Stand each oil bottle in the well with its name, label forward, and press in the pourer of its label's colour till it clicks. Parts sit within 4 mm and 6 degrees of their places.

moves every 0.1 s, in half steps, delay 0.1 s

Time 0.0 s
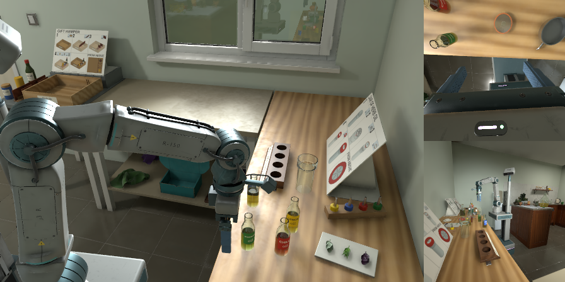C530 R503649395500600499484499401110e420566374

hold
B500500502
B500500508
B500500517
B500500526
R499500502 B500500534
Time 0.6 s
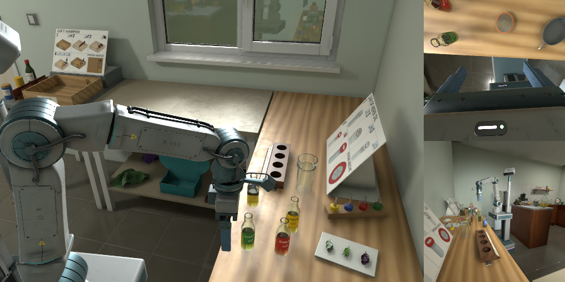C530 R502649397500600499486499401110e420566375

B500500542
B500500549
B500500555
B500500561
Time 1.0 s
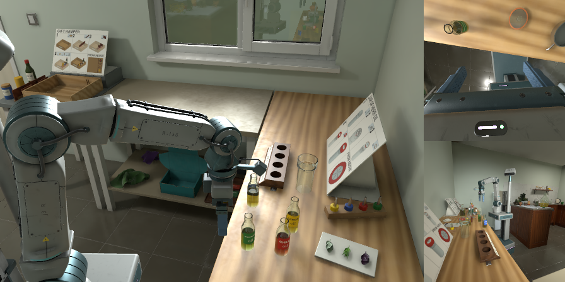C530 R499649410500600499498499400110e420566378

B500500567
R499500502 B500500573
B500500577
B500500581
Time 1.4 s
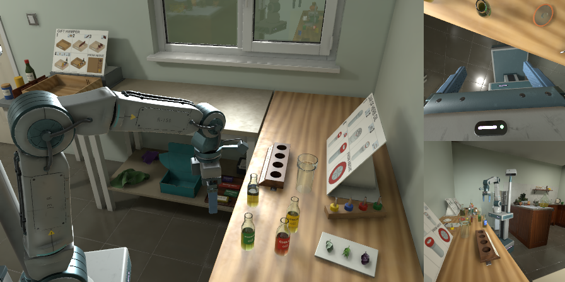C530 R490649430500600499516499401110e419566384

B500500584
B500500586
B500500587
B500500587
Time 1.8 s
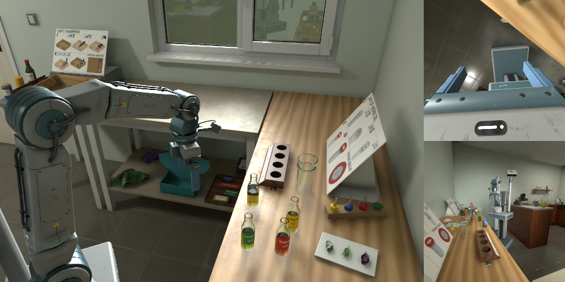C530 R473649453500600499539499408110e415566390

B500500587
B500500586
B500500584
B500500581
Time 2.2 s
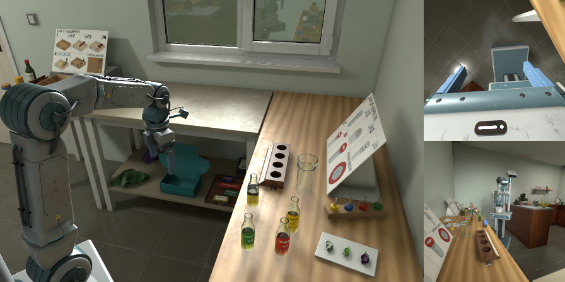C530 R451649471500600499561499421110e410566396

B500500577
B500500573
B500500568
B500500562
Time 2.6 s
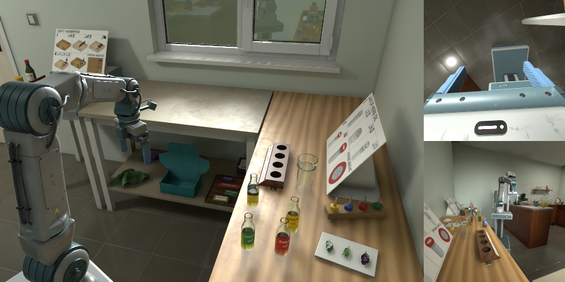C530 R428649482501600499577499436110e405566400

B500500555
B500500547
B500500540
R503500499 B500500532
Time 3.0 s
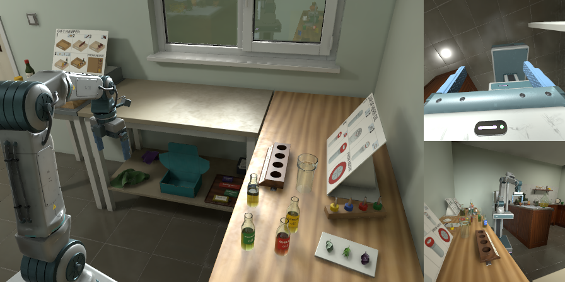C530 R409649487501600500587499450110e400566402

B500500525
B500500516
B500500508
hold
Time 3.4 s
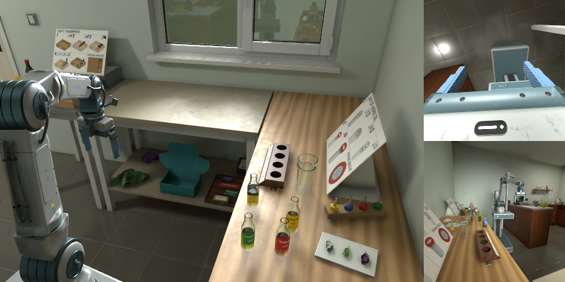C530 R401649488501600500590499457110e398566403

hold
B500500500
B502500500
B508500499
B515500499
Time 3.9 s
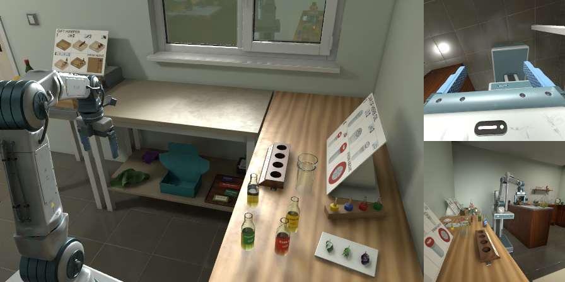C530 R400649488501600500590499457110e398566403

B523500498
B530500497
B537500497
B543500496
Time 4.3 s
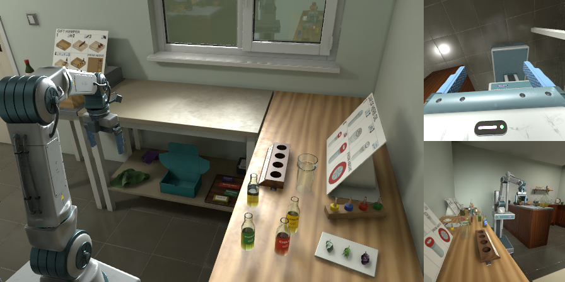C530 R404649495501600500590499457110e402566411

B549500496
B555500495
B560500495
B564499494
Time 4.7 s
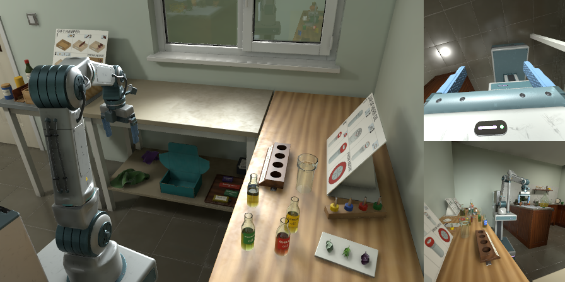C530 R414649513501600500590499456110e411566429

B567499494
B570500495
B573500497
B574500495
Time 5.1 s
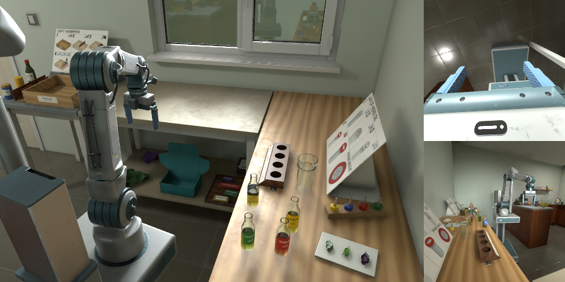C530 R429649538501600500589499455110e424566453

B575499493
B575499494
B575499495
B573500496
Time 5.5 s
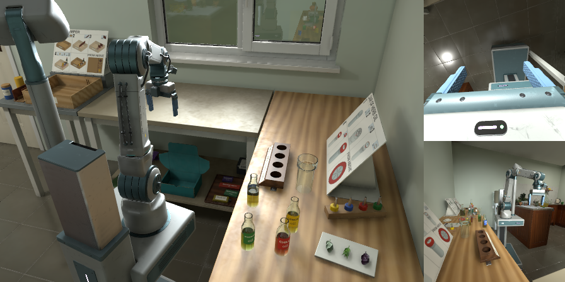C530 R445649566501600500588499453110e439566481

B570500495
B567500495
B564500494
B560500495
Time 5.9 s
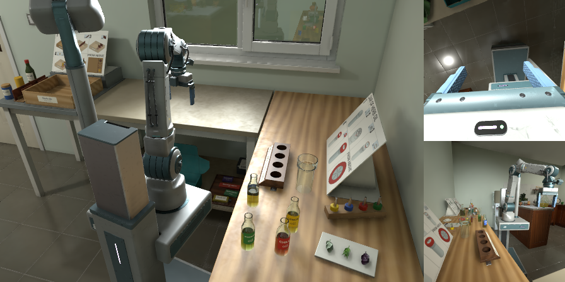C530 R460649592501600500588499452110e453566507

B555500495
B550500496
B544500496
B537500497
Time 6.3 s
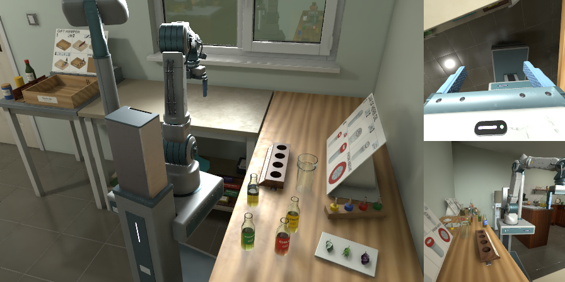C530 R473649612501600500587499451110e465566528

B530500498
B523500498
B516500499
B509500499
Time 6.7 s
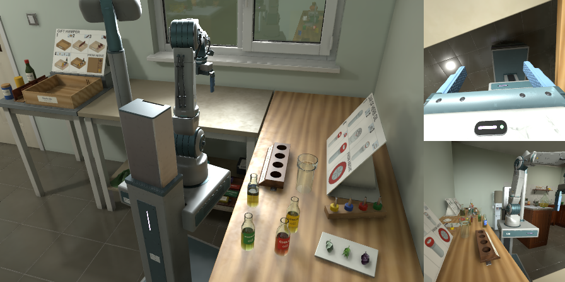C530 R481649624501600499587499450110e472566539

hold
hold
hold
R525500493500504500460
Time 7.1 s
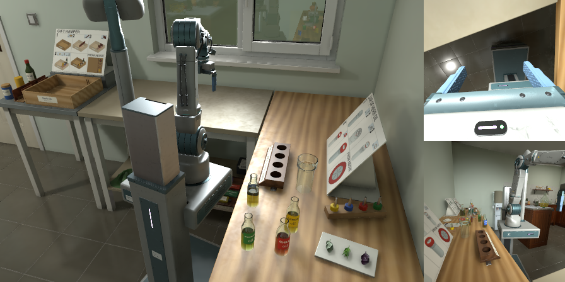C530 R482649626501600500587499450110e473566541

R552500483500506500460
R584500469500512500460
R604500456500516500476
R614500443500520500500
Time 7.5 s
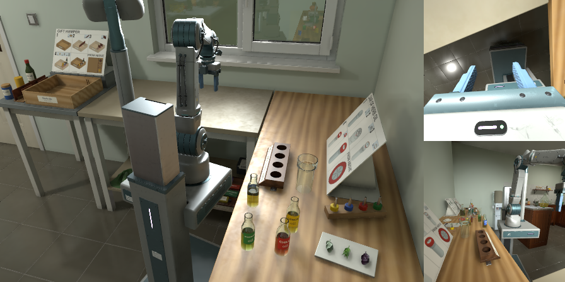C530 R492649622501600499584499446065e474566539

R616500433500522500500
R611498424500526500500
R605500417500526500500
R598500408500528500500
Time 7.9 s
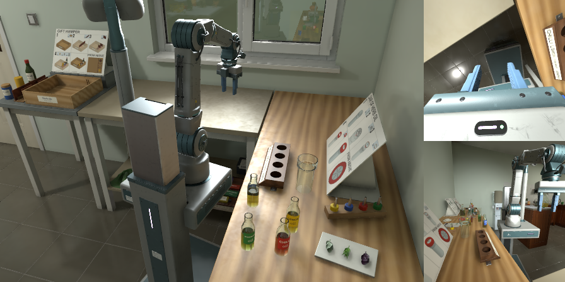C530 R516649609500600500574500433050e475565535

R592500401501528498500
R582500393499530497500
R574500388498530499500
R563500383500530500500
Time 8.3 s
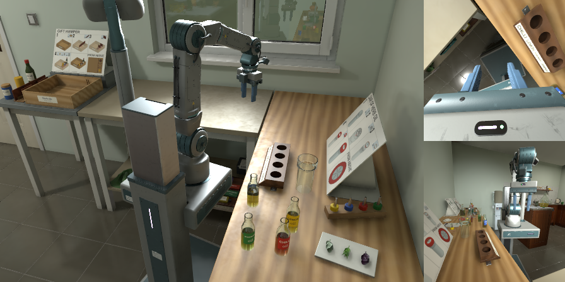C530 R535649588500600500559500419050e474565529

R556500378500530500500
R545498374498532499500
R535500372498532499500
R523504369500530500500
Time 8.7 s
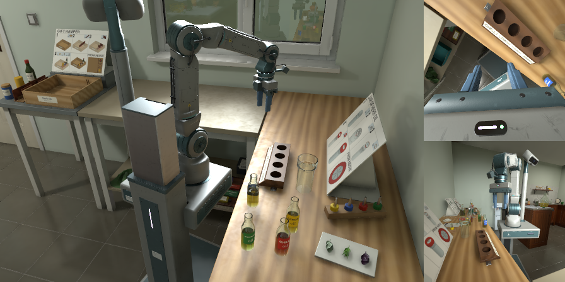C530 R547649563500600500540500408050e472565524

R511508366500530500500
R501514366498530499500
R489518368498528499500
R477524372498526499500
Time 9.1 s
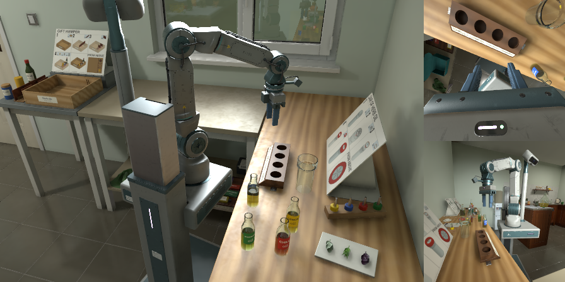C530 R550650538500600501521501402050e467565518

R465530373498526499500
R454532380500526500500
R445534385500524500500
R437532394498520499500
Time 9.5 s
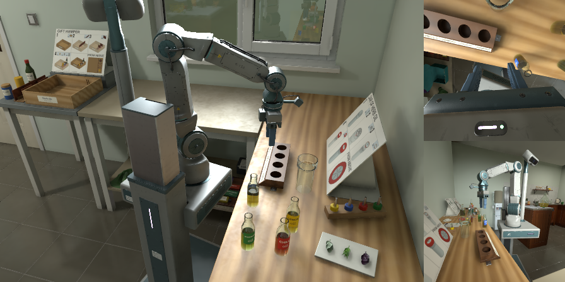C530 R543657508500600501499501400050e461566514

R434530408497516501500
R445522432497512501500
R464514457498508499500
R482506482
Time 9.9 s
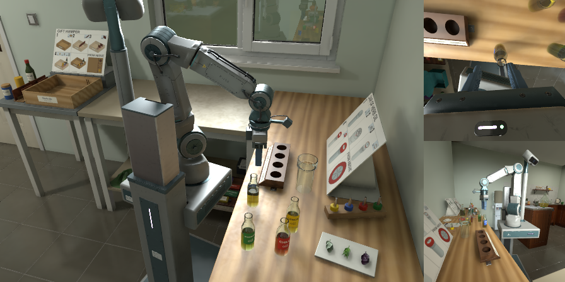C530 R530663489500600501487501401050e454567512

hold
R502500501499500502500
hold
hold
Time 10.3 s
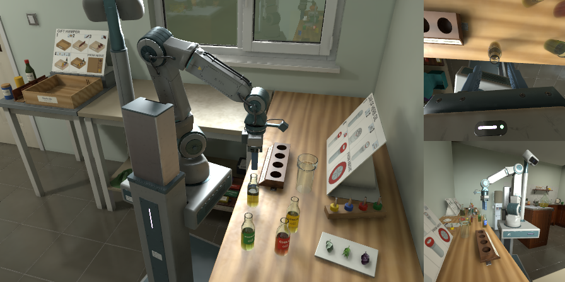C530 R528664487500600500485500401050e452567512

R498516499
R499536497
R501550498
R501554498
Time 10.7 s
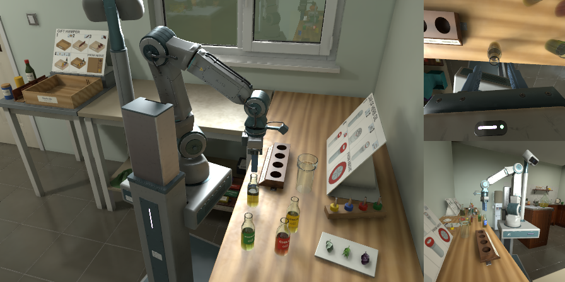C530 R528667486500600500485500401050e455567512

R501550498
R500544500
R502532501
R500524500
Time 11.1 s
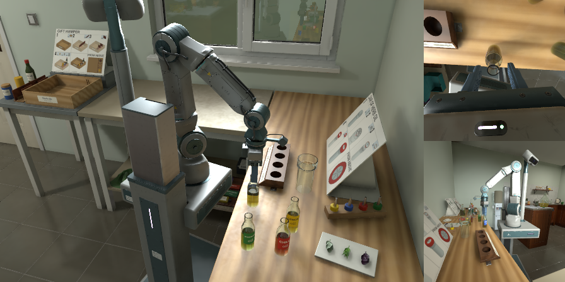C530 R528678486500600500485500401050e464565515

R501512498
hold
hold
hold
hold
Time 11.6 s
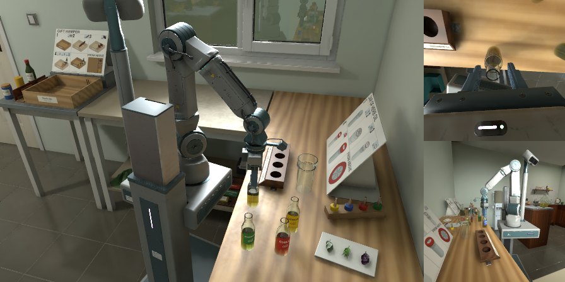C530 R528681486500600500485500401050e468565516

hold
R501500503
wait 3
R500500500500500500461
hold
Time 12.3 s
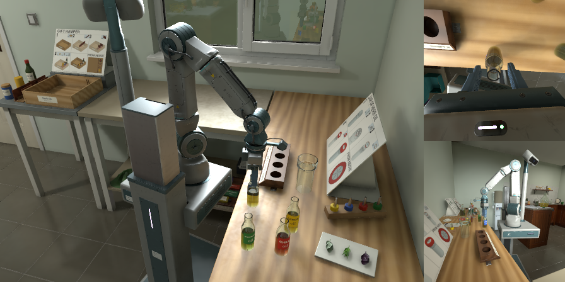C530 R528681486500600500485500401050e468565516

hold
hold
R500496500
R500476500500496500500
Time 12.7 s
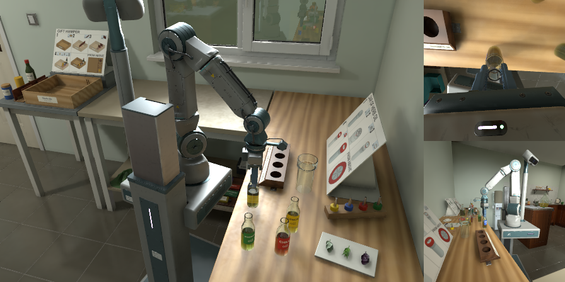C530 R528681486500600500485500401025e468565516

R503450503500490500500
R514420519500476500500
R529406540500462500500
R551416566500448500500
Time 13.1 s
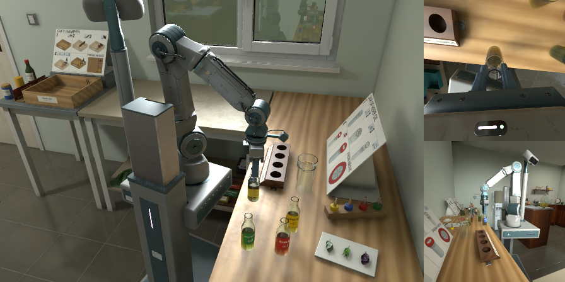C530 R529671488500600500494500400025e459566513

R568438588500440500500
R578464601500436500500
R579484603501438498500
R568512593501448498500
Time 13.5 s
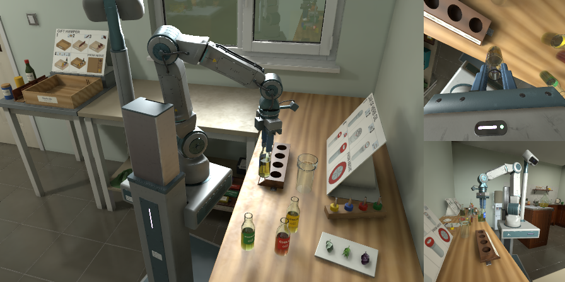C530 R542658504500600499534500406025e461566512

R557534573501458498500
R535546542500474500500
R516544515500486500500
R504528502
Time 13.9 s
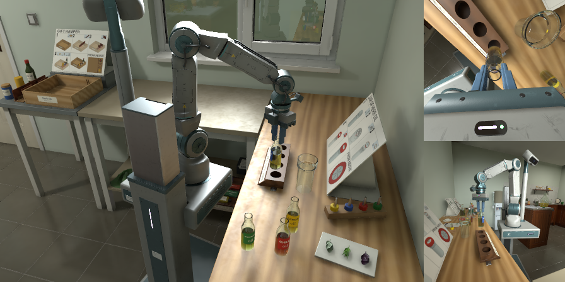C530 R554663520500600500561500421025e474565521

hold
hold
hold
hold
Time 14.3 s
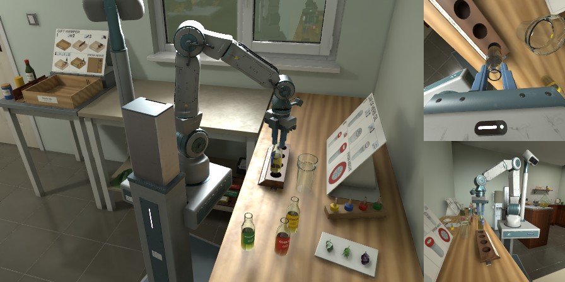C530 R554667520500600500563500422025e477565523

R502518501500494500500
R505534504500490500500
R505544504500492500500
R502542501
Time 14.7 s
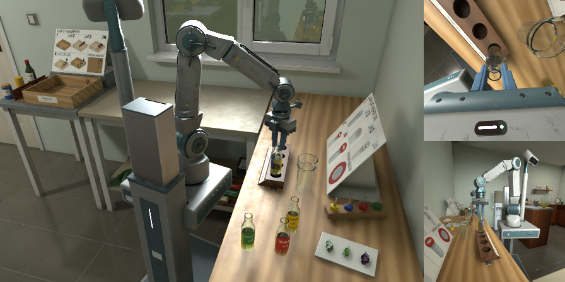C530 R554669520500600500565500424025e479565525

R501532498
R501520498
R500510500
hold
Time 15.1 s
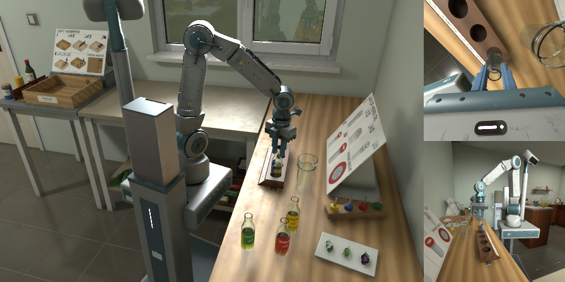C530 R555677520500600500567500426025e484566529

R500500500
hold
R500500500500500500525
hold
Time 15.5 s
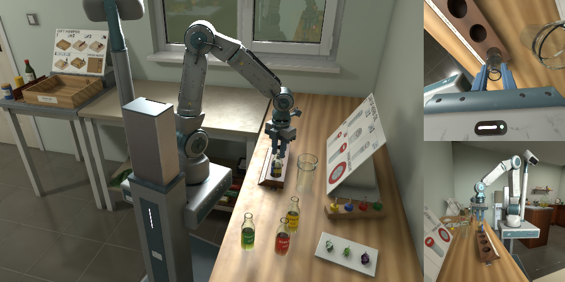C530 R555678520500600500567500426025e485566529

hold
hold
R498496499
R498474499
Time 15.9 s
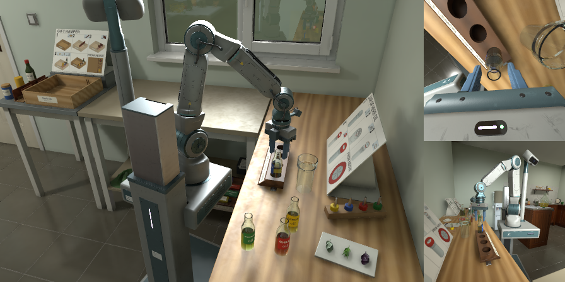C530 R555678520500600500567500426050e485566529

R500448496
R501432477
R501430451
R504450411
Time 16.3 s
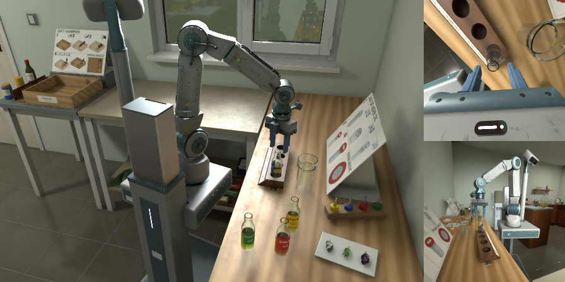C530 R555669519500600500567500426050e479565525

R503476380
R506500364500498500500
R506514362
R506522362
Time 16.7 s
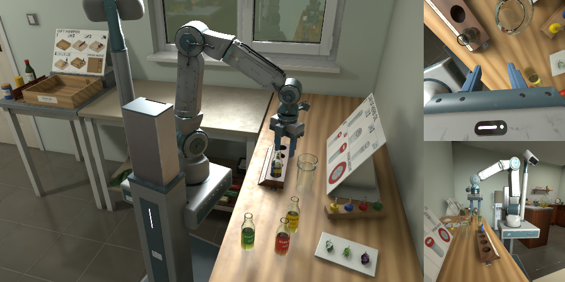C530 R555662496500600500567500426050e481565524

R506524364498500499500
R506524369
R505522377
R504518406
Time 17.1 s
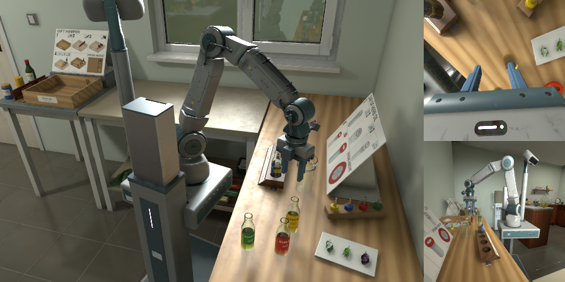C530 R556667468500600501567501426050e502570526

R502512438
R501504470
hold
R502500501
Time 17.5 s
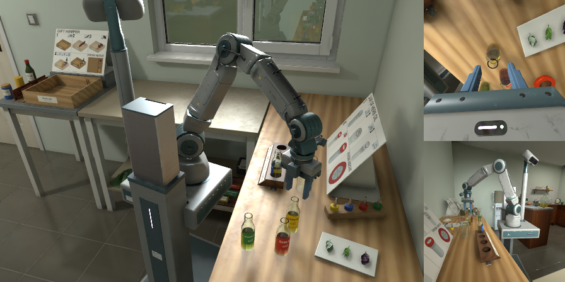C530 R557670453499600501567501426050e512575520

hold
R499504502
R498518504
R496532505
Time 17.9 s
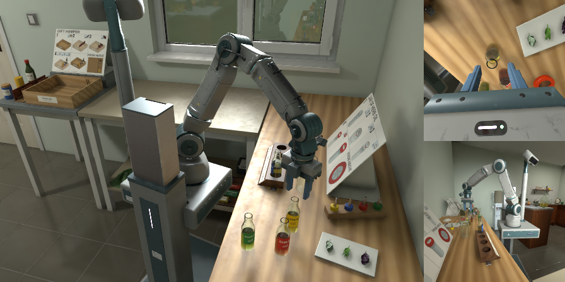C530 R557670453500600500567501426050e512575520

R496542505498500499500
R497542503
R499534502
R500524500
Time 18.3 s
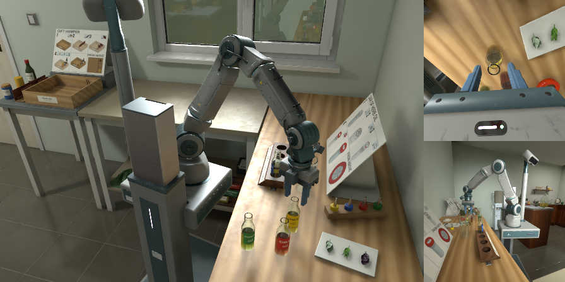C530 R556678454500600500568500426050e515576520

R498512499
hold
hold
hold
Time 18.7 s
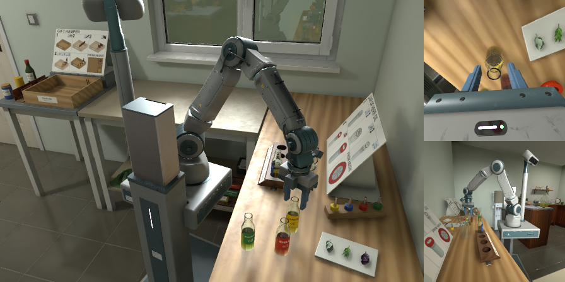C530 R556681454500600500567500426050e516577519

R500500500500500500461
hold
hold
hold
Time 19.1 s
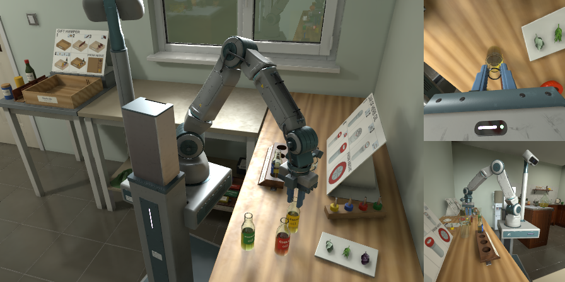C530 R556681454500600500567500426024e516577519

R502486501500502500500
R501462503500504500500
R500428511500512500500
R499398523500526500500e447474528
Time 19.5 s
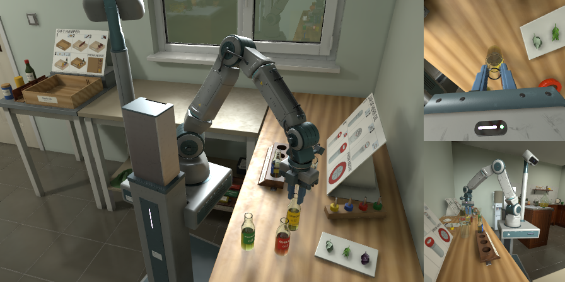C530 R556676455500600500566500425024e514576520

R503386546500536500500e432470535
R507392574502542501500e417468533
R508408598502548501500e405470522
R508424613502554501500
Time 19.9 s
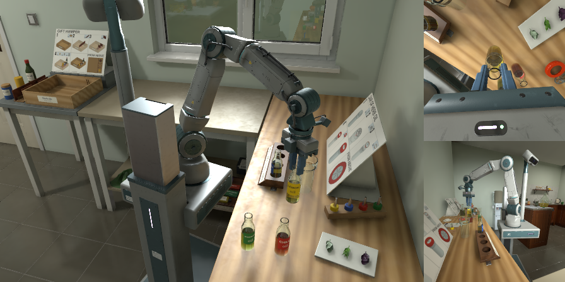C530 R557653466500600499543499410024e500569526

R508442624502556501500
R508456629504558502500
R508466633504560502500
R511474636502562501500
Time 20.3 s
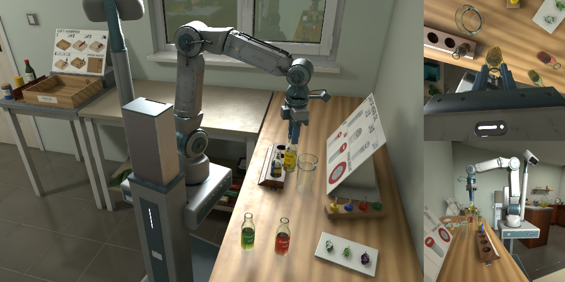C530 R559643488500600499509499400024e479565523

R511482638502562501500
R510490640502560501500
R511502638501558503500
R511514638501556503500
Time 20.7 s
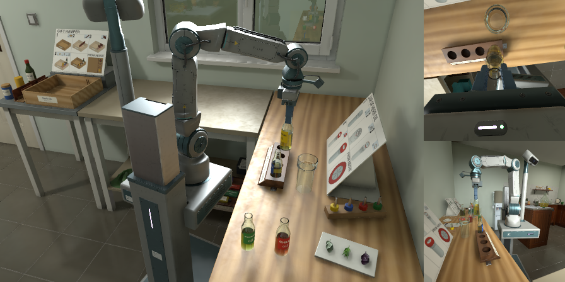C530 R561639520500600500461500408024e474565519

R513534633500554500500
R510558623500550500500
R508582598502546501500
R506602569502540501500
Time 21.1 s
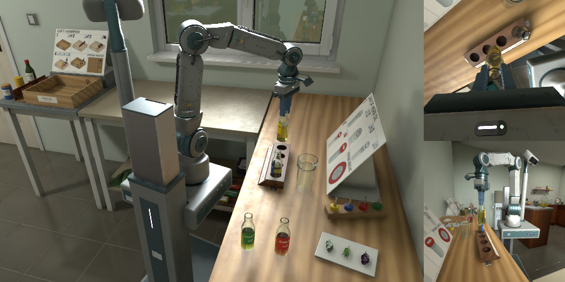C530 R563648547500600499430500429024e479565527

R505596536500532500500
R502574516500520500500
R501544503
R499518497501502498500
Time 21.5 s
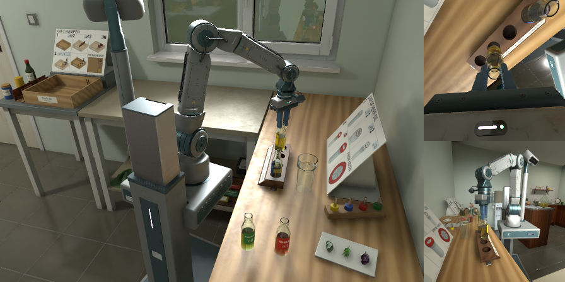C530 R564666554500600500417500444024e486567537

R498504499
hold
hold
R503516497500502500500
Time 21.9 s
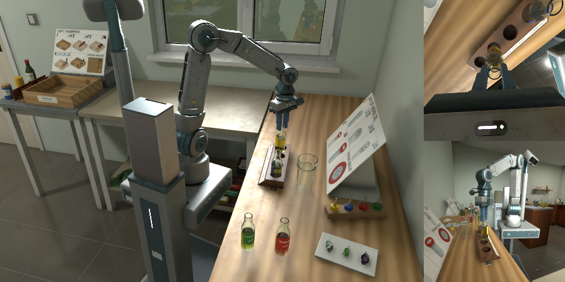C530 R564667554501600500417500444024e487567538

R504534495500504500500
R503544497
R503540499
R500532500
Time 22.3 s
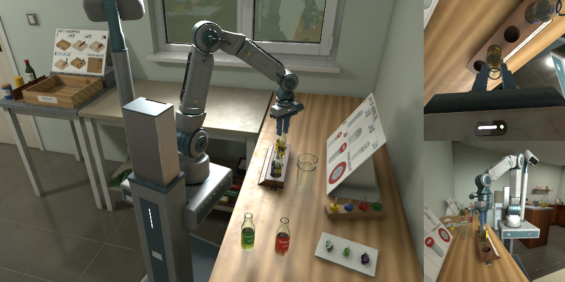C530 R565674553500600500416500446024e490568541

R500522500
hold
R500502500
hold
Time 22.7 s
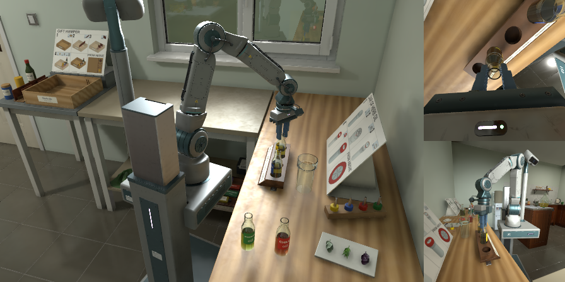C530 R565678553501600500416500446024e492569543

hold
R500500500
hold
hold
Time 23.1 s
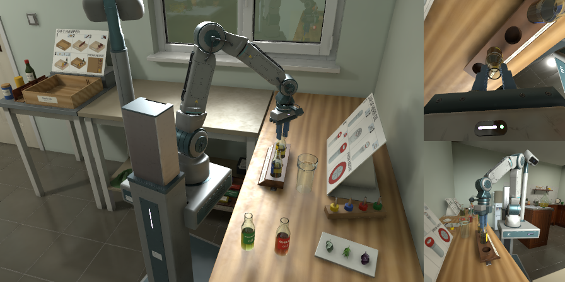C530 R565678553500600500416500446024e492569543

hold
hold
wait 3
R500500500500500500526
hold
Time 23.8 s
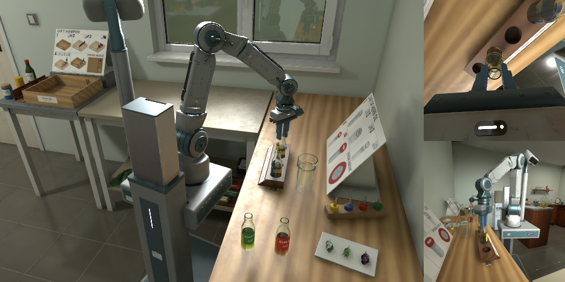C530 R565678553500600500416500446024e492569543

hold
hold
R500494500
R500474500
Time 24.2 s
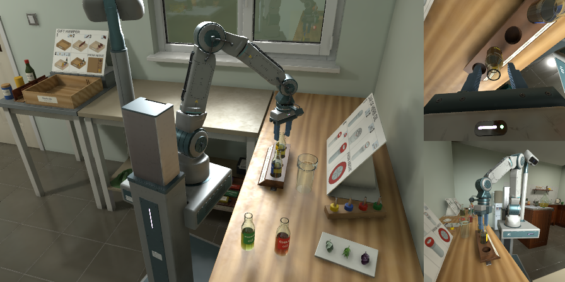C530 R565678553500600500416500446050e492569543

R499450493500498500500
R494432472500486500500
R490430444500472500500
R485444410500458500500
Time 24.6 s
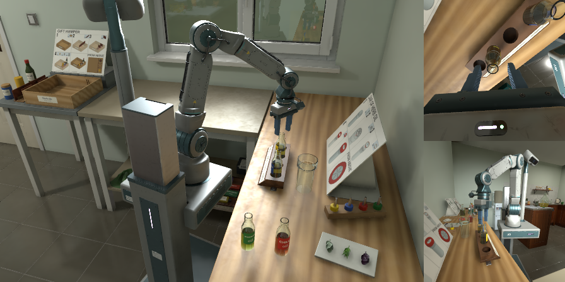C530 R564669551501600500418500443050e487567538

R481464382500448500500
R478482368500442500500
R477494365500438500500
R477502365498432499500
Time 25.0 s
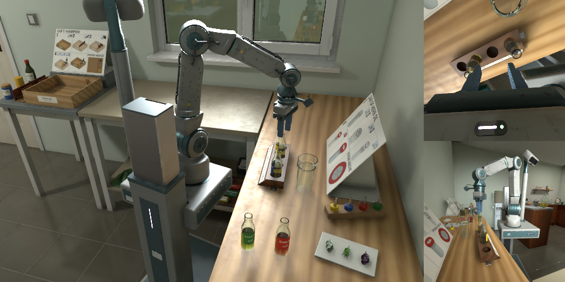C530 R561660528501600500443501418050e480565526

R477508365498430499500
R477512365498428499500
R479514366498426499500
R479516366498426499500
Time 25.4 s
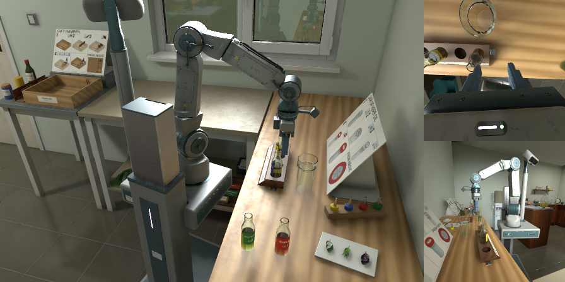C530 R556661500500600501489501401050e479565523

R479516366496428498500
R480516364496428498500
R478516364496430498500
R480518364498434499500
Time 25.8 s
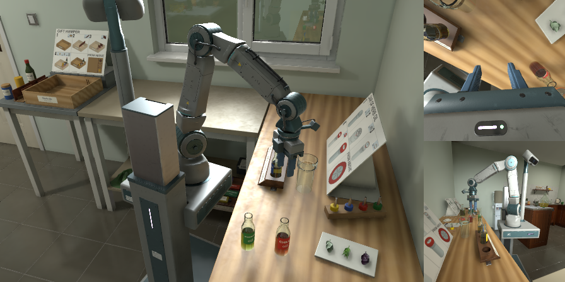C530 R551664472500600501541501409050e492567525

R479516366498440499500
R479516371496446498500
R481514382496456498500
R486510412498468499500
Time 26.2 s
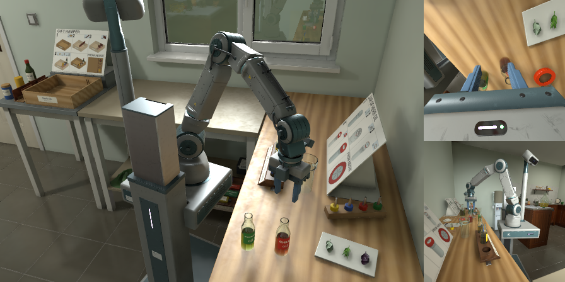C530 R546668444500600501576501435050e508573515

R493506443498480499500
R497502475
R500500494
hold
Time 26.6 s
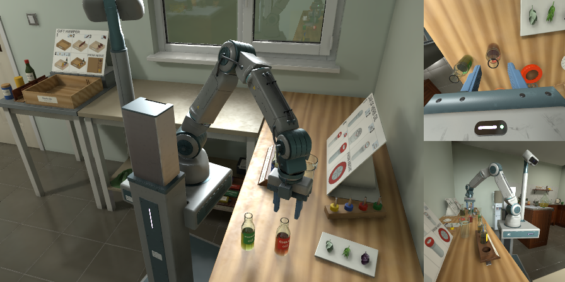C530 R544669431500600500585500448050e513577507

R500500500
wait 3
R499500497
hold
R500500500
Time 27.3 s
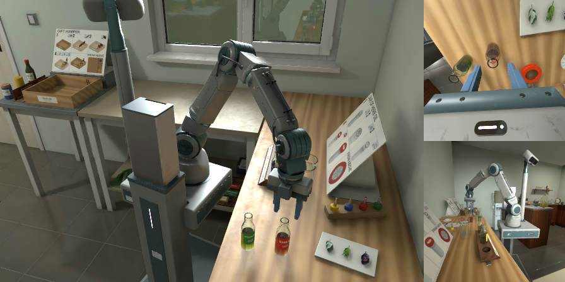C530 R544669431500600500585500448050e513577507

hold
hold
R497510501
R497526501
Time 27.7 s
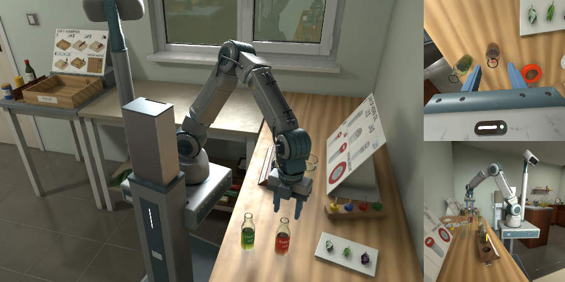C530 R544669431500600500585500448050e513577507

R497540503
R497544503
R497538501
R500528500
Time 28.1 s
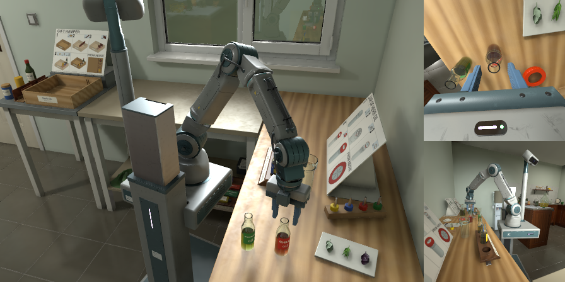C530 R543677431500600500585500448050e515578506

R500516500
hold
hold
R500500500500500500461
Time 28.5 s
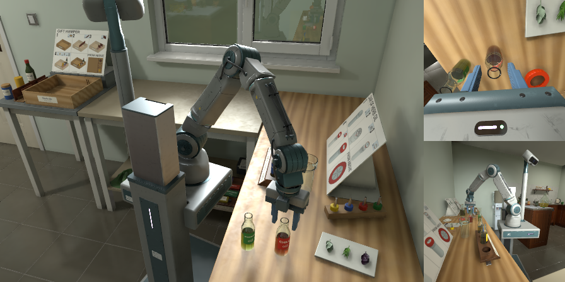C530 R543681431500600500585500448050e516579504

hold
hold
hold
hold
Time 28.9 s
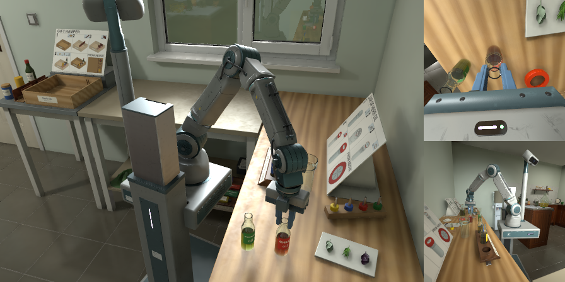C530 R543681431500600500585500448024e516579504

R500484500
R499460502500504500500
R502432516500512500500
R507408542500522500500
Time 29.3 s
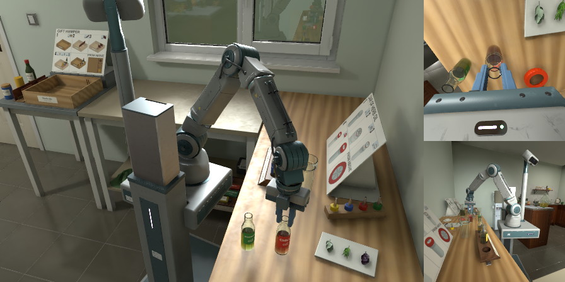C530 R543677431500600500585500447024e515578505

R513404570502530501500
R516412593503534499500e433464563
R519428607502538501500
R521440619502542501500
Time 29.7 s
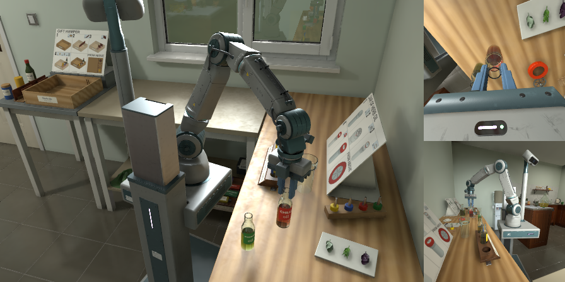C530 R546658444500600500573500431024e503571517

R521452623502544501500
R522460626502546501500
R523464628502548501500
R525468629502550501500
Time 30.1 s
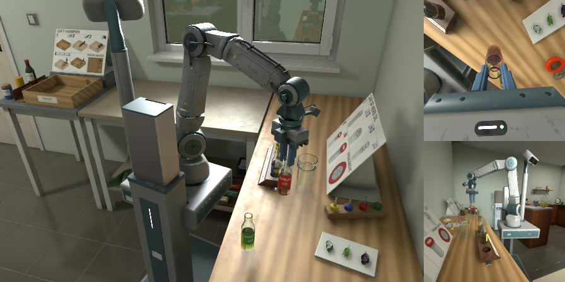C530 R549649466500600499551499414024e483566522

R524472631504552502500
R524476631504552502500
R524476631502552501500
R524478631500552500500
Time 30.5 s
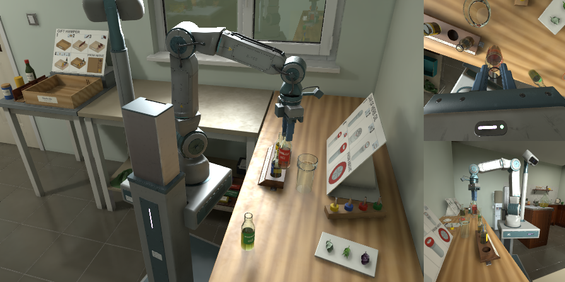C530 R555642492500600500517500401024e472565519

R525478633502552501500
R524480633502552501500
R524480631502552501500
R525478629502550501500
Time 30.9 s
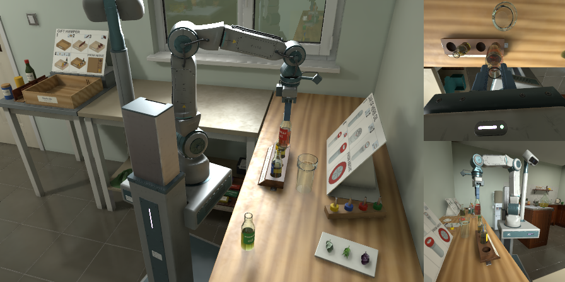C530 R560638520500600500480500402024e473565521

R525480629502548501500
R523480628500548500500
R521494619500544500500
R519518603500538500500
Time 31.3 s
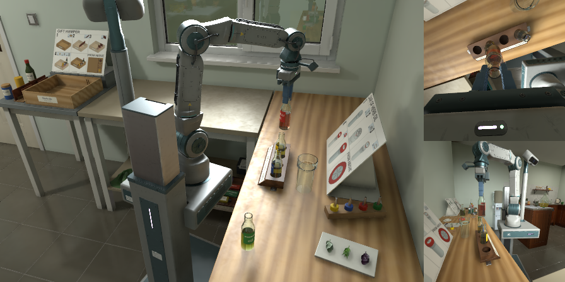C530 R565634547500600500446500416024e480565529

R516558578502534501500
R513594557502536501500
R508616533500534500500
R503618519500532500500
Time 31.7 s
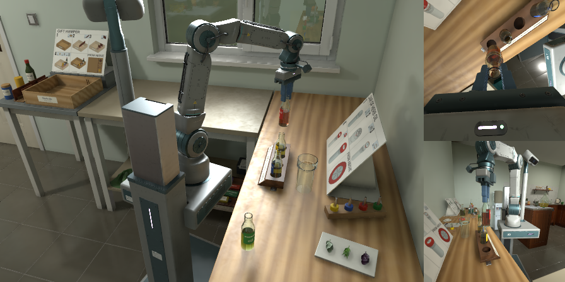C530 R569644568500600500423500436024e487567537

R501598507500524500500
R500570500500514500500
R501538498500506500500
R499514497
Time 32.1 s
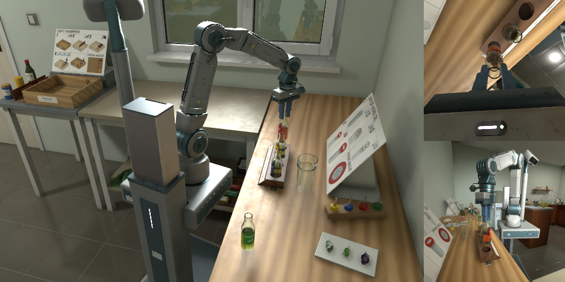C530 R569663570500600500413500450024e493569543

hold
hold
R501502498
R501518498500502500500
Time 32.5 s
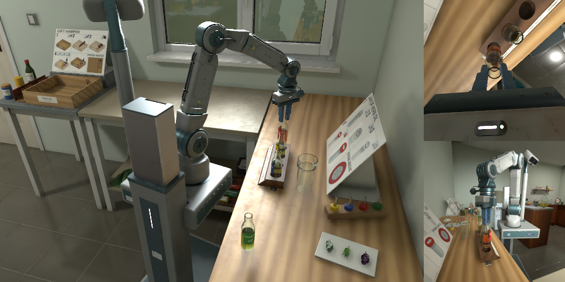C530 R569666570500600500413500451024e494569544

R501534498500504500500
R500542500500504500500
R502540501
R500532500
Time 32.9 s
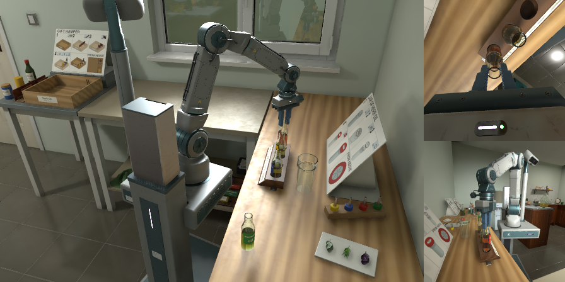C530 R569672570500600500412500453024e496570546

R500522500
R500510500
hold
hold
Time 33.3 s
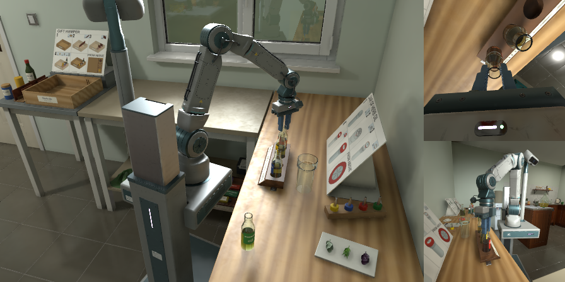C530 R570678570500600500412500453024e498571547

R500502500500500500526
hold
hold
hold
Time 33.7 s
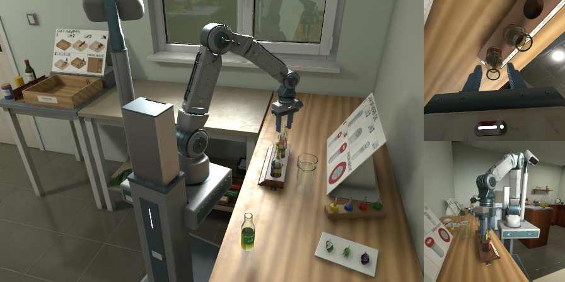C530 R570678570500600500412500453050e498571547

R498486499
R498464499
R498442488500494500500
R496432468500484500500
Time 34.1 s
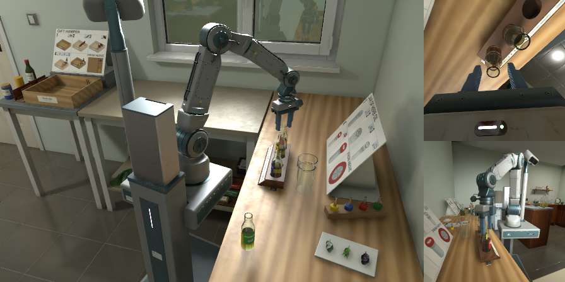C530 R569675570500600500412500453050e497571546

R491436438500474500500
R485450405500464500500
R479468381500456500500
R474484373500452500500
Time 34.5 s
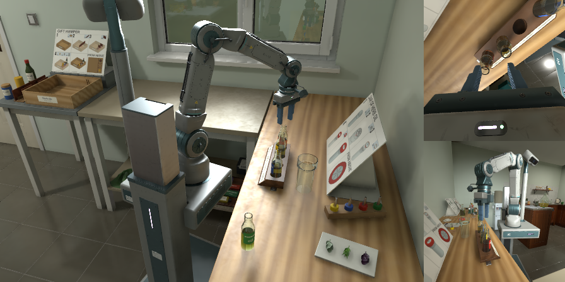C530 R568662558500600500421500438050e489567537

R470494373500448500500
R467498374498444499500
R467502374498442499500
R464506375498440499500
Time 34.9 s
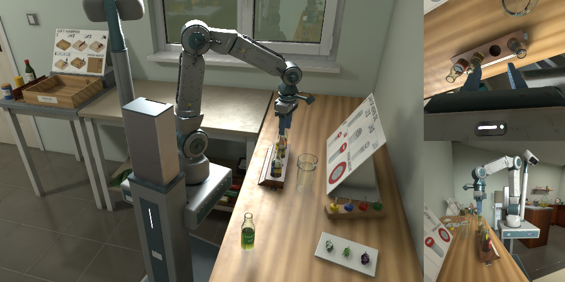C530 R562659531500600501449501414050e480565527

R462510376498438499500
R457512379498436499500
R452512379498436499500
R452514379498436499500
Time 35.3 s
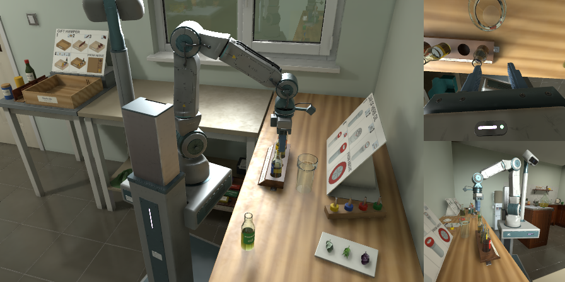C530 R553661505500600501491501400050e475565522

R450514380498438499500
R446514383498438499500
R444514384498440499500
R442514383498442499500
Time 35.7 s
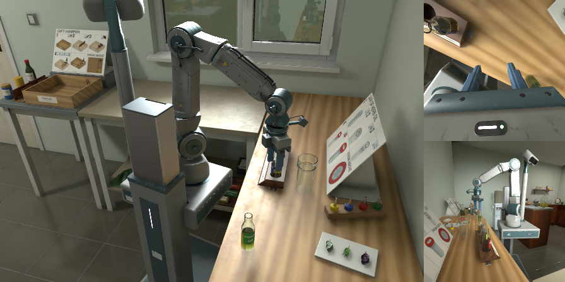C530 R542664480500600501536501407050e474565520

R441514385498446499500
R438514388496448498500
R436512392496452498500
R436512398497458501500
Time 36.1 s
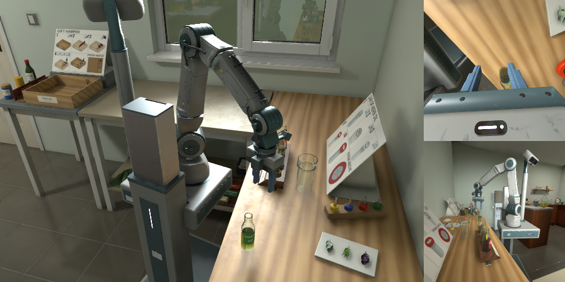C530 R529667457500600501569500428050e484566519

R446510415497468501500
R462508439498480499500
R477504467498488499500
R492502488
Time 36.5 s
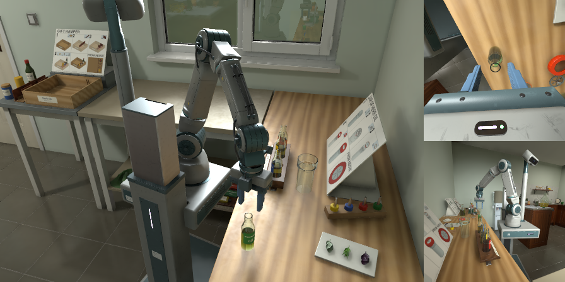C530 R518669439500600501584500446050e496569513

hold
hold
hold
R500516500
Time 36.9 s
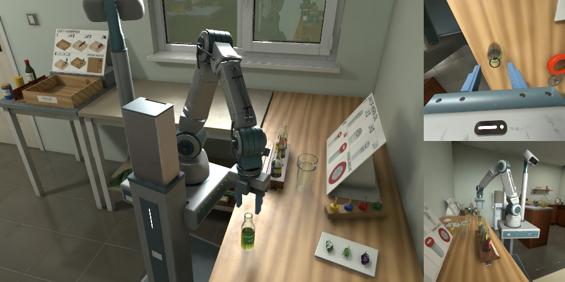C530 R517669437500600500585500448050e496569513

R501534498
R503544499
R502542501
R502532501
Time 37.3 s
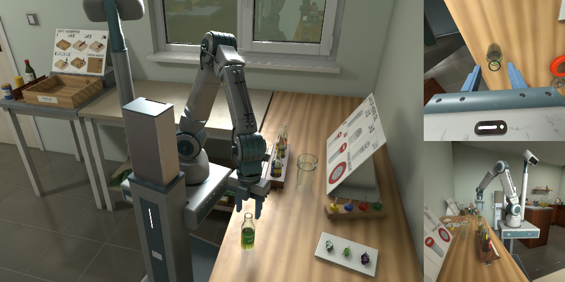C530 R517674437500600500585500448050e500571511

R500524500
R500512500
R500504500
hold
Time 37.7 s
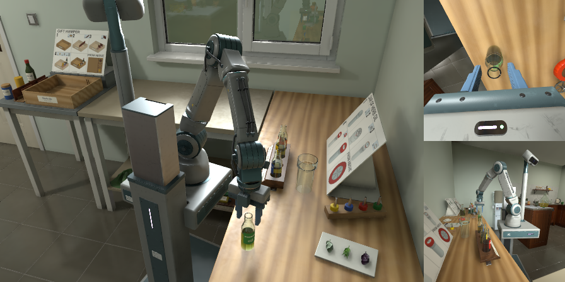C530 R517680437500600501585500448050e503572509

hold
hold
R500500500500500500461
hold
hold
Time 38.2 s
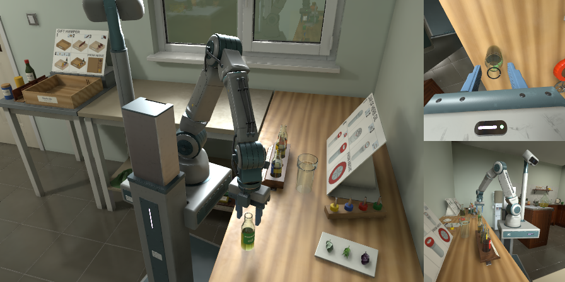C530 R518681437500600500585500448035e503572509

hold
R500496500
R500476500500504500500
R502452505500508500500
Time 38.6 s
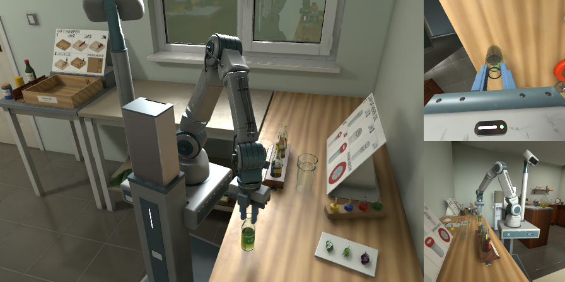C530 R518680437500600501585500448024e503572509

R514426523500518500500
R530410543500530500500
R545408564500540500500
R552418579502546501500
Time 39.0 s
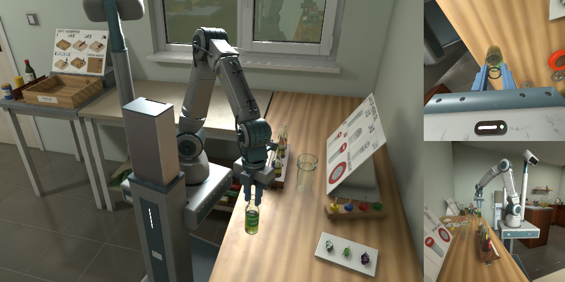C530 R522664443500600500575500434024e493568516

R558430591502552501500
R560438598502556501500
R560446602502558501500
R557450605503560499500
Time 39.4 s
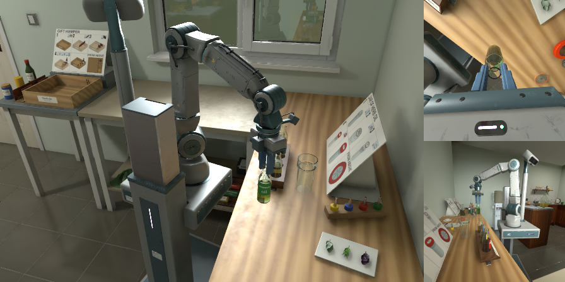C530 R534650462500600499546499411024e472565518

R555454609502562501500
R552458612502564501500
R548460615502564501500
R543462617502564501500
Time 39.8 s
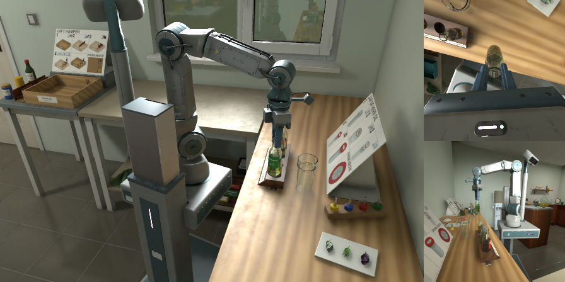C530 R545641484500600499502499400024e465565517

R539462617502564501500
R540464620502562501500
R537470621502562501500
R533482619502560501500
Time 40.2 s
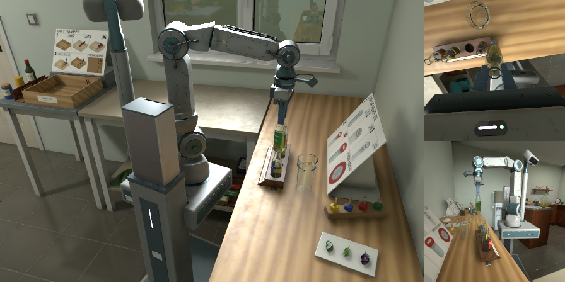C530 R553633509500600499458499409024e466565519

R528514611502558501500
R521552597500554500500
R515588575500550500500
R509610551502548501500
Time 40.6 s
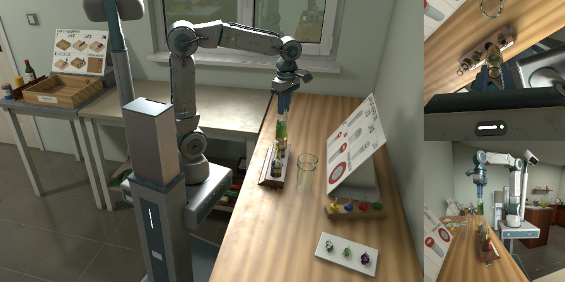C530 R559638531500600499425499434024e471565523

R506616528502544501500
R503608514500536500500
R500582504500524500500
R500556500500514500500
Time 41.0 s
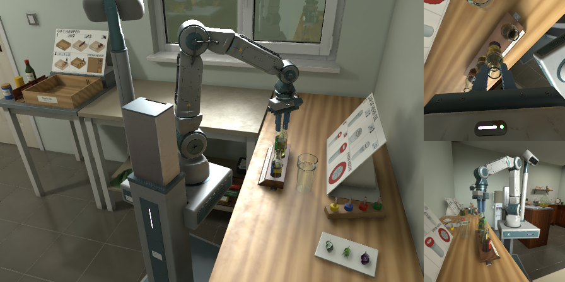C530 R560661537500600500409500458024e479565527

R499528497
hold
hold
R500498500
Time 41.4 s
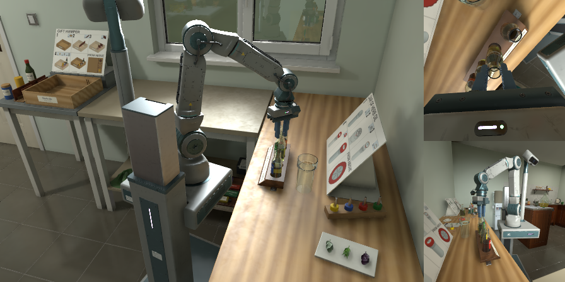C530 R560667537500600500408500461024e482565528

R500502500
R498516499
R496534498500502500500
R498542499
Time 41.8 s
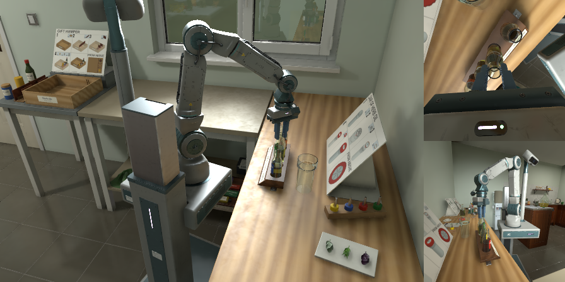C530 R559669536500600500408500461024e483566528

R498540499
R500532500
R501522498
R501510498
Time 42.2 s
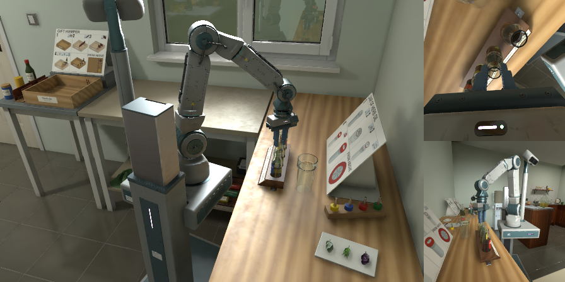C530 R559677536500600500408500462024e487566530

R498502499
hold
hold
R500500500500500500514
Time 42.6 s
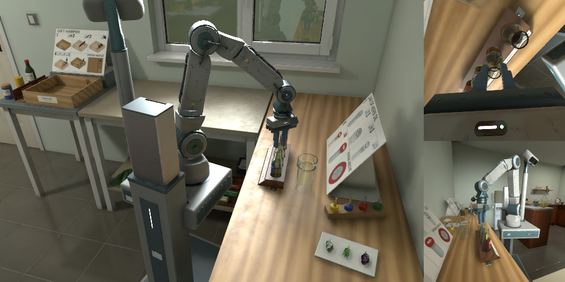C530 R559678536500600500408500462024e488566530

hold
hold
hold
R500496500
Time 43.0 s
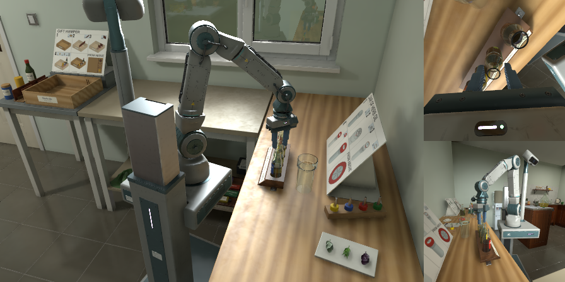C530 R559678536500600500408500462038e488566530

R500478500
R501458498
R508444486500496500500
R518442466500492500500
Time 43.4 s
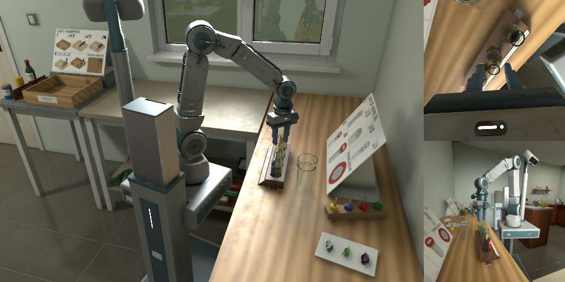C530 R559672536500600500408500462038e485566529

R535456436500486500500
R550472410500482500500
R560490395500480500500
R562500391500478500500
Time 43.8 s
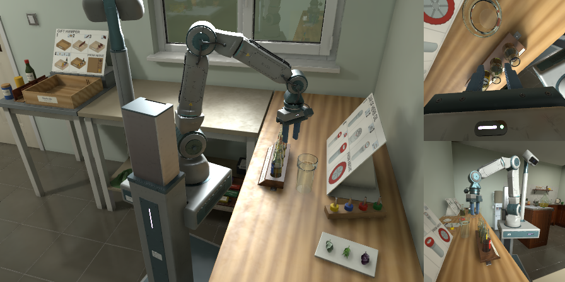C530 R567663521500600500412500452038e486566528

R562508391500476500500
R560514390498474499500
R560520390498472499500
R559526392498474499500
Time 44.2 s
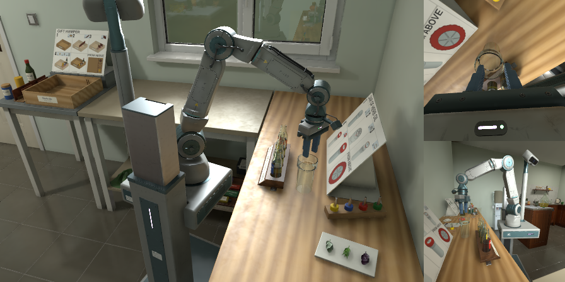C530 R580666498500600500422500437038e502570527

R559538397499476497500
R554550403499478497500
R544564419498480499500
R535574441498482499500
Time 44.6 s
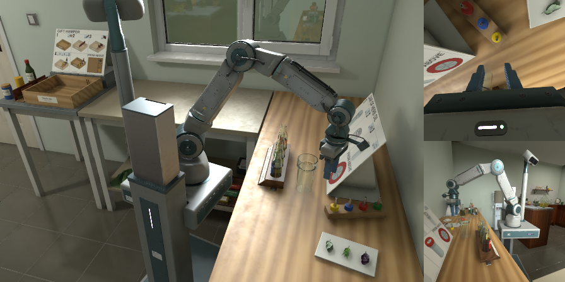C530 R592674477500600500434500425038e520579520

R520566467499488497500
R508546486501494498500
R501522498
R501508503
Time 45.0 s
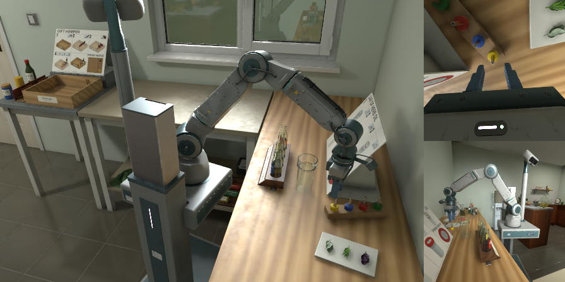C530 R595686471500600501440500420038e529586514

hold
hold
R502522501
R504546500
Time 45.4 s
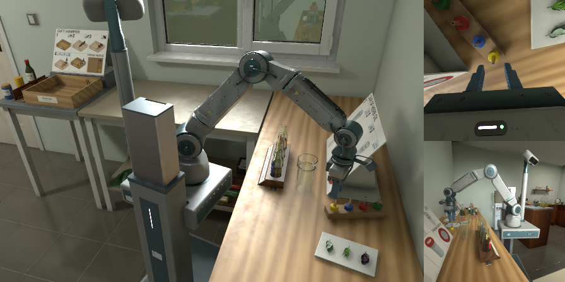C530 R595687471500600500440500420038e530587514

R504562500
R503560499498500499500
R500548500
R499532502e509510489
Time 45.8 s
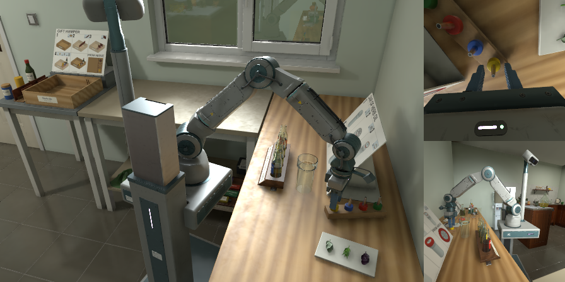C530 R596699471500600500440500420038e534591513

R500516500
hold
R502500501
R499500502
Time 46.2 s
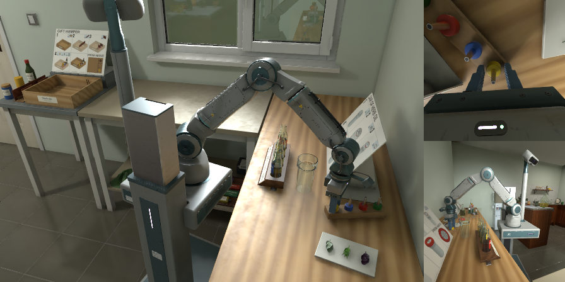C530 R596702471500600500440500420038e536592511

R500500500500500500473
hold
R500500500
hold
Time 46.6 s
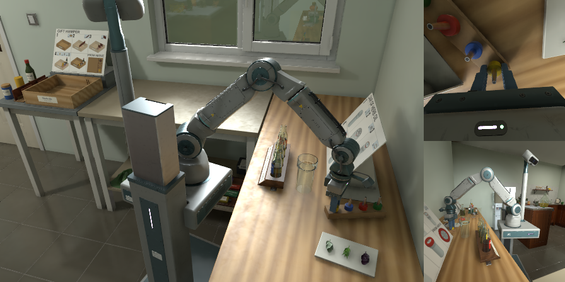C530 R596702471500600500440500420027e536592511

R499494502
R500474500
R499446502
R496412505
R494386515
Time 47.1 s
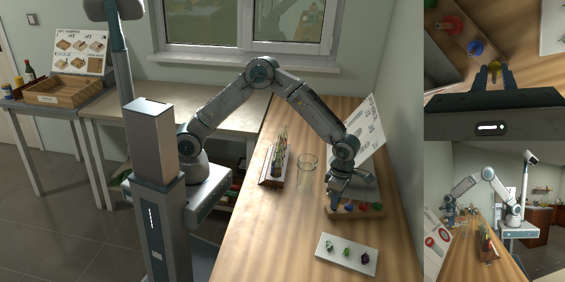C530 R596697471500600500440500420027e534590512

R486378535
R478384558
R467402581
R460418598
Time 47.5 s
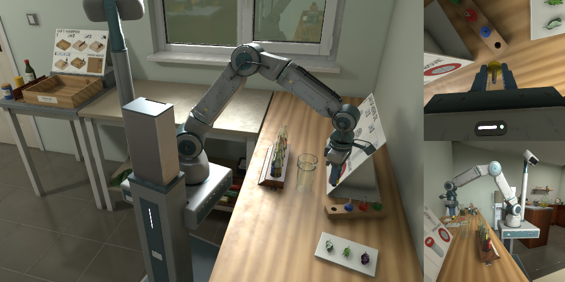C530 R594673478501600499440500420027e522580518

R457436612
R454448617
R452462623
R451470627
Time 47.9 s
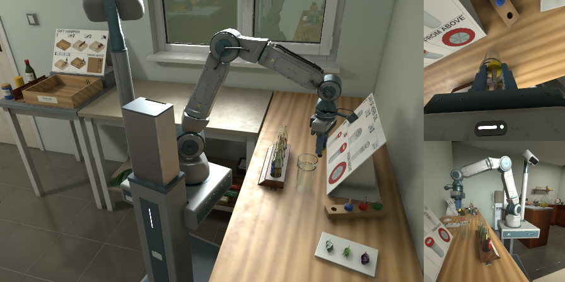C530 R585658500501600499440500420027e504571526

R452478627501500503500
R452482627
R452490627
R451500625
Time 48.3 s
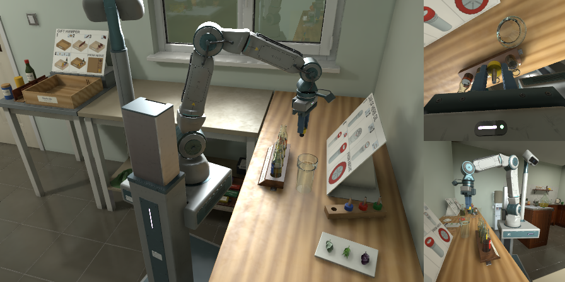C530 R575653527500600499440499420027e490567529

R457520612
R464538593
R478546558
R492544525
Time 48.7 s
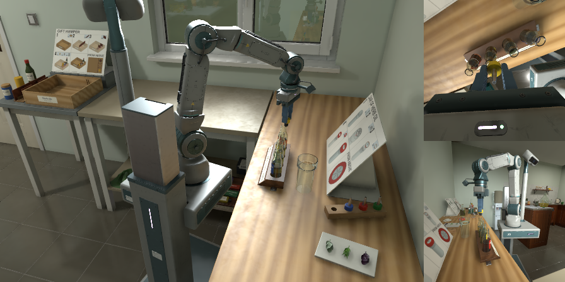C530 R567655548500600499440499420027e485566531

R498528506
R500510500
hold
hold
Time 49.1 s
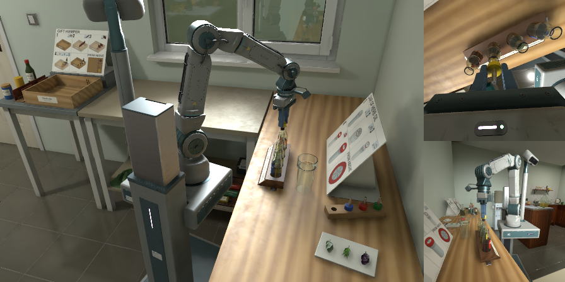C530 R564663553500600499440500420027e487566532

hold
hold
R499510502
R500522504
R500530504
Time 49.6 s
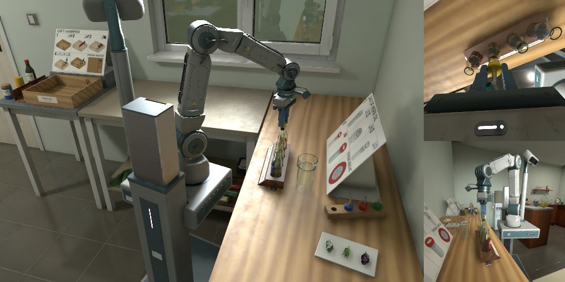C530 R564663553500600499440500420027e487566533

R501532503
R500532500
R500530500
R500524500
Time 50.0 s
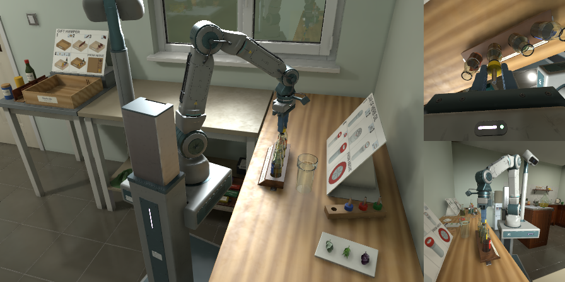C530 R564670554500600499440499420027e490567534

R500518500
R501518498
R501522498
hold
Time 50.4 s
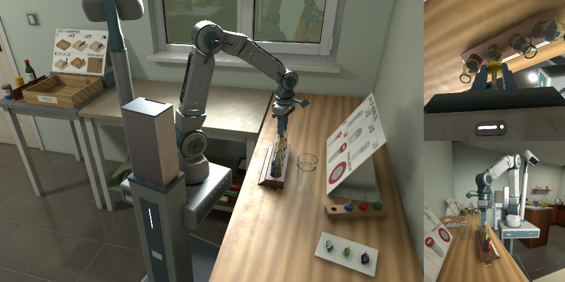C530 R565672554501600500440500420027e491567535

R500520500
R500512500
R500504500
hold
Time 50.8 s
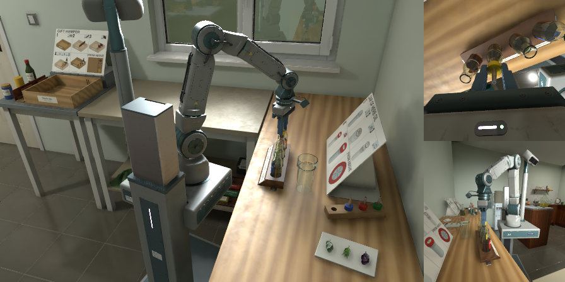C530 R564672554501600500440500420027e491567535

hold
R500500500
hold
hold
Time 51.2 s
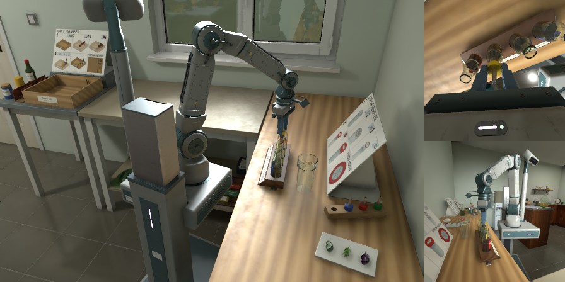C530 R565672554500600500440500420027e491567535

hold
R500500500500500500512
hold
R500498500
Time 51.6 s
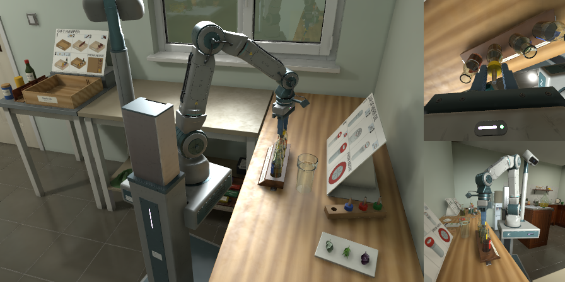C530 R565672554500600500440500420038e491567535

R500482500
R501462498
R499438497502498501500
R502424496502496501500
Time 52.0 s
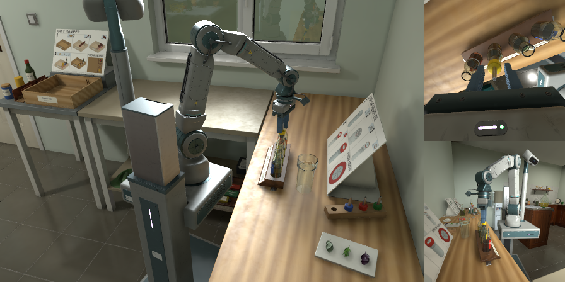C530 R565668554500600499440500420039e489567534

R511438479500488500500
R524466456500480500500
R538496427500470500500
R551516406500458500500
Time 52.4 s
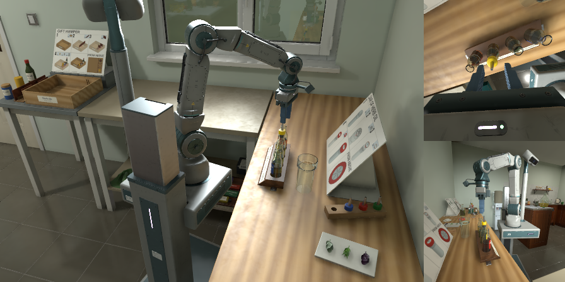C530 R567656549500600500447500415039e486566531

R558528394498448499500
R560532390498442499500
R558532390499438497500
R557532392499436497500
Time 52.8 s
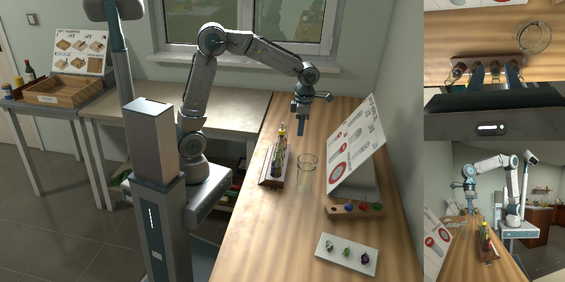C530 R578661528500600500479500402039e496568531

R557530392498434499500
R560528390498434499500
R560528390499436497500
R560528390499438497500
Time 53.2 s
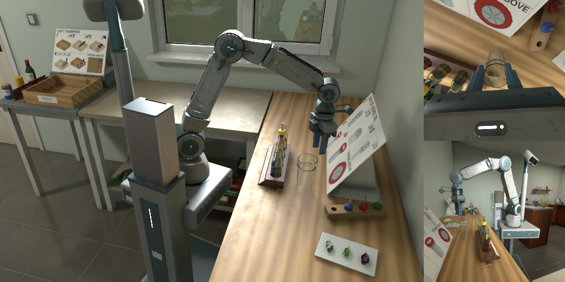C530 R590667506499600500526500403039e511574526

R557532392498440499500
R556538393498446499500
R551550406500456500500
R542560424501466498500
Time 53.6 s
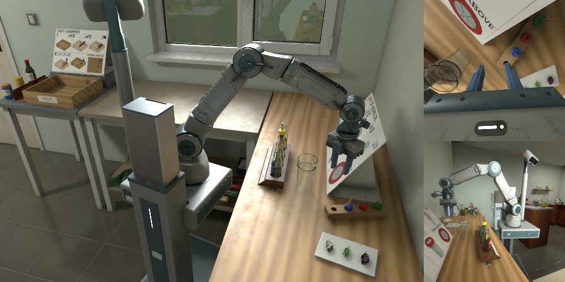C530 R601673485499600500560500420039e526584515

R526560452499480497500
R514548477
R504526495498498499500
R502510501
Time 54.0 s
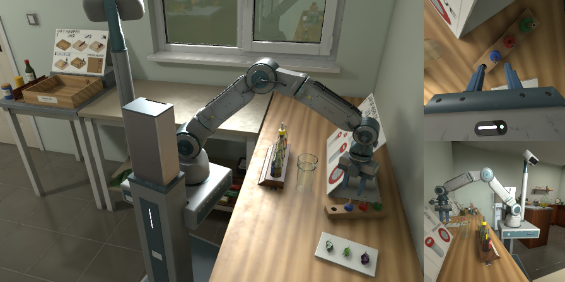C530 R608686471500600500575500434039e535593507

hold
R499500502
hold
R500518500
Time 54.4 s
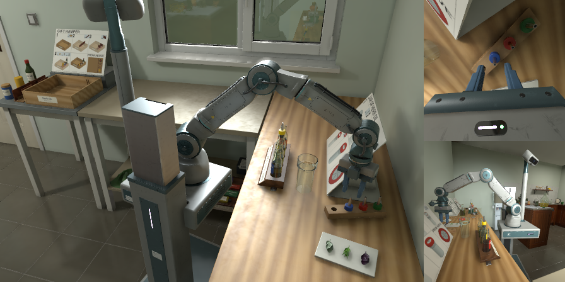C530 R609687471500600500576500434039e536593507

R500540500
R500558500
R501562498
R501550498
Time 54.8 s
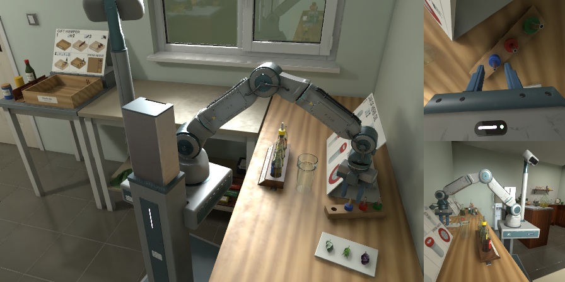C530 R609694471500600500576500435039e538596507

R500536500
R498518499
hold
R500500500
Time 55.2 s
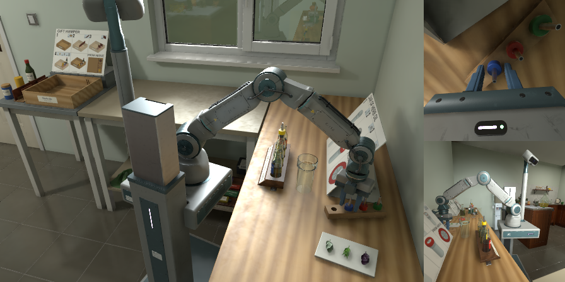C530 R609702471500600500576500435039e540599505

hold
hold
R500500500
R500500500500500500473
hold
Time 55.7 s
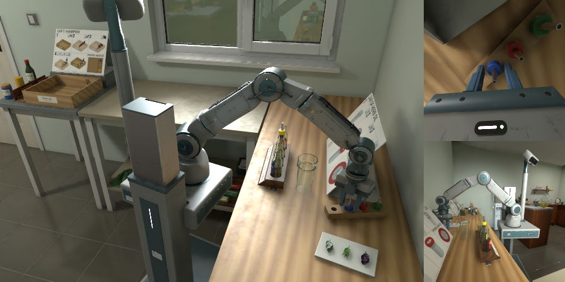C530 R609702471500600500576500435039e540599505

hold
hold
R500490500
R500470500
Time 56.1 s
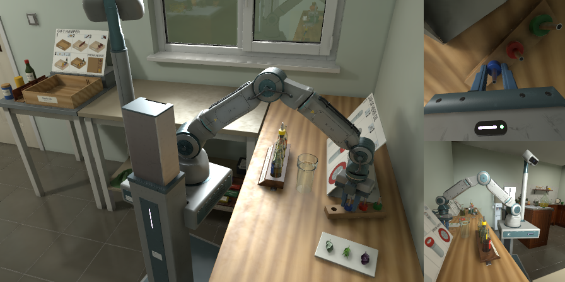C530 R609702471500600500576500435027e540599505

R495442502
R481414510
R463400522
R440402536
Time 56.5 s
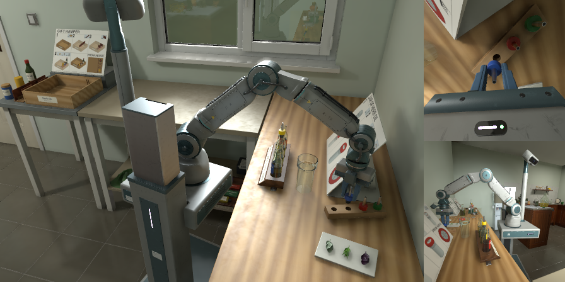C530 R607691472500600500576500434027e536593507

R423416551
R415428560
R410436567
R410444573
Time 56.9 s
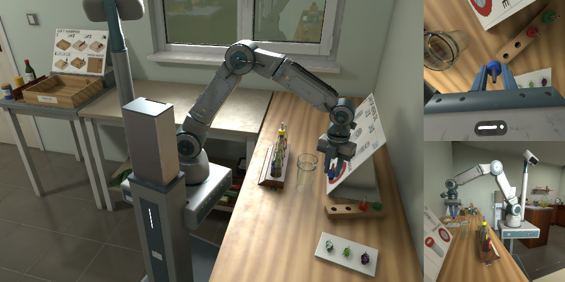C530 R591671483500600500575499434027e518579515

R409448580
R410454582
R413460587
R414466590
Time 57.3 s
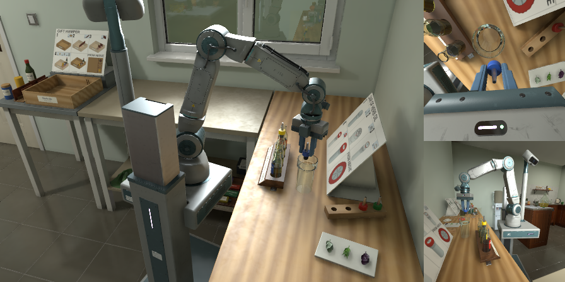C530 R572661499501600499575499434027e496568522

R418478590
R431500580
R451520562
R474534537
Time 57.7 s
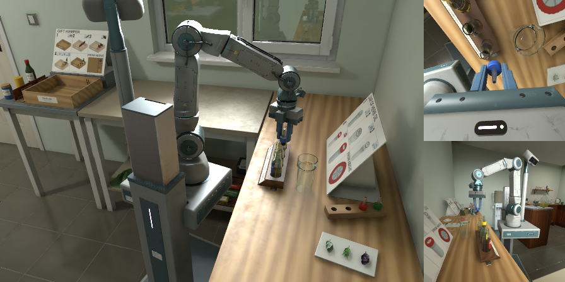C530 R557657515501600499575499434027e476565525

R490532515502500501500
R498518504
R499506502
hold
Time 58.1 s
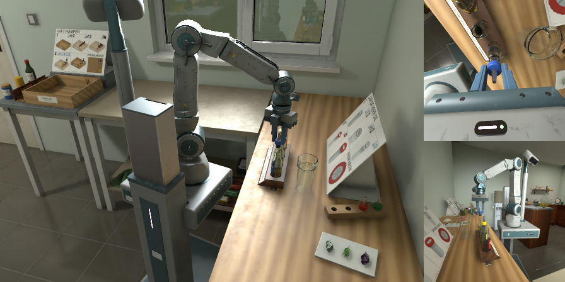C530 R554663520500600500576500434027e475565525

R500500500
R503502499
R503512499
R502520501
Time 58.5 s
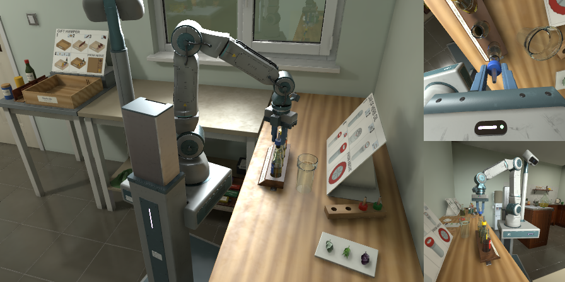C530 R554663520500600500576500434027e475565525

R502528501
R500530500
R500532500
R500528500
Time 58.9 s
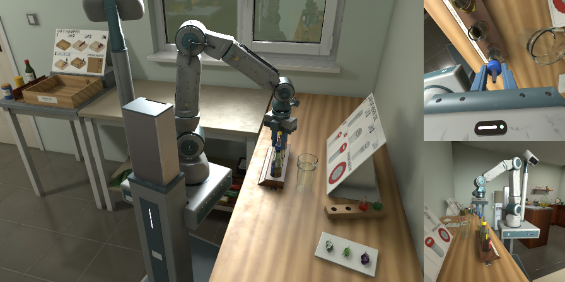C530 R554669520500600500576500434027e478565525

R500524500
R500518500
R501522498
R501524498
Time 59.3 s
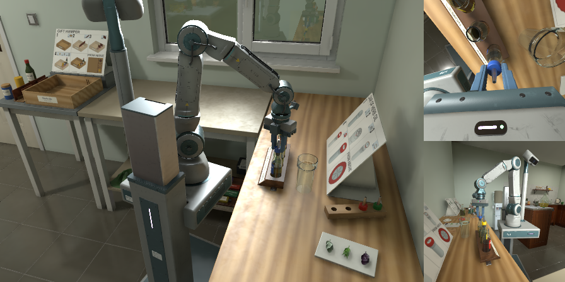C530 R554672520500600500576500434027e480565525

hold
R500520500
R500512500
R500506500
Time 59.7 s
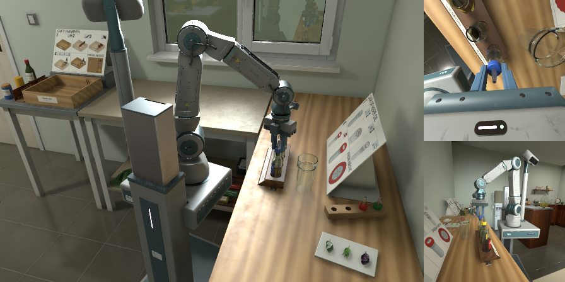C530 R554672520501600500576500434027e480565525

R500504500
hold
hold
R500500500500500500500
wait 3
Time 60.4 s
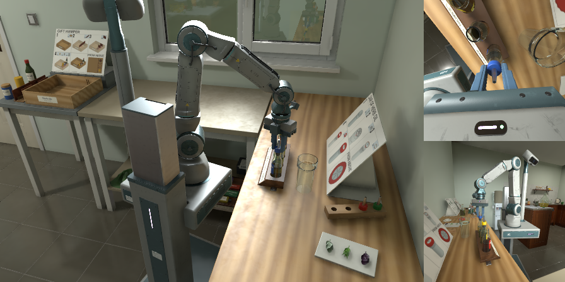C530 R554672520500600500576500434027e480565525

R500500500500500500512
hold
hold
hold
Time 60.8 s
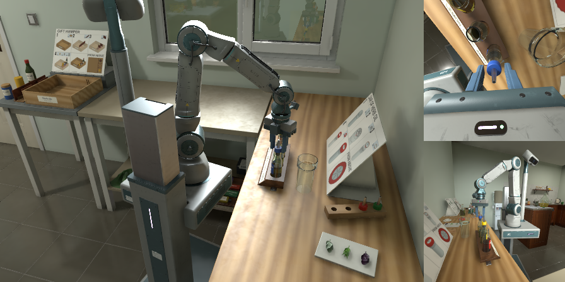C530 R554672520500600500576500434039e480565525

R500496500
R500476500
R501454498
R501434498
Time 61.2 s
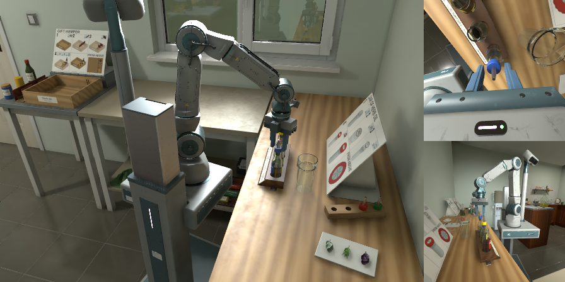C530 R554668520501600500576500434039e478565525

R507430494
R525450482503498499500
R549482466505498498500
R575514448506496496500
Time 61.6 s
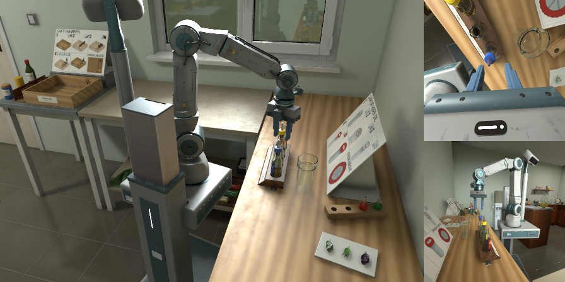C530 R558656517501600501576500435039e474565525

R591532436507494494500
R598542430507494492500
R601544427510494491500
R601542427511494489500
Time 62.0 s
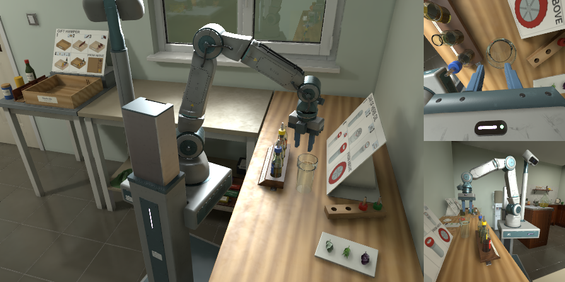C530 R576663504505600507578501438039e493567523

R603538428511492489500
R603536428511492489500
R604534426511494489500e592560438
R604532426511494489500
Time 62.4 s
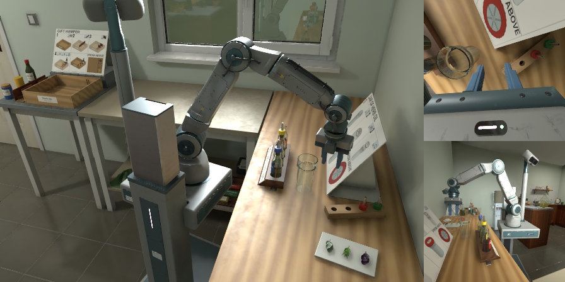C530 R598671489510598516582501442039e515577516

R599534426510494491500
R591544436507496492500
R574552446504498495500
R546550467
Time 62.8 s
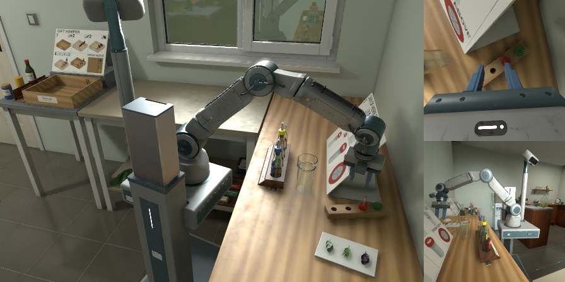C530 R615678476514597522584501445039e533592503

R521542487
R505522498501500498500
hold
R500500500
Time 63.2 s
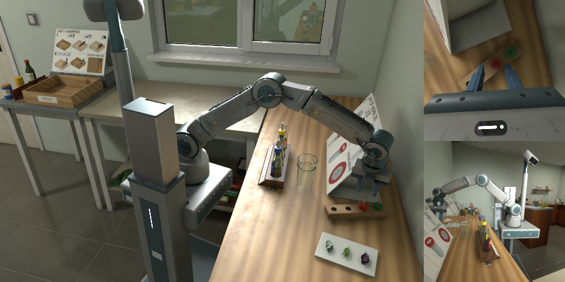C530 R621686472514596523584501446039e539601498

hold
hold
R500504500
R500524500
R501546498
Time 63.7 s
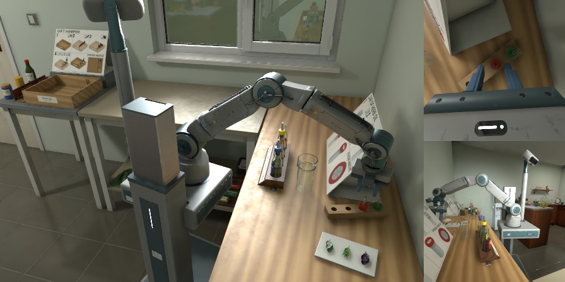C530 R621687472515596523584500446039e539601498

R501560498
R501562498
R500550500
R500534500
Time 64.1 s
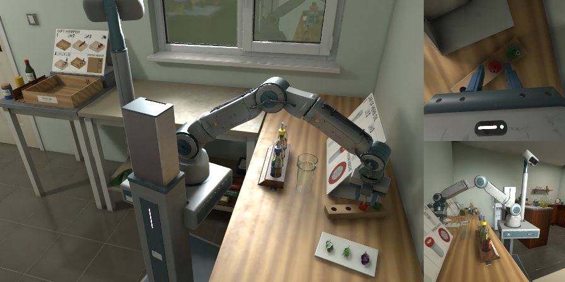C530 R621698471514596523584501446039e542605497

R500516500
hold
hold
hold
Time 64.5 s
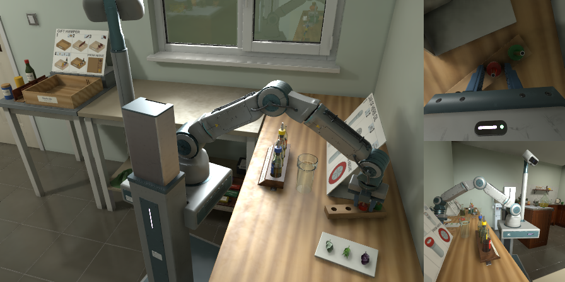C530 R621702471515596523584500446039e543607496

R500500500498500499473
hold
hold
hold
R500486500
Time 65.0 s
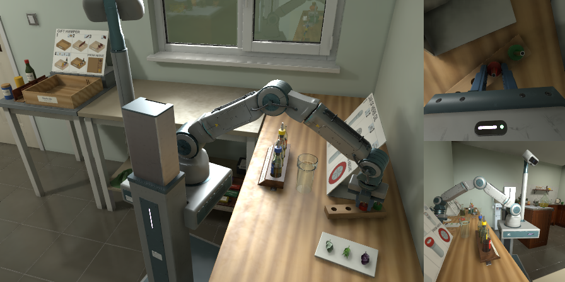C530 R621703471515596523584500446026e543606496

R500466500
R497436503
R489412506
R475400520
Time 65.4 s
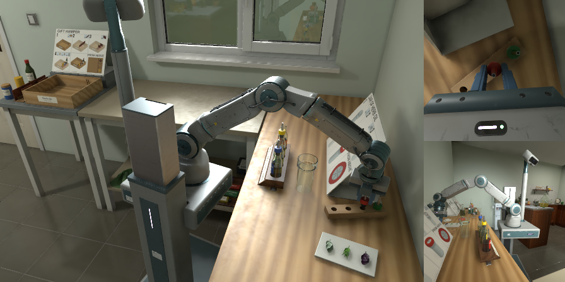C530 R621696471515596523584500445026e541603497

R453408541
R437422565502500501500
R430438582
R429450594
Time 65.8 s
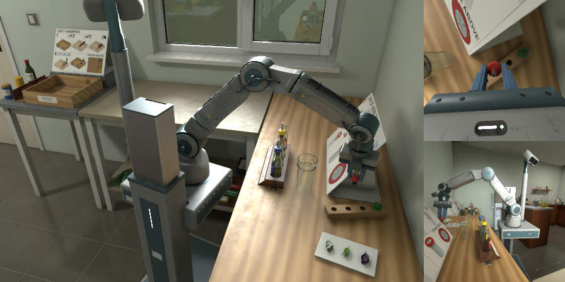C530 R611675481516596523584499445026e530589504

R433458600
R435462605
R439466607
R442468610
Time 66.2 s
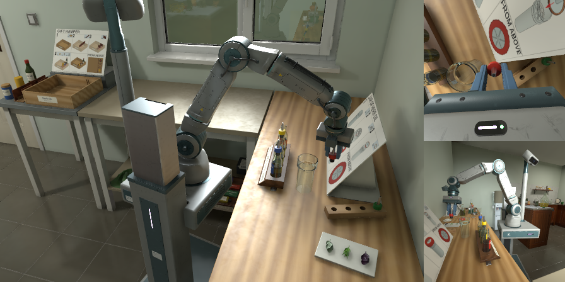C530 R597666503515596523584499445026e513576515

R446470612
R448472613
R449474613
R453476615
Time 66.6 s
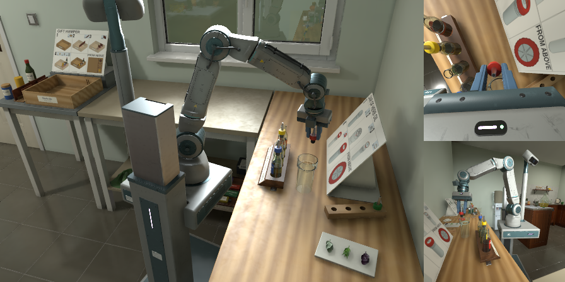C530 R587661523515596523584499445026e498569523

R454480617
R456484618
R456488618
R460498613
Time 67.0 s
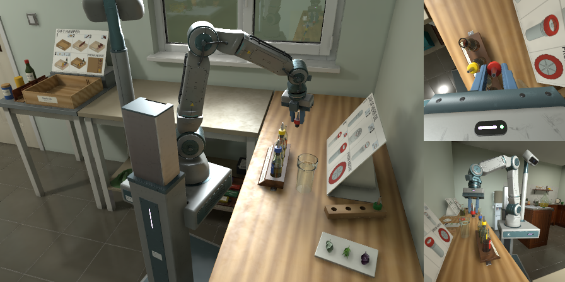C530 R578656547516596523584499445026e487566527

R467512603
R477524577
R487534542
R496528516
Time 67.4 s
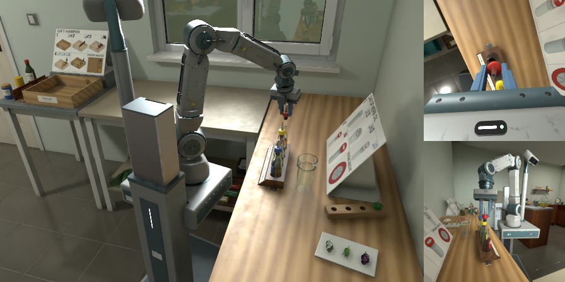C530 R570659570515596523584499446026e484566530

R498514504
hold
hold
hold
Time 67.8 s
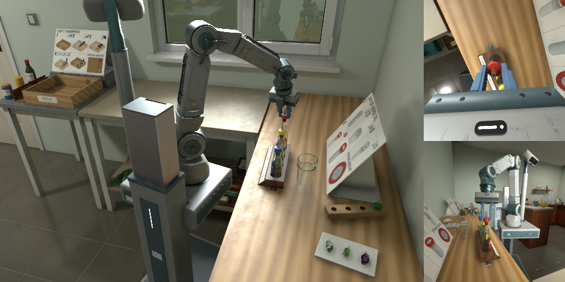C530 R570662571516596523584500446026e486566531

R501510498
R501522498
R500530500
R500532500
R500532500
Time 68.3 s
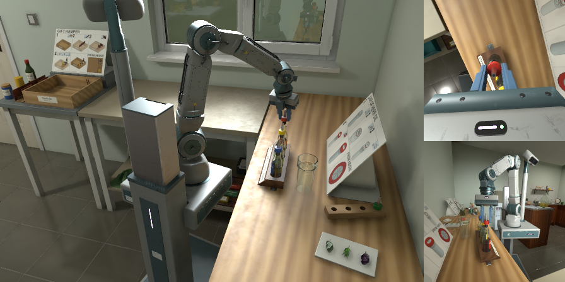C530 R570666570515596523584500446026e488566531

R500530500
R500524500
R500518500
R499516497
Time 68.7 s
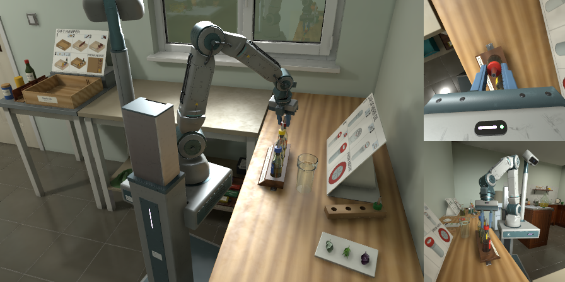C530 R570672571516596523584500446026e490567532

R501518498
hold
hold
R501508498
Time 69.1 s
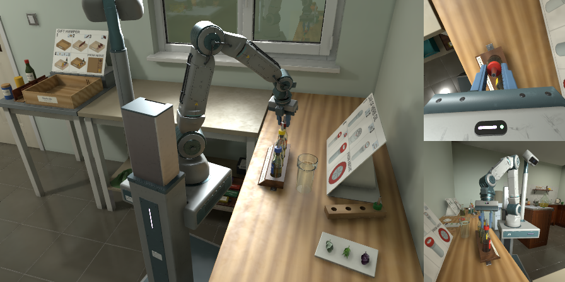C530 R570672571516596524584500446026e491567532

R501500498
R500500500
hold
hold
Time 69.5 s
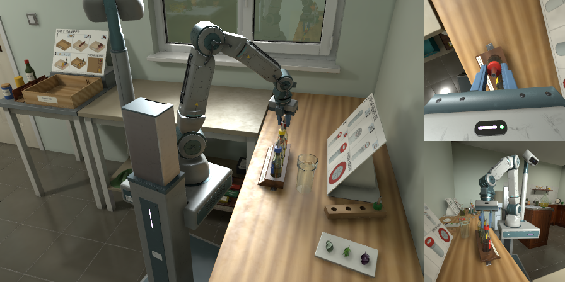C530 R570672571515596523584500446026e490567532

R501498498499500502512
hold
hold
hold
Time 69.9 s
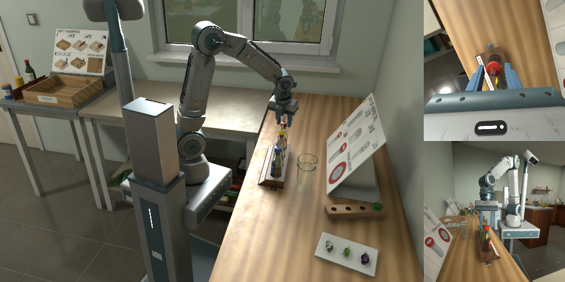C530 R570672570515596523584500446038e491567532

R499496502
R499476502
R500452500
R500430496
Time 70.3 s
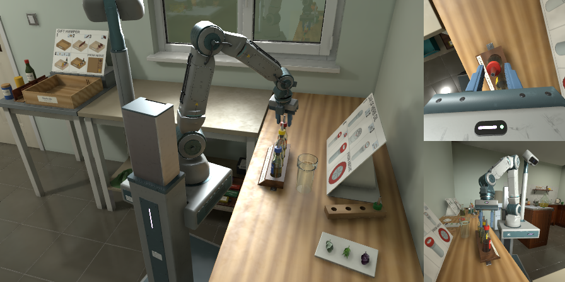C530 R570670571515596523584500446038e490567532

R503424488
R514436460500498500500
R528456427500496500500
R540478397500494500500
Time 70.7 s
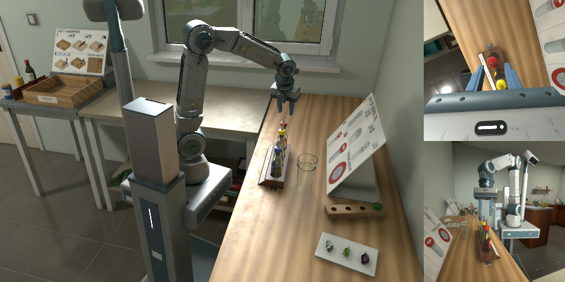C530 R571655567515596523584500446038e483566530

R545490384500492500500
R549498380500492500500
R552502379500492500500
R554508377500492500500
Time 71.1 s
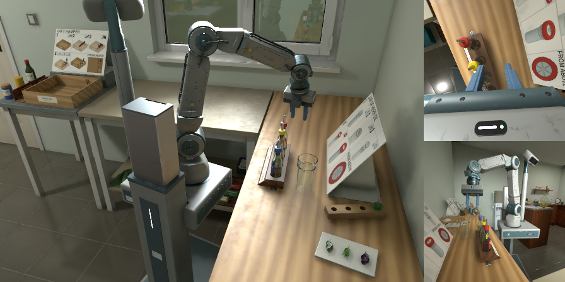C530 R580652544514596524587500450038e488566527

R555510380500492500500
R557514381498492499500
R559514382499492497500
R562516385499490497500
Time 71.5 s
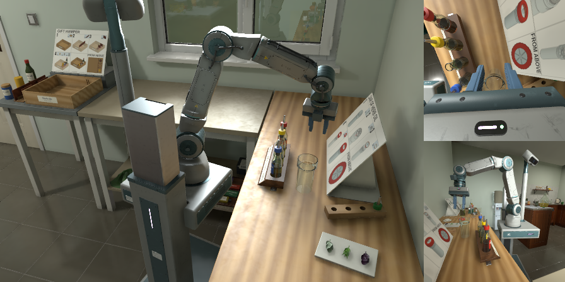C530 R591654519512596525590501456038e502570523

R564518386500490500500e582544447
R569522390500492500500e585554440
R574524392500492500500
R580530399499492497500
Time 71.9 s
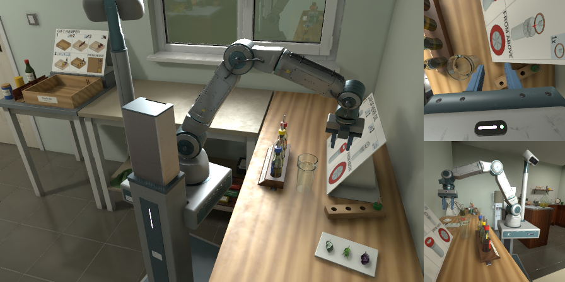C530 R605658494510596526593501462038e520580512

R583536407499492497500
R588550421498492499500
R588566443500494500500
R572586471500496500500
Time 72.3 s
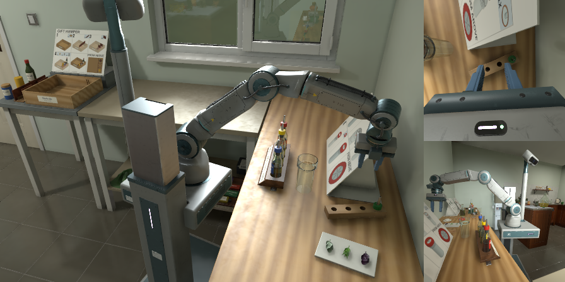C530 R622665475508596526595500468038e539599499

R551596493501496498500
R526580504499498497500
R513556505
R503526503
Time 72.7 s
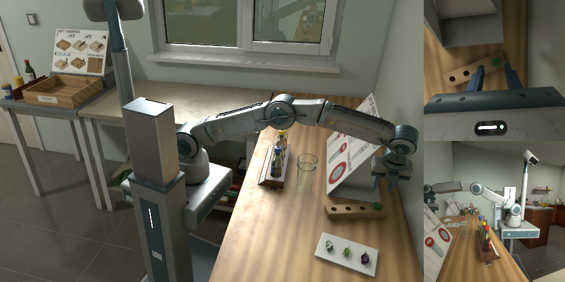C530 R633684471507596527596501471038e549618494

hold
hold
hold
R500522500
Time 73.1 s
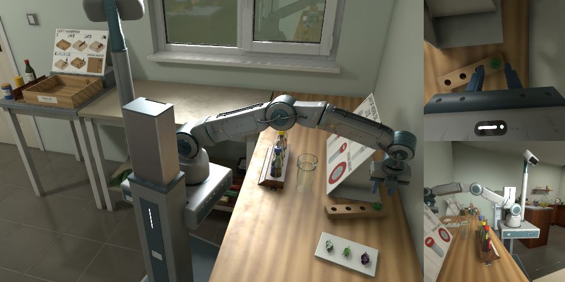C530 R634687471508596526596500471038e550618494

R500546500
R502562501
R503558499
R501548498
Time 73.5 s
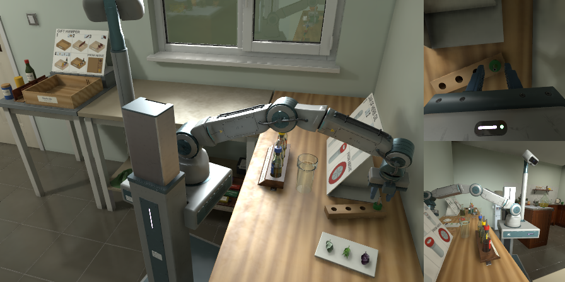C530 R634695472508596526596500471038e551621494

R501534498
R500516500
hold
hold
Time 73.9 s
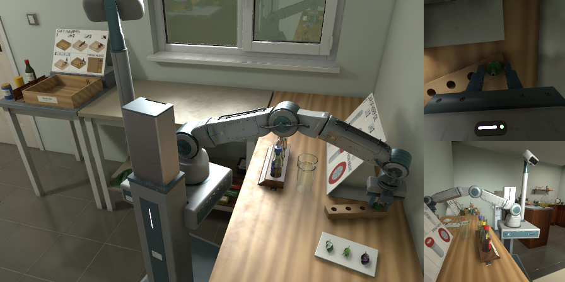C530 R634703471508596526596500471038e552624493

hold
R500500500500500500473
hold
hold
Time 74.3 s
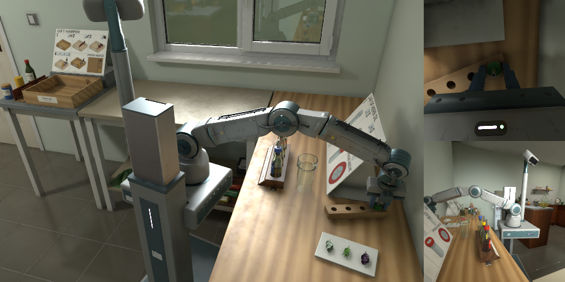C530 R634703471508596526596500471027e552623493

hold
R500494500
R500476500
R497450501
R490422503
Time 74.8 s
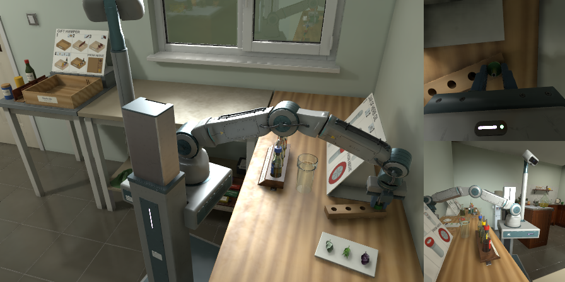C530 R634702471508596526596500471027e552623493

R476404505
R447404513
R418414525
R400428539
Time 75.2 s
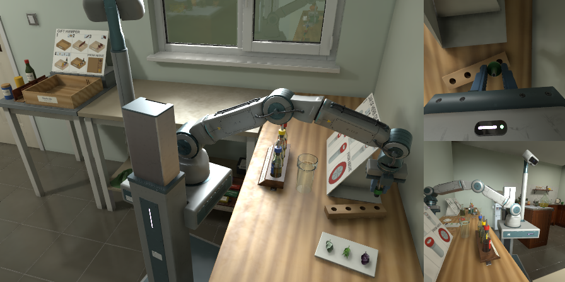C530 R629683472509596526596500471027e545610495

R393440549
R394450558
R396454565
R397460572
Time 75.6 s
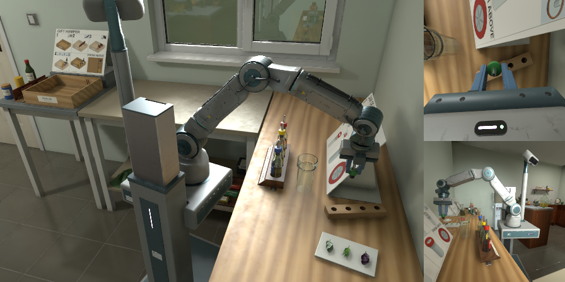C530 R608670482509596526596499470027e526586504

R401462578
R407466585
R410468589
R414470595
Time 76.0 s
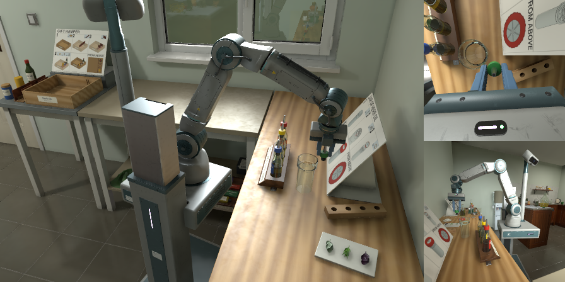C530 R589662496509596526596499471027e506572514

R418474600
R425480605
R431488606501500503500
R440504601
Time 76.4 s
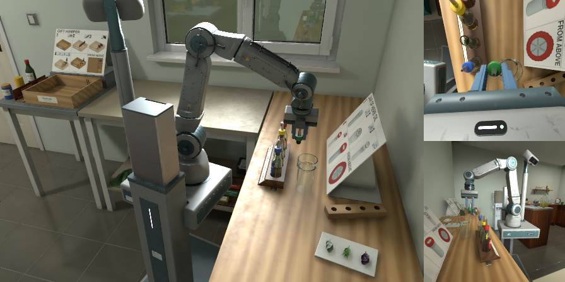C530 R570656518509596526596499471027e485566523

R454520587
R473532556
R489534526
R497524507
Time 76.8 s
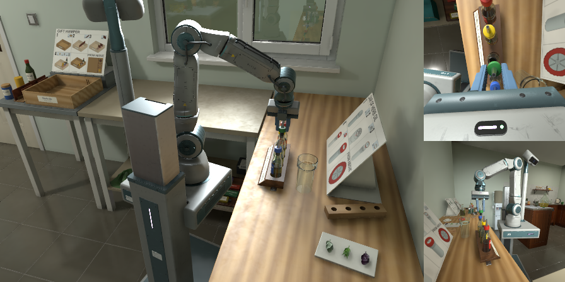C530 R560659536508596526596500471027e475565526

hold
hold
hold
R502510501
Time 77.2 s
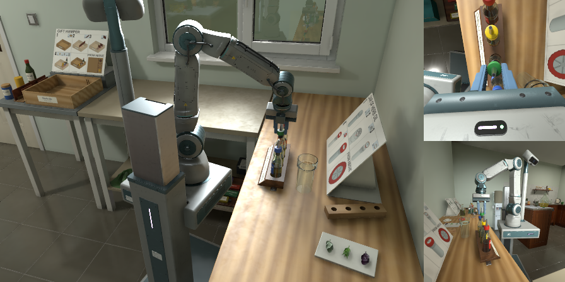C530 R559662537508596526596500471027e476565526

R500522500
R500530500
R501532498
R500532500
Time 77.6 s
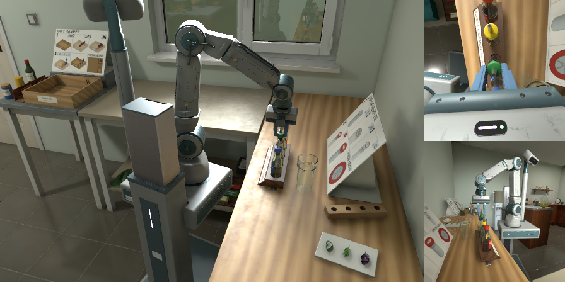C530 R559666537508596527596500471027e478565525

R500530500
R500524500
R500518500
R500520500
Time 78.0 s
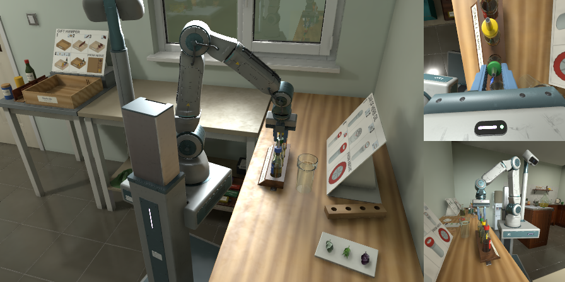C530 R559671537508596527596500471027e481565525

R500522500
hold
R502518501
R502512501
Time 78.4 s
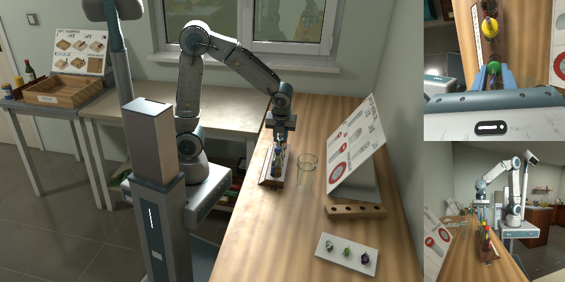C530 R559672537509596527596500471027e482565525

R500504500
R500502500
hold
hold
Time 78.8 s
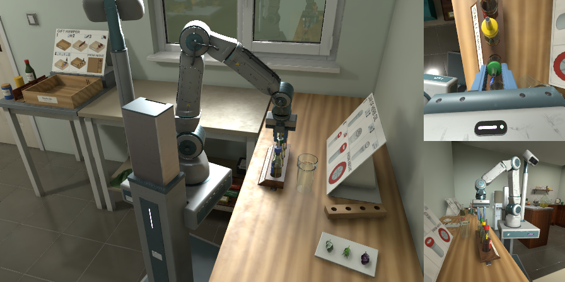C530 R559672537508596527596500471027e481565525

R500502500500500500524
hold
hold
hold
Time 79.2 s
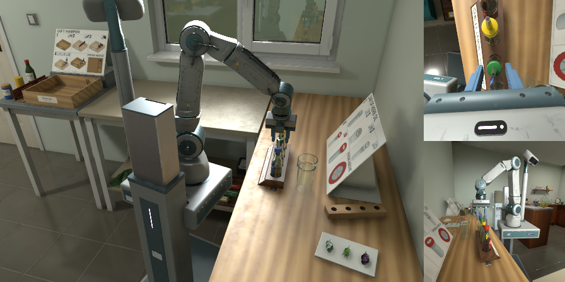C530 R559672537508596527596500471051e481565525

R500488500
R500466500
R497438501495500502500
R494410500485500505500
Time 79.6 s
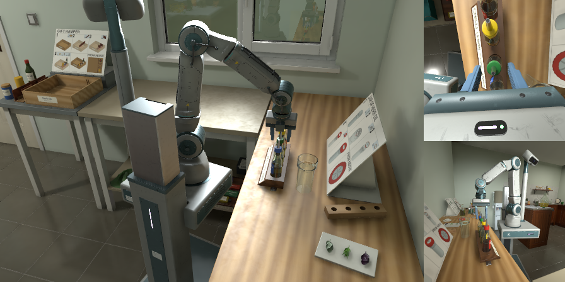C530 R559669537508596527596500471051e480565525

R480404501475500507500
R458418502468500511500
R448442507468500511500
R451466508477500508500
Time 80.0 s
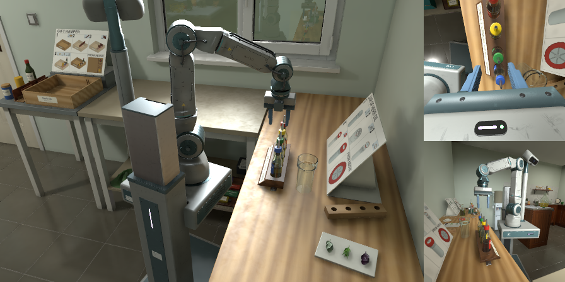C530 R557653537505599515596500470051e469565526

R467484506487500505500
R484496502
hold
hold
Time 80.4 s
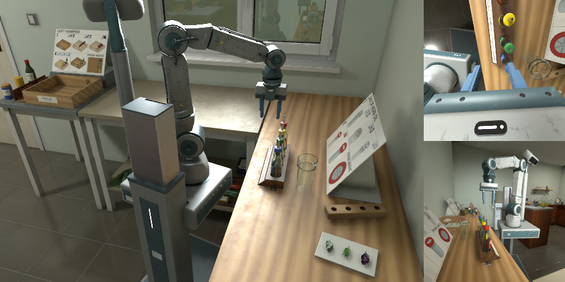C530 R548646538500600500596499471051e463565527

R500500500
hold
hold
hold
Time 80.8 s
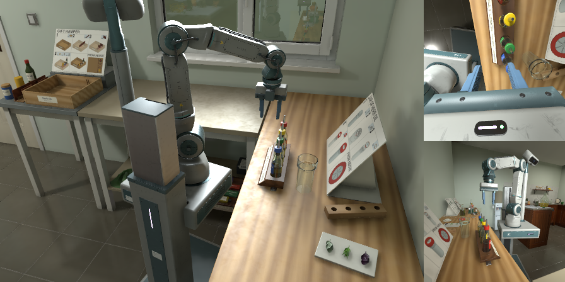C530 R548646538500600500596500471051e463565527

hold
hold
hold
hold
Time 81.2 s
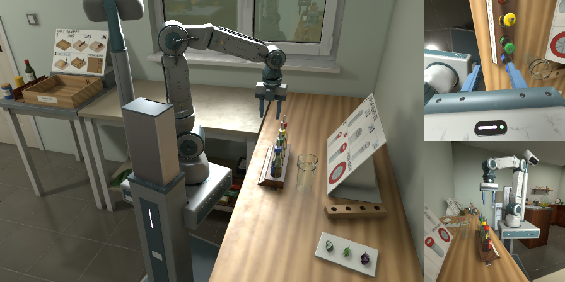C530 R548646538500600500596500471051e463565527

done
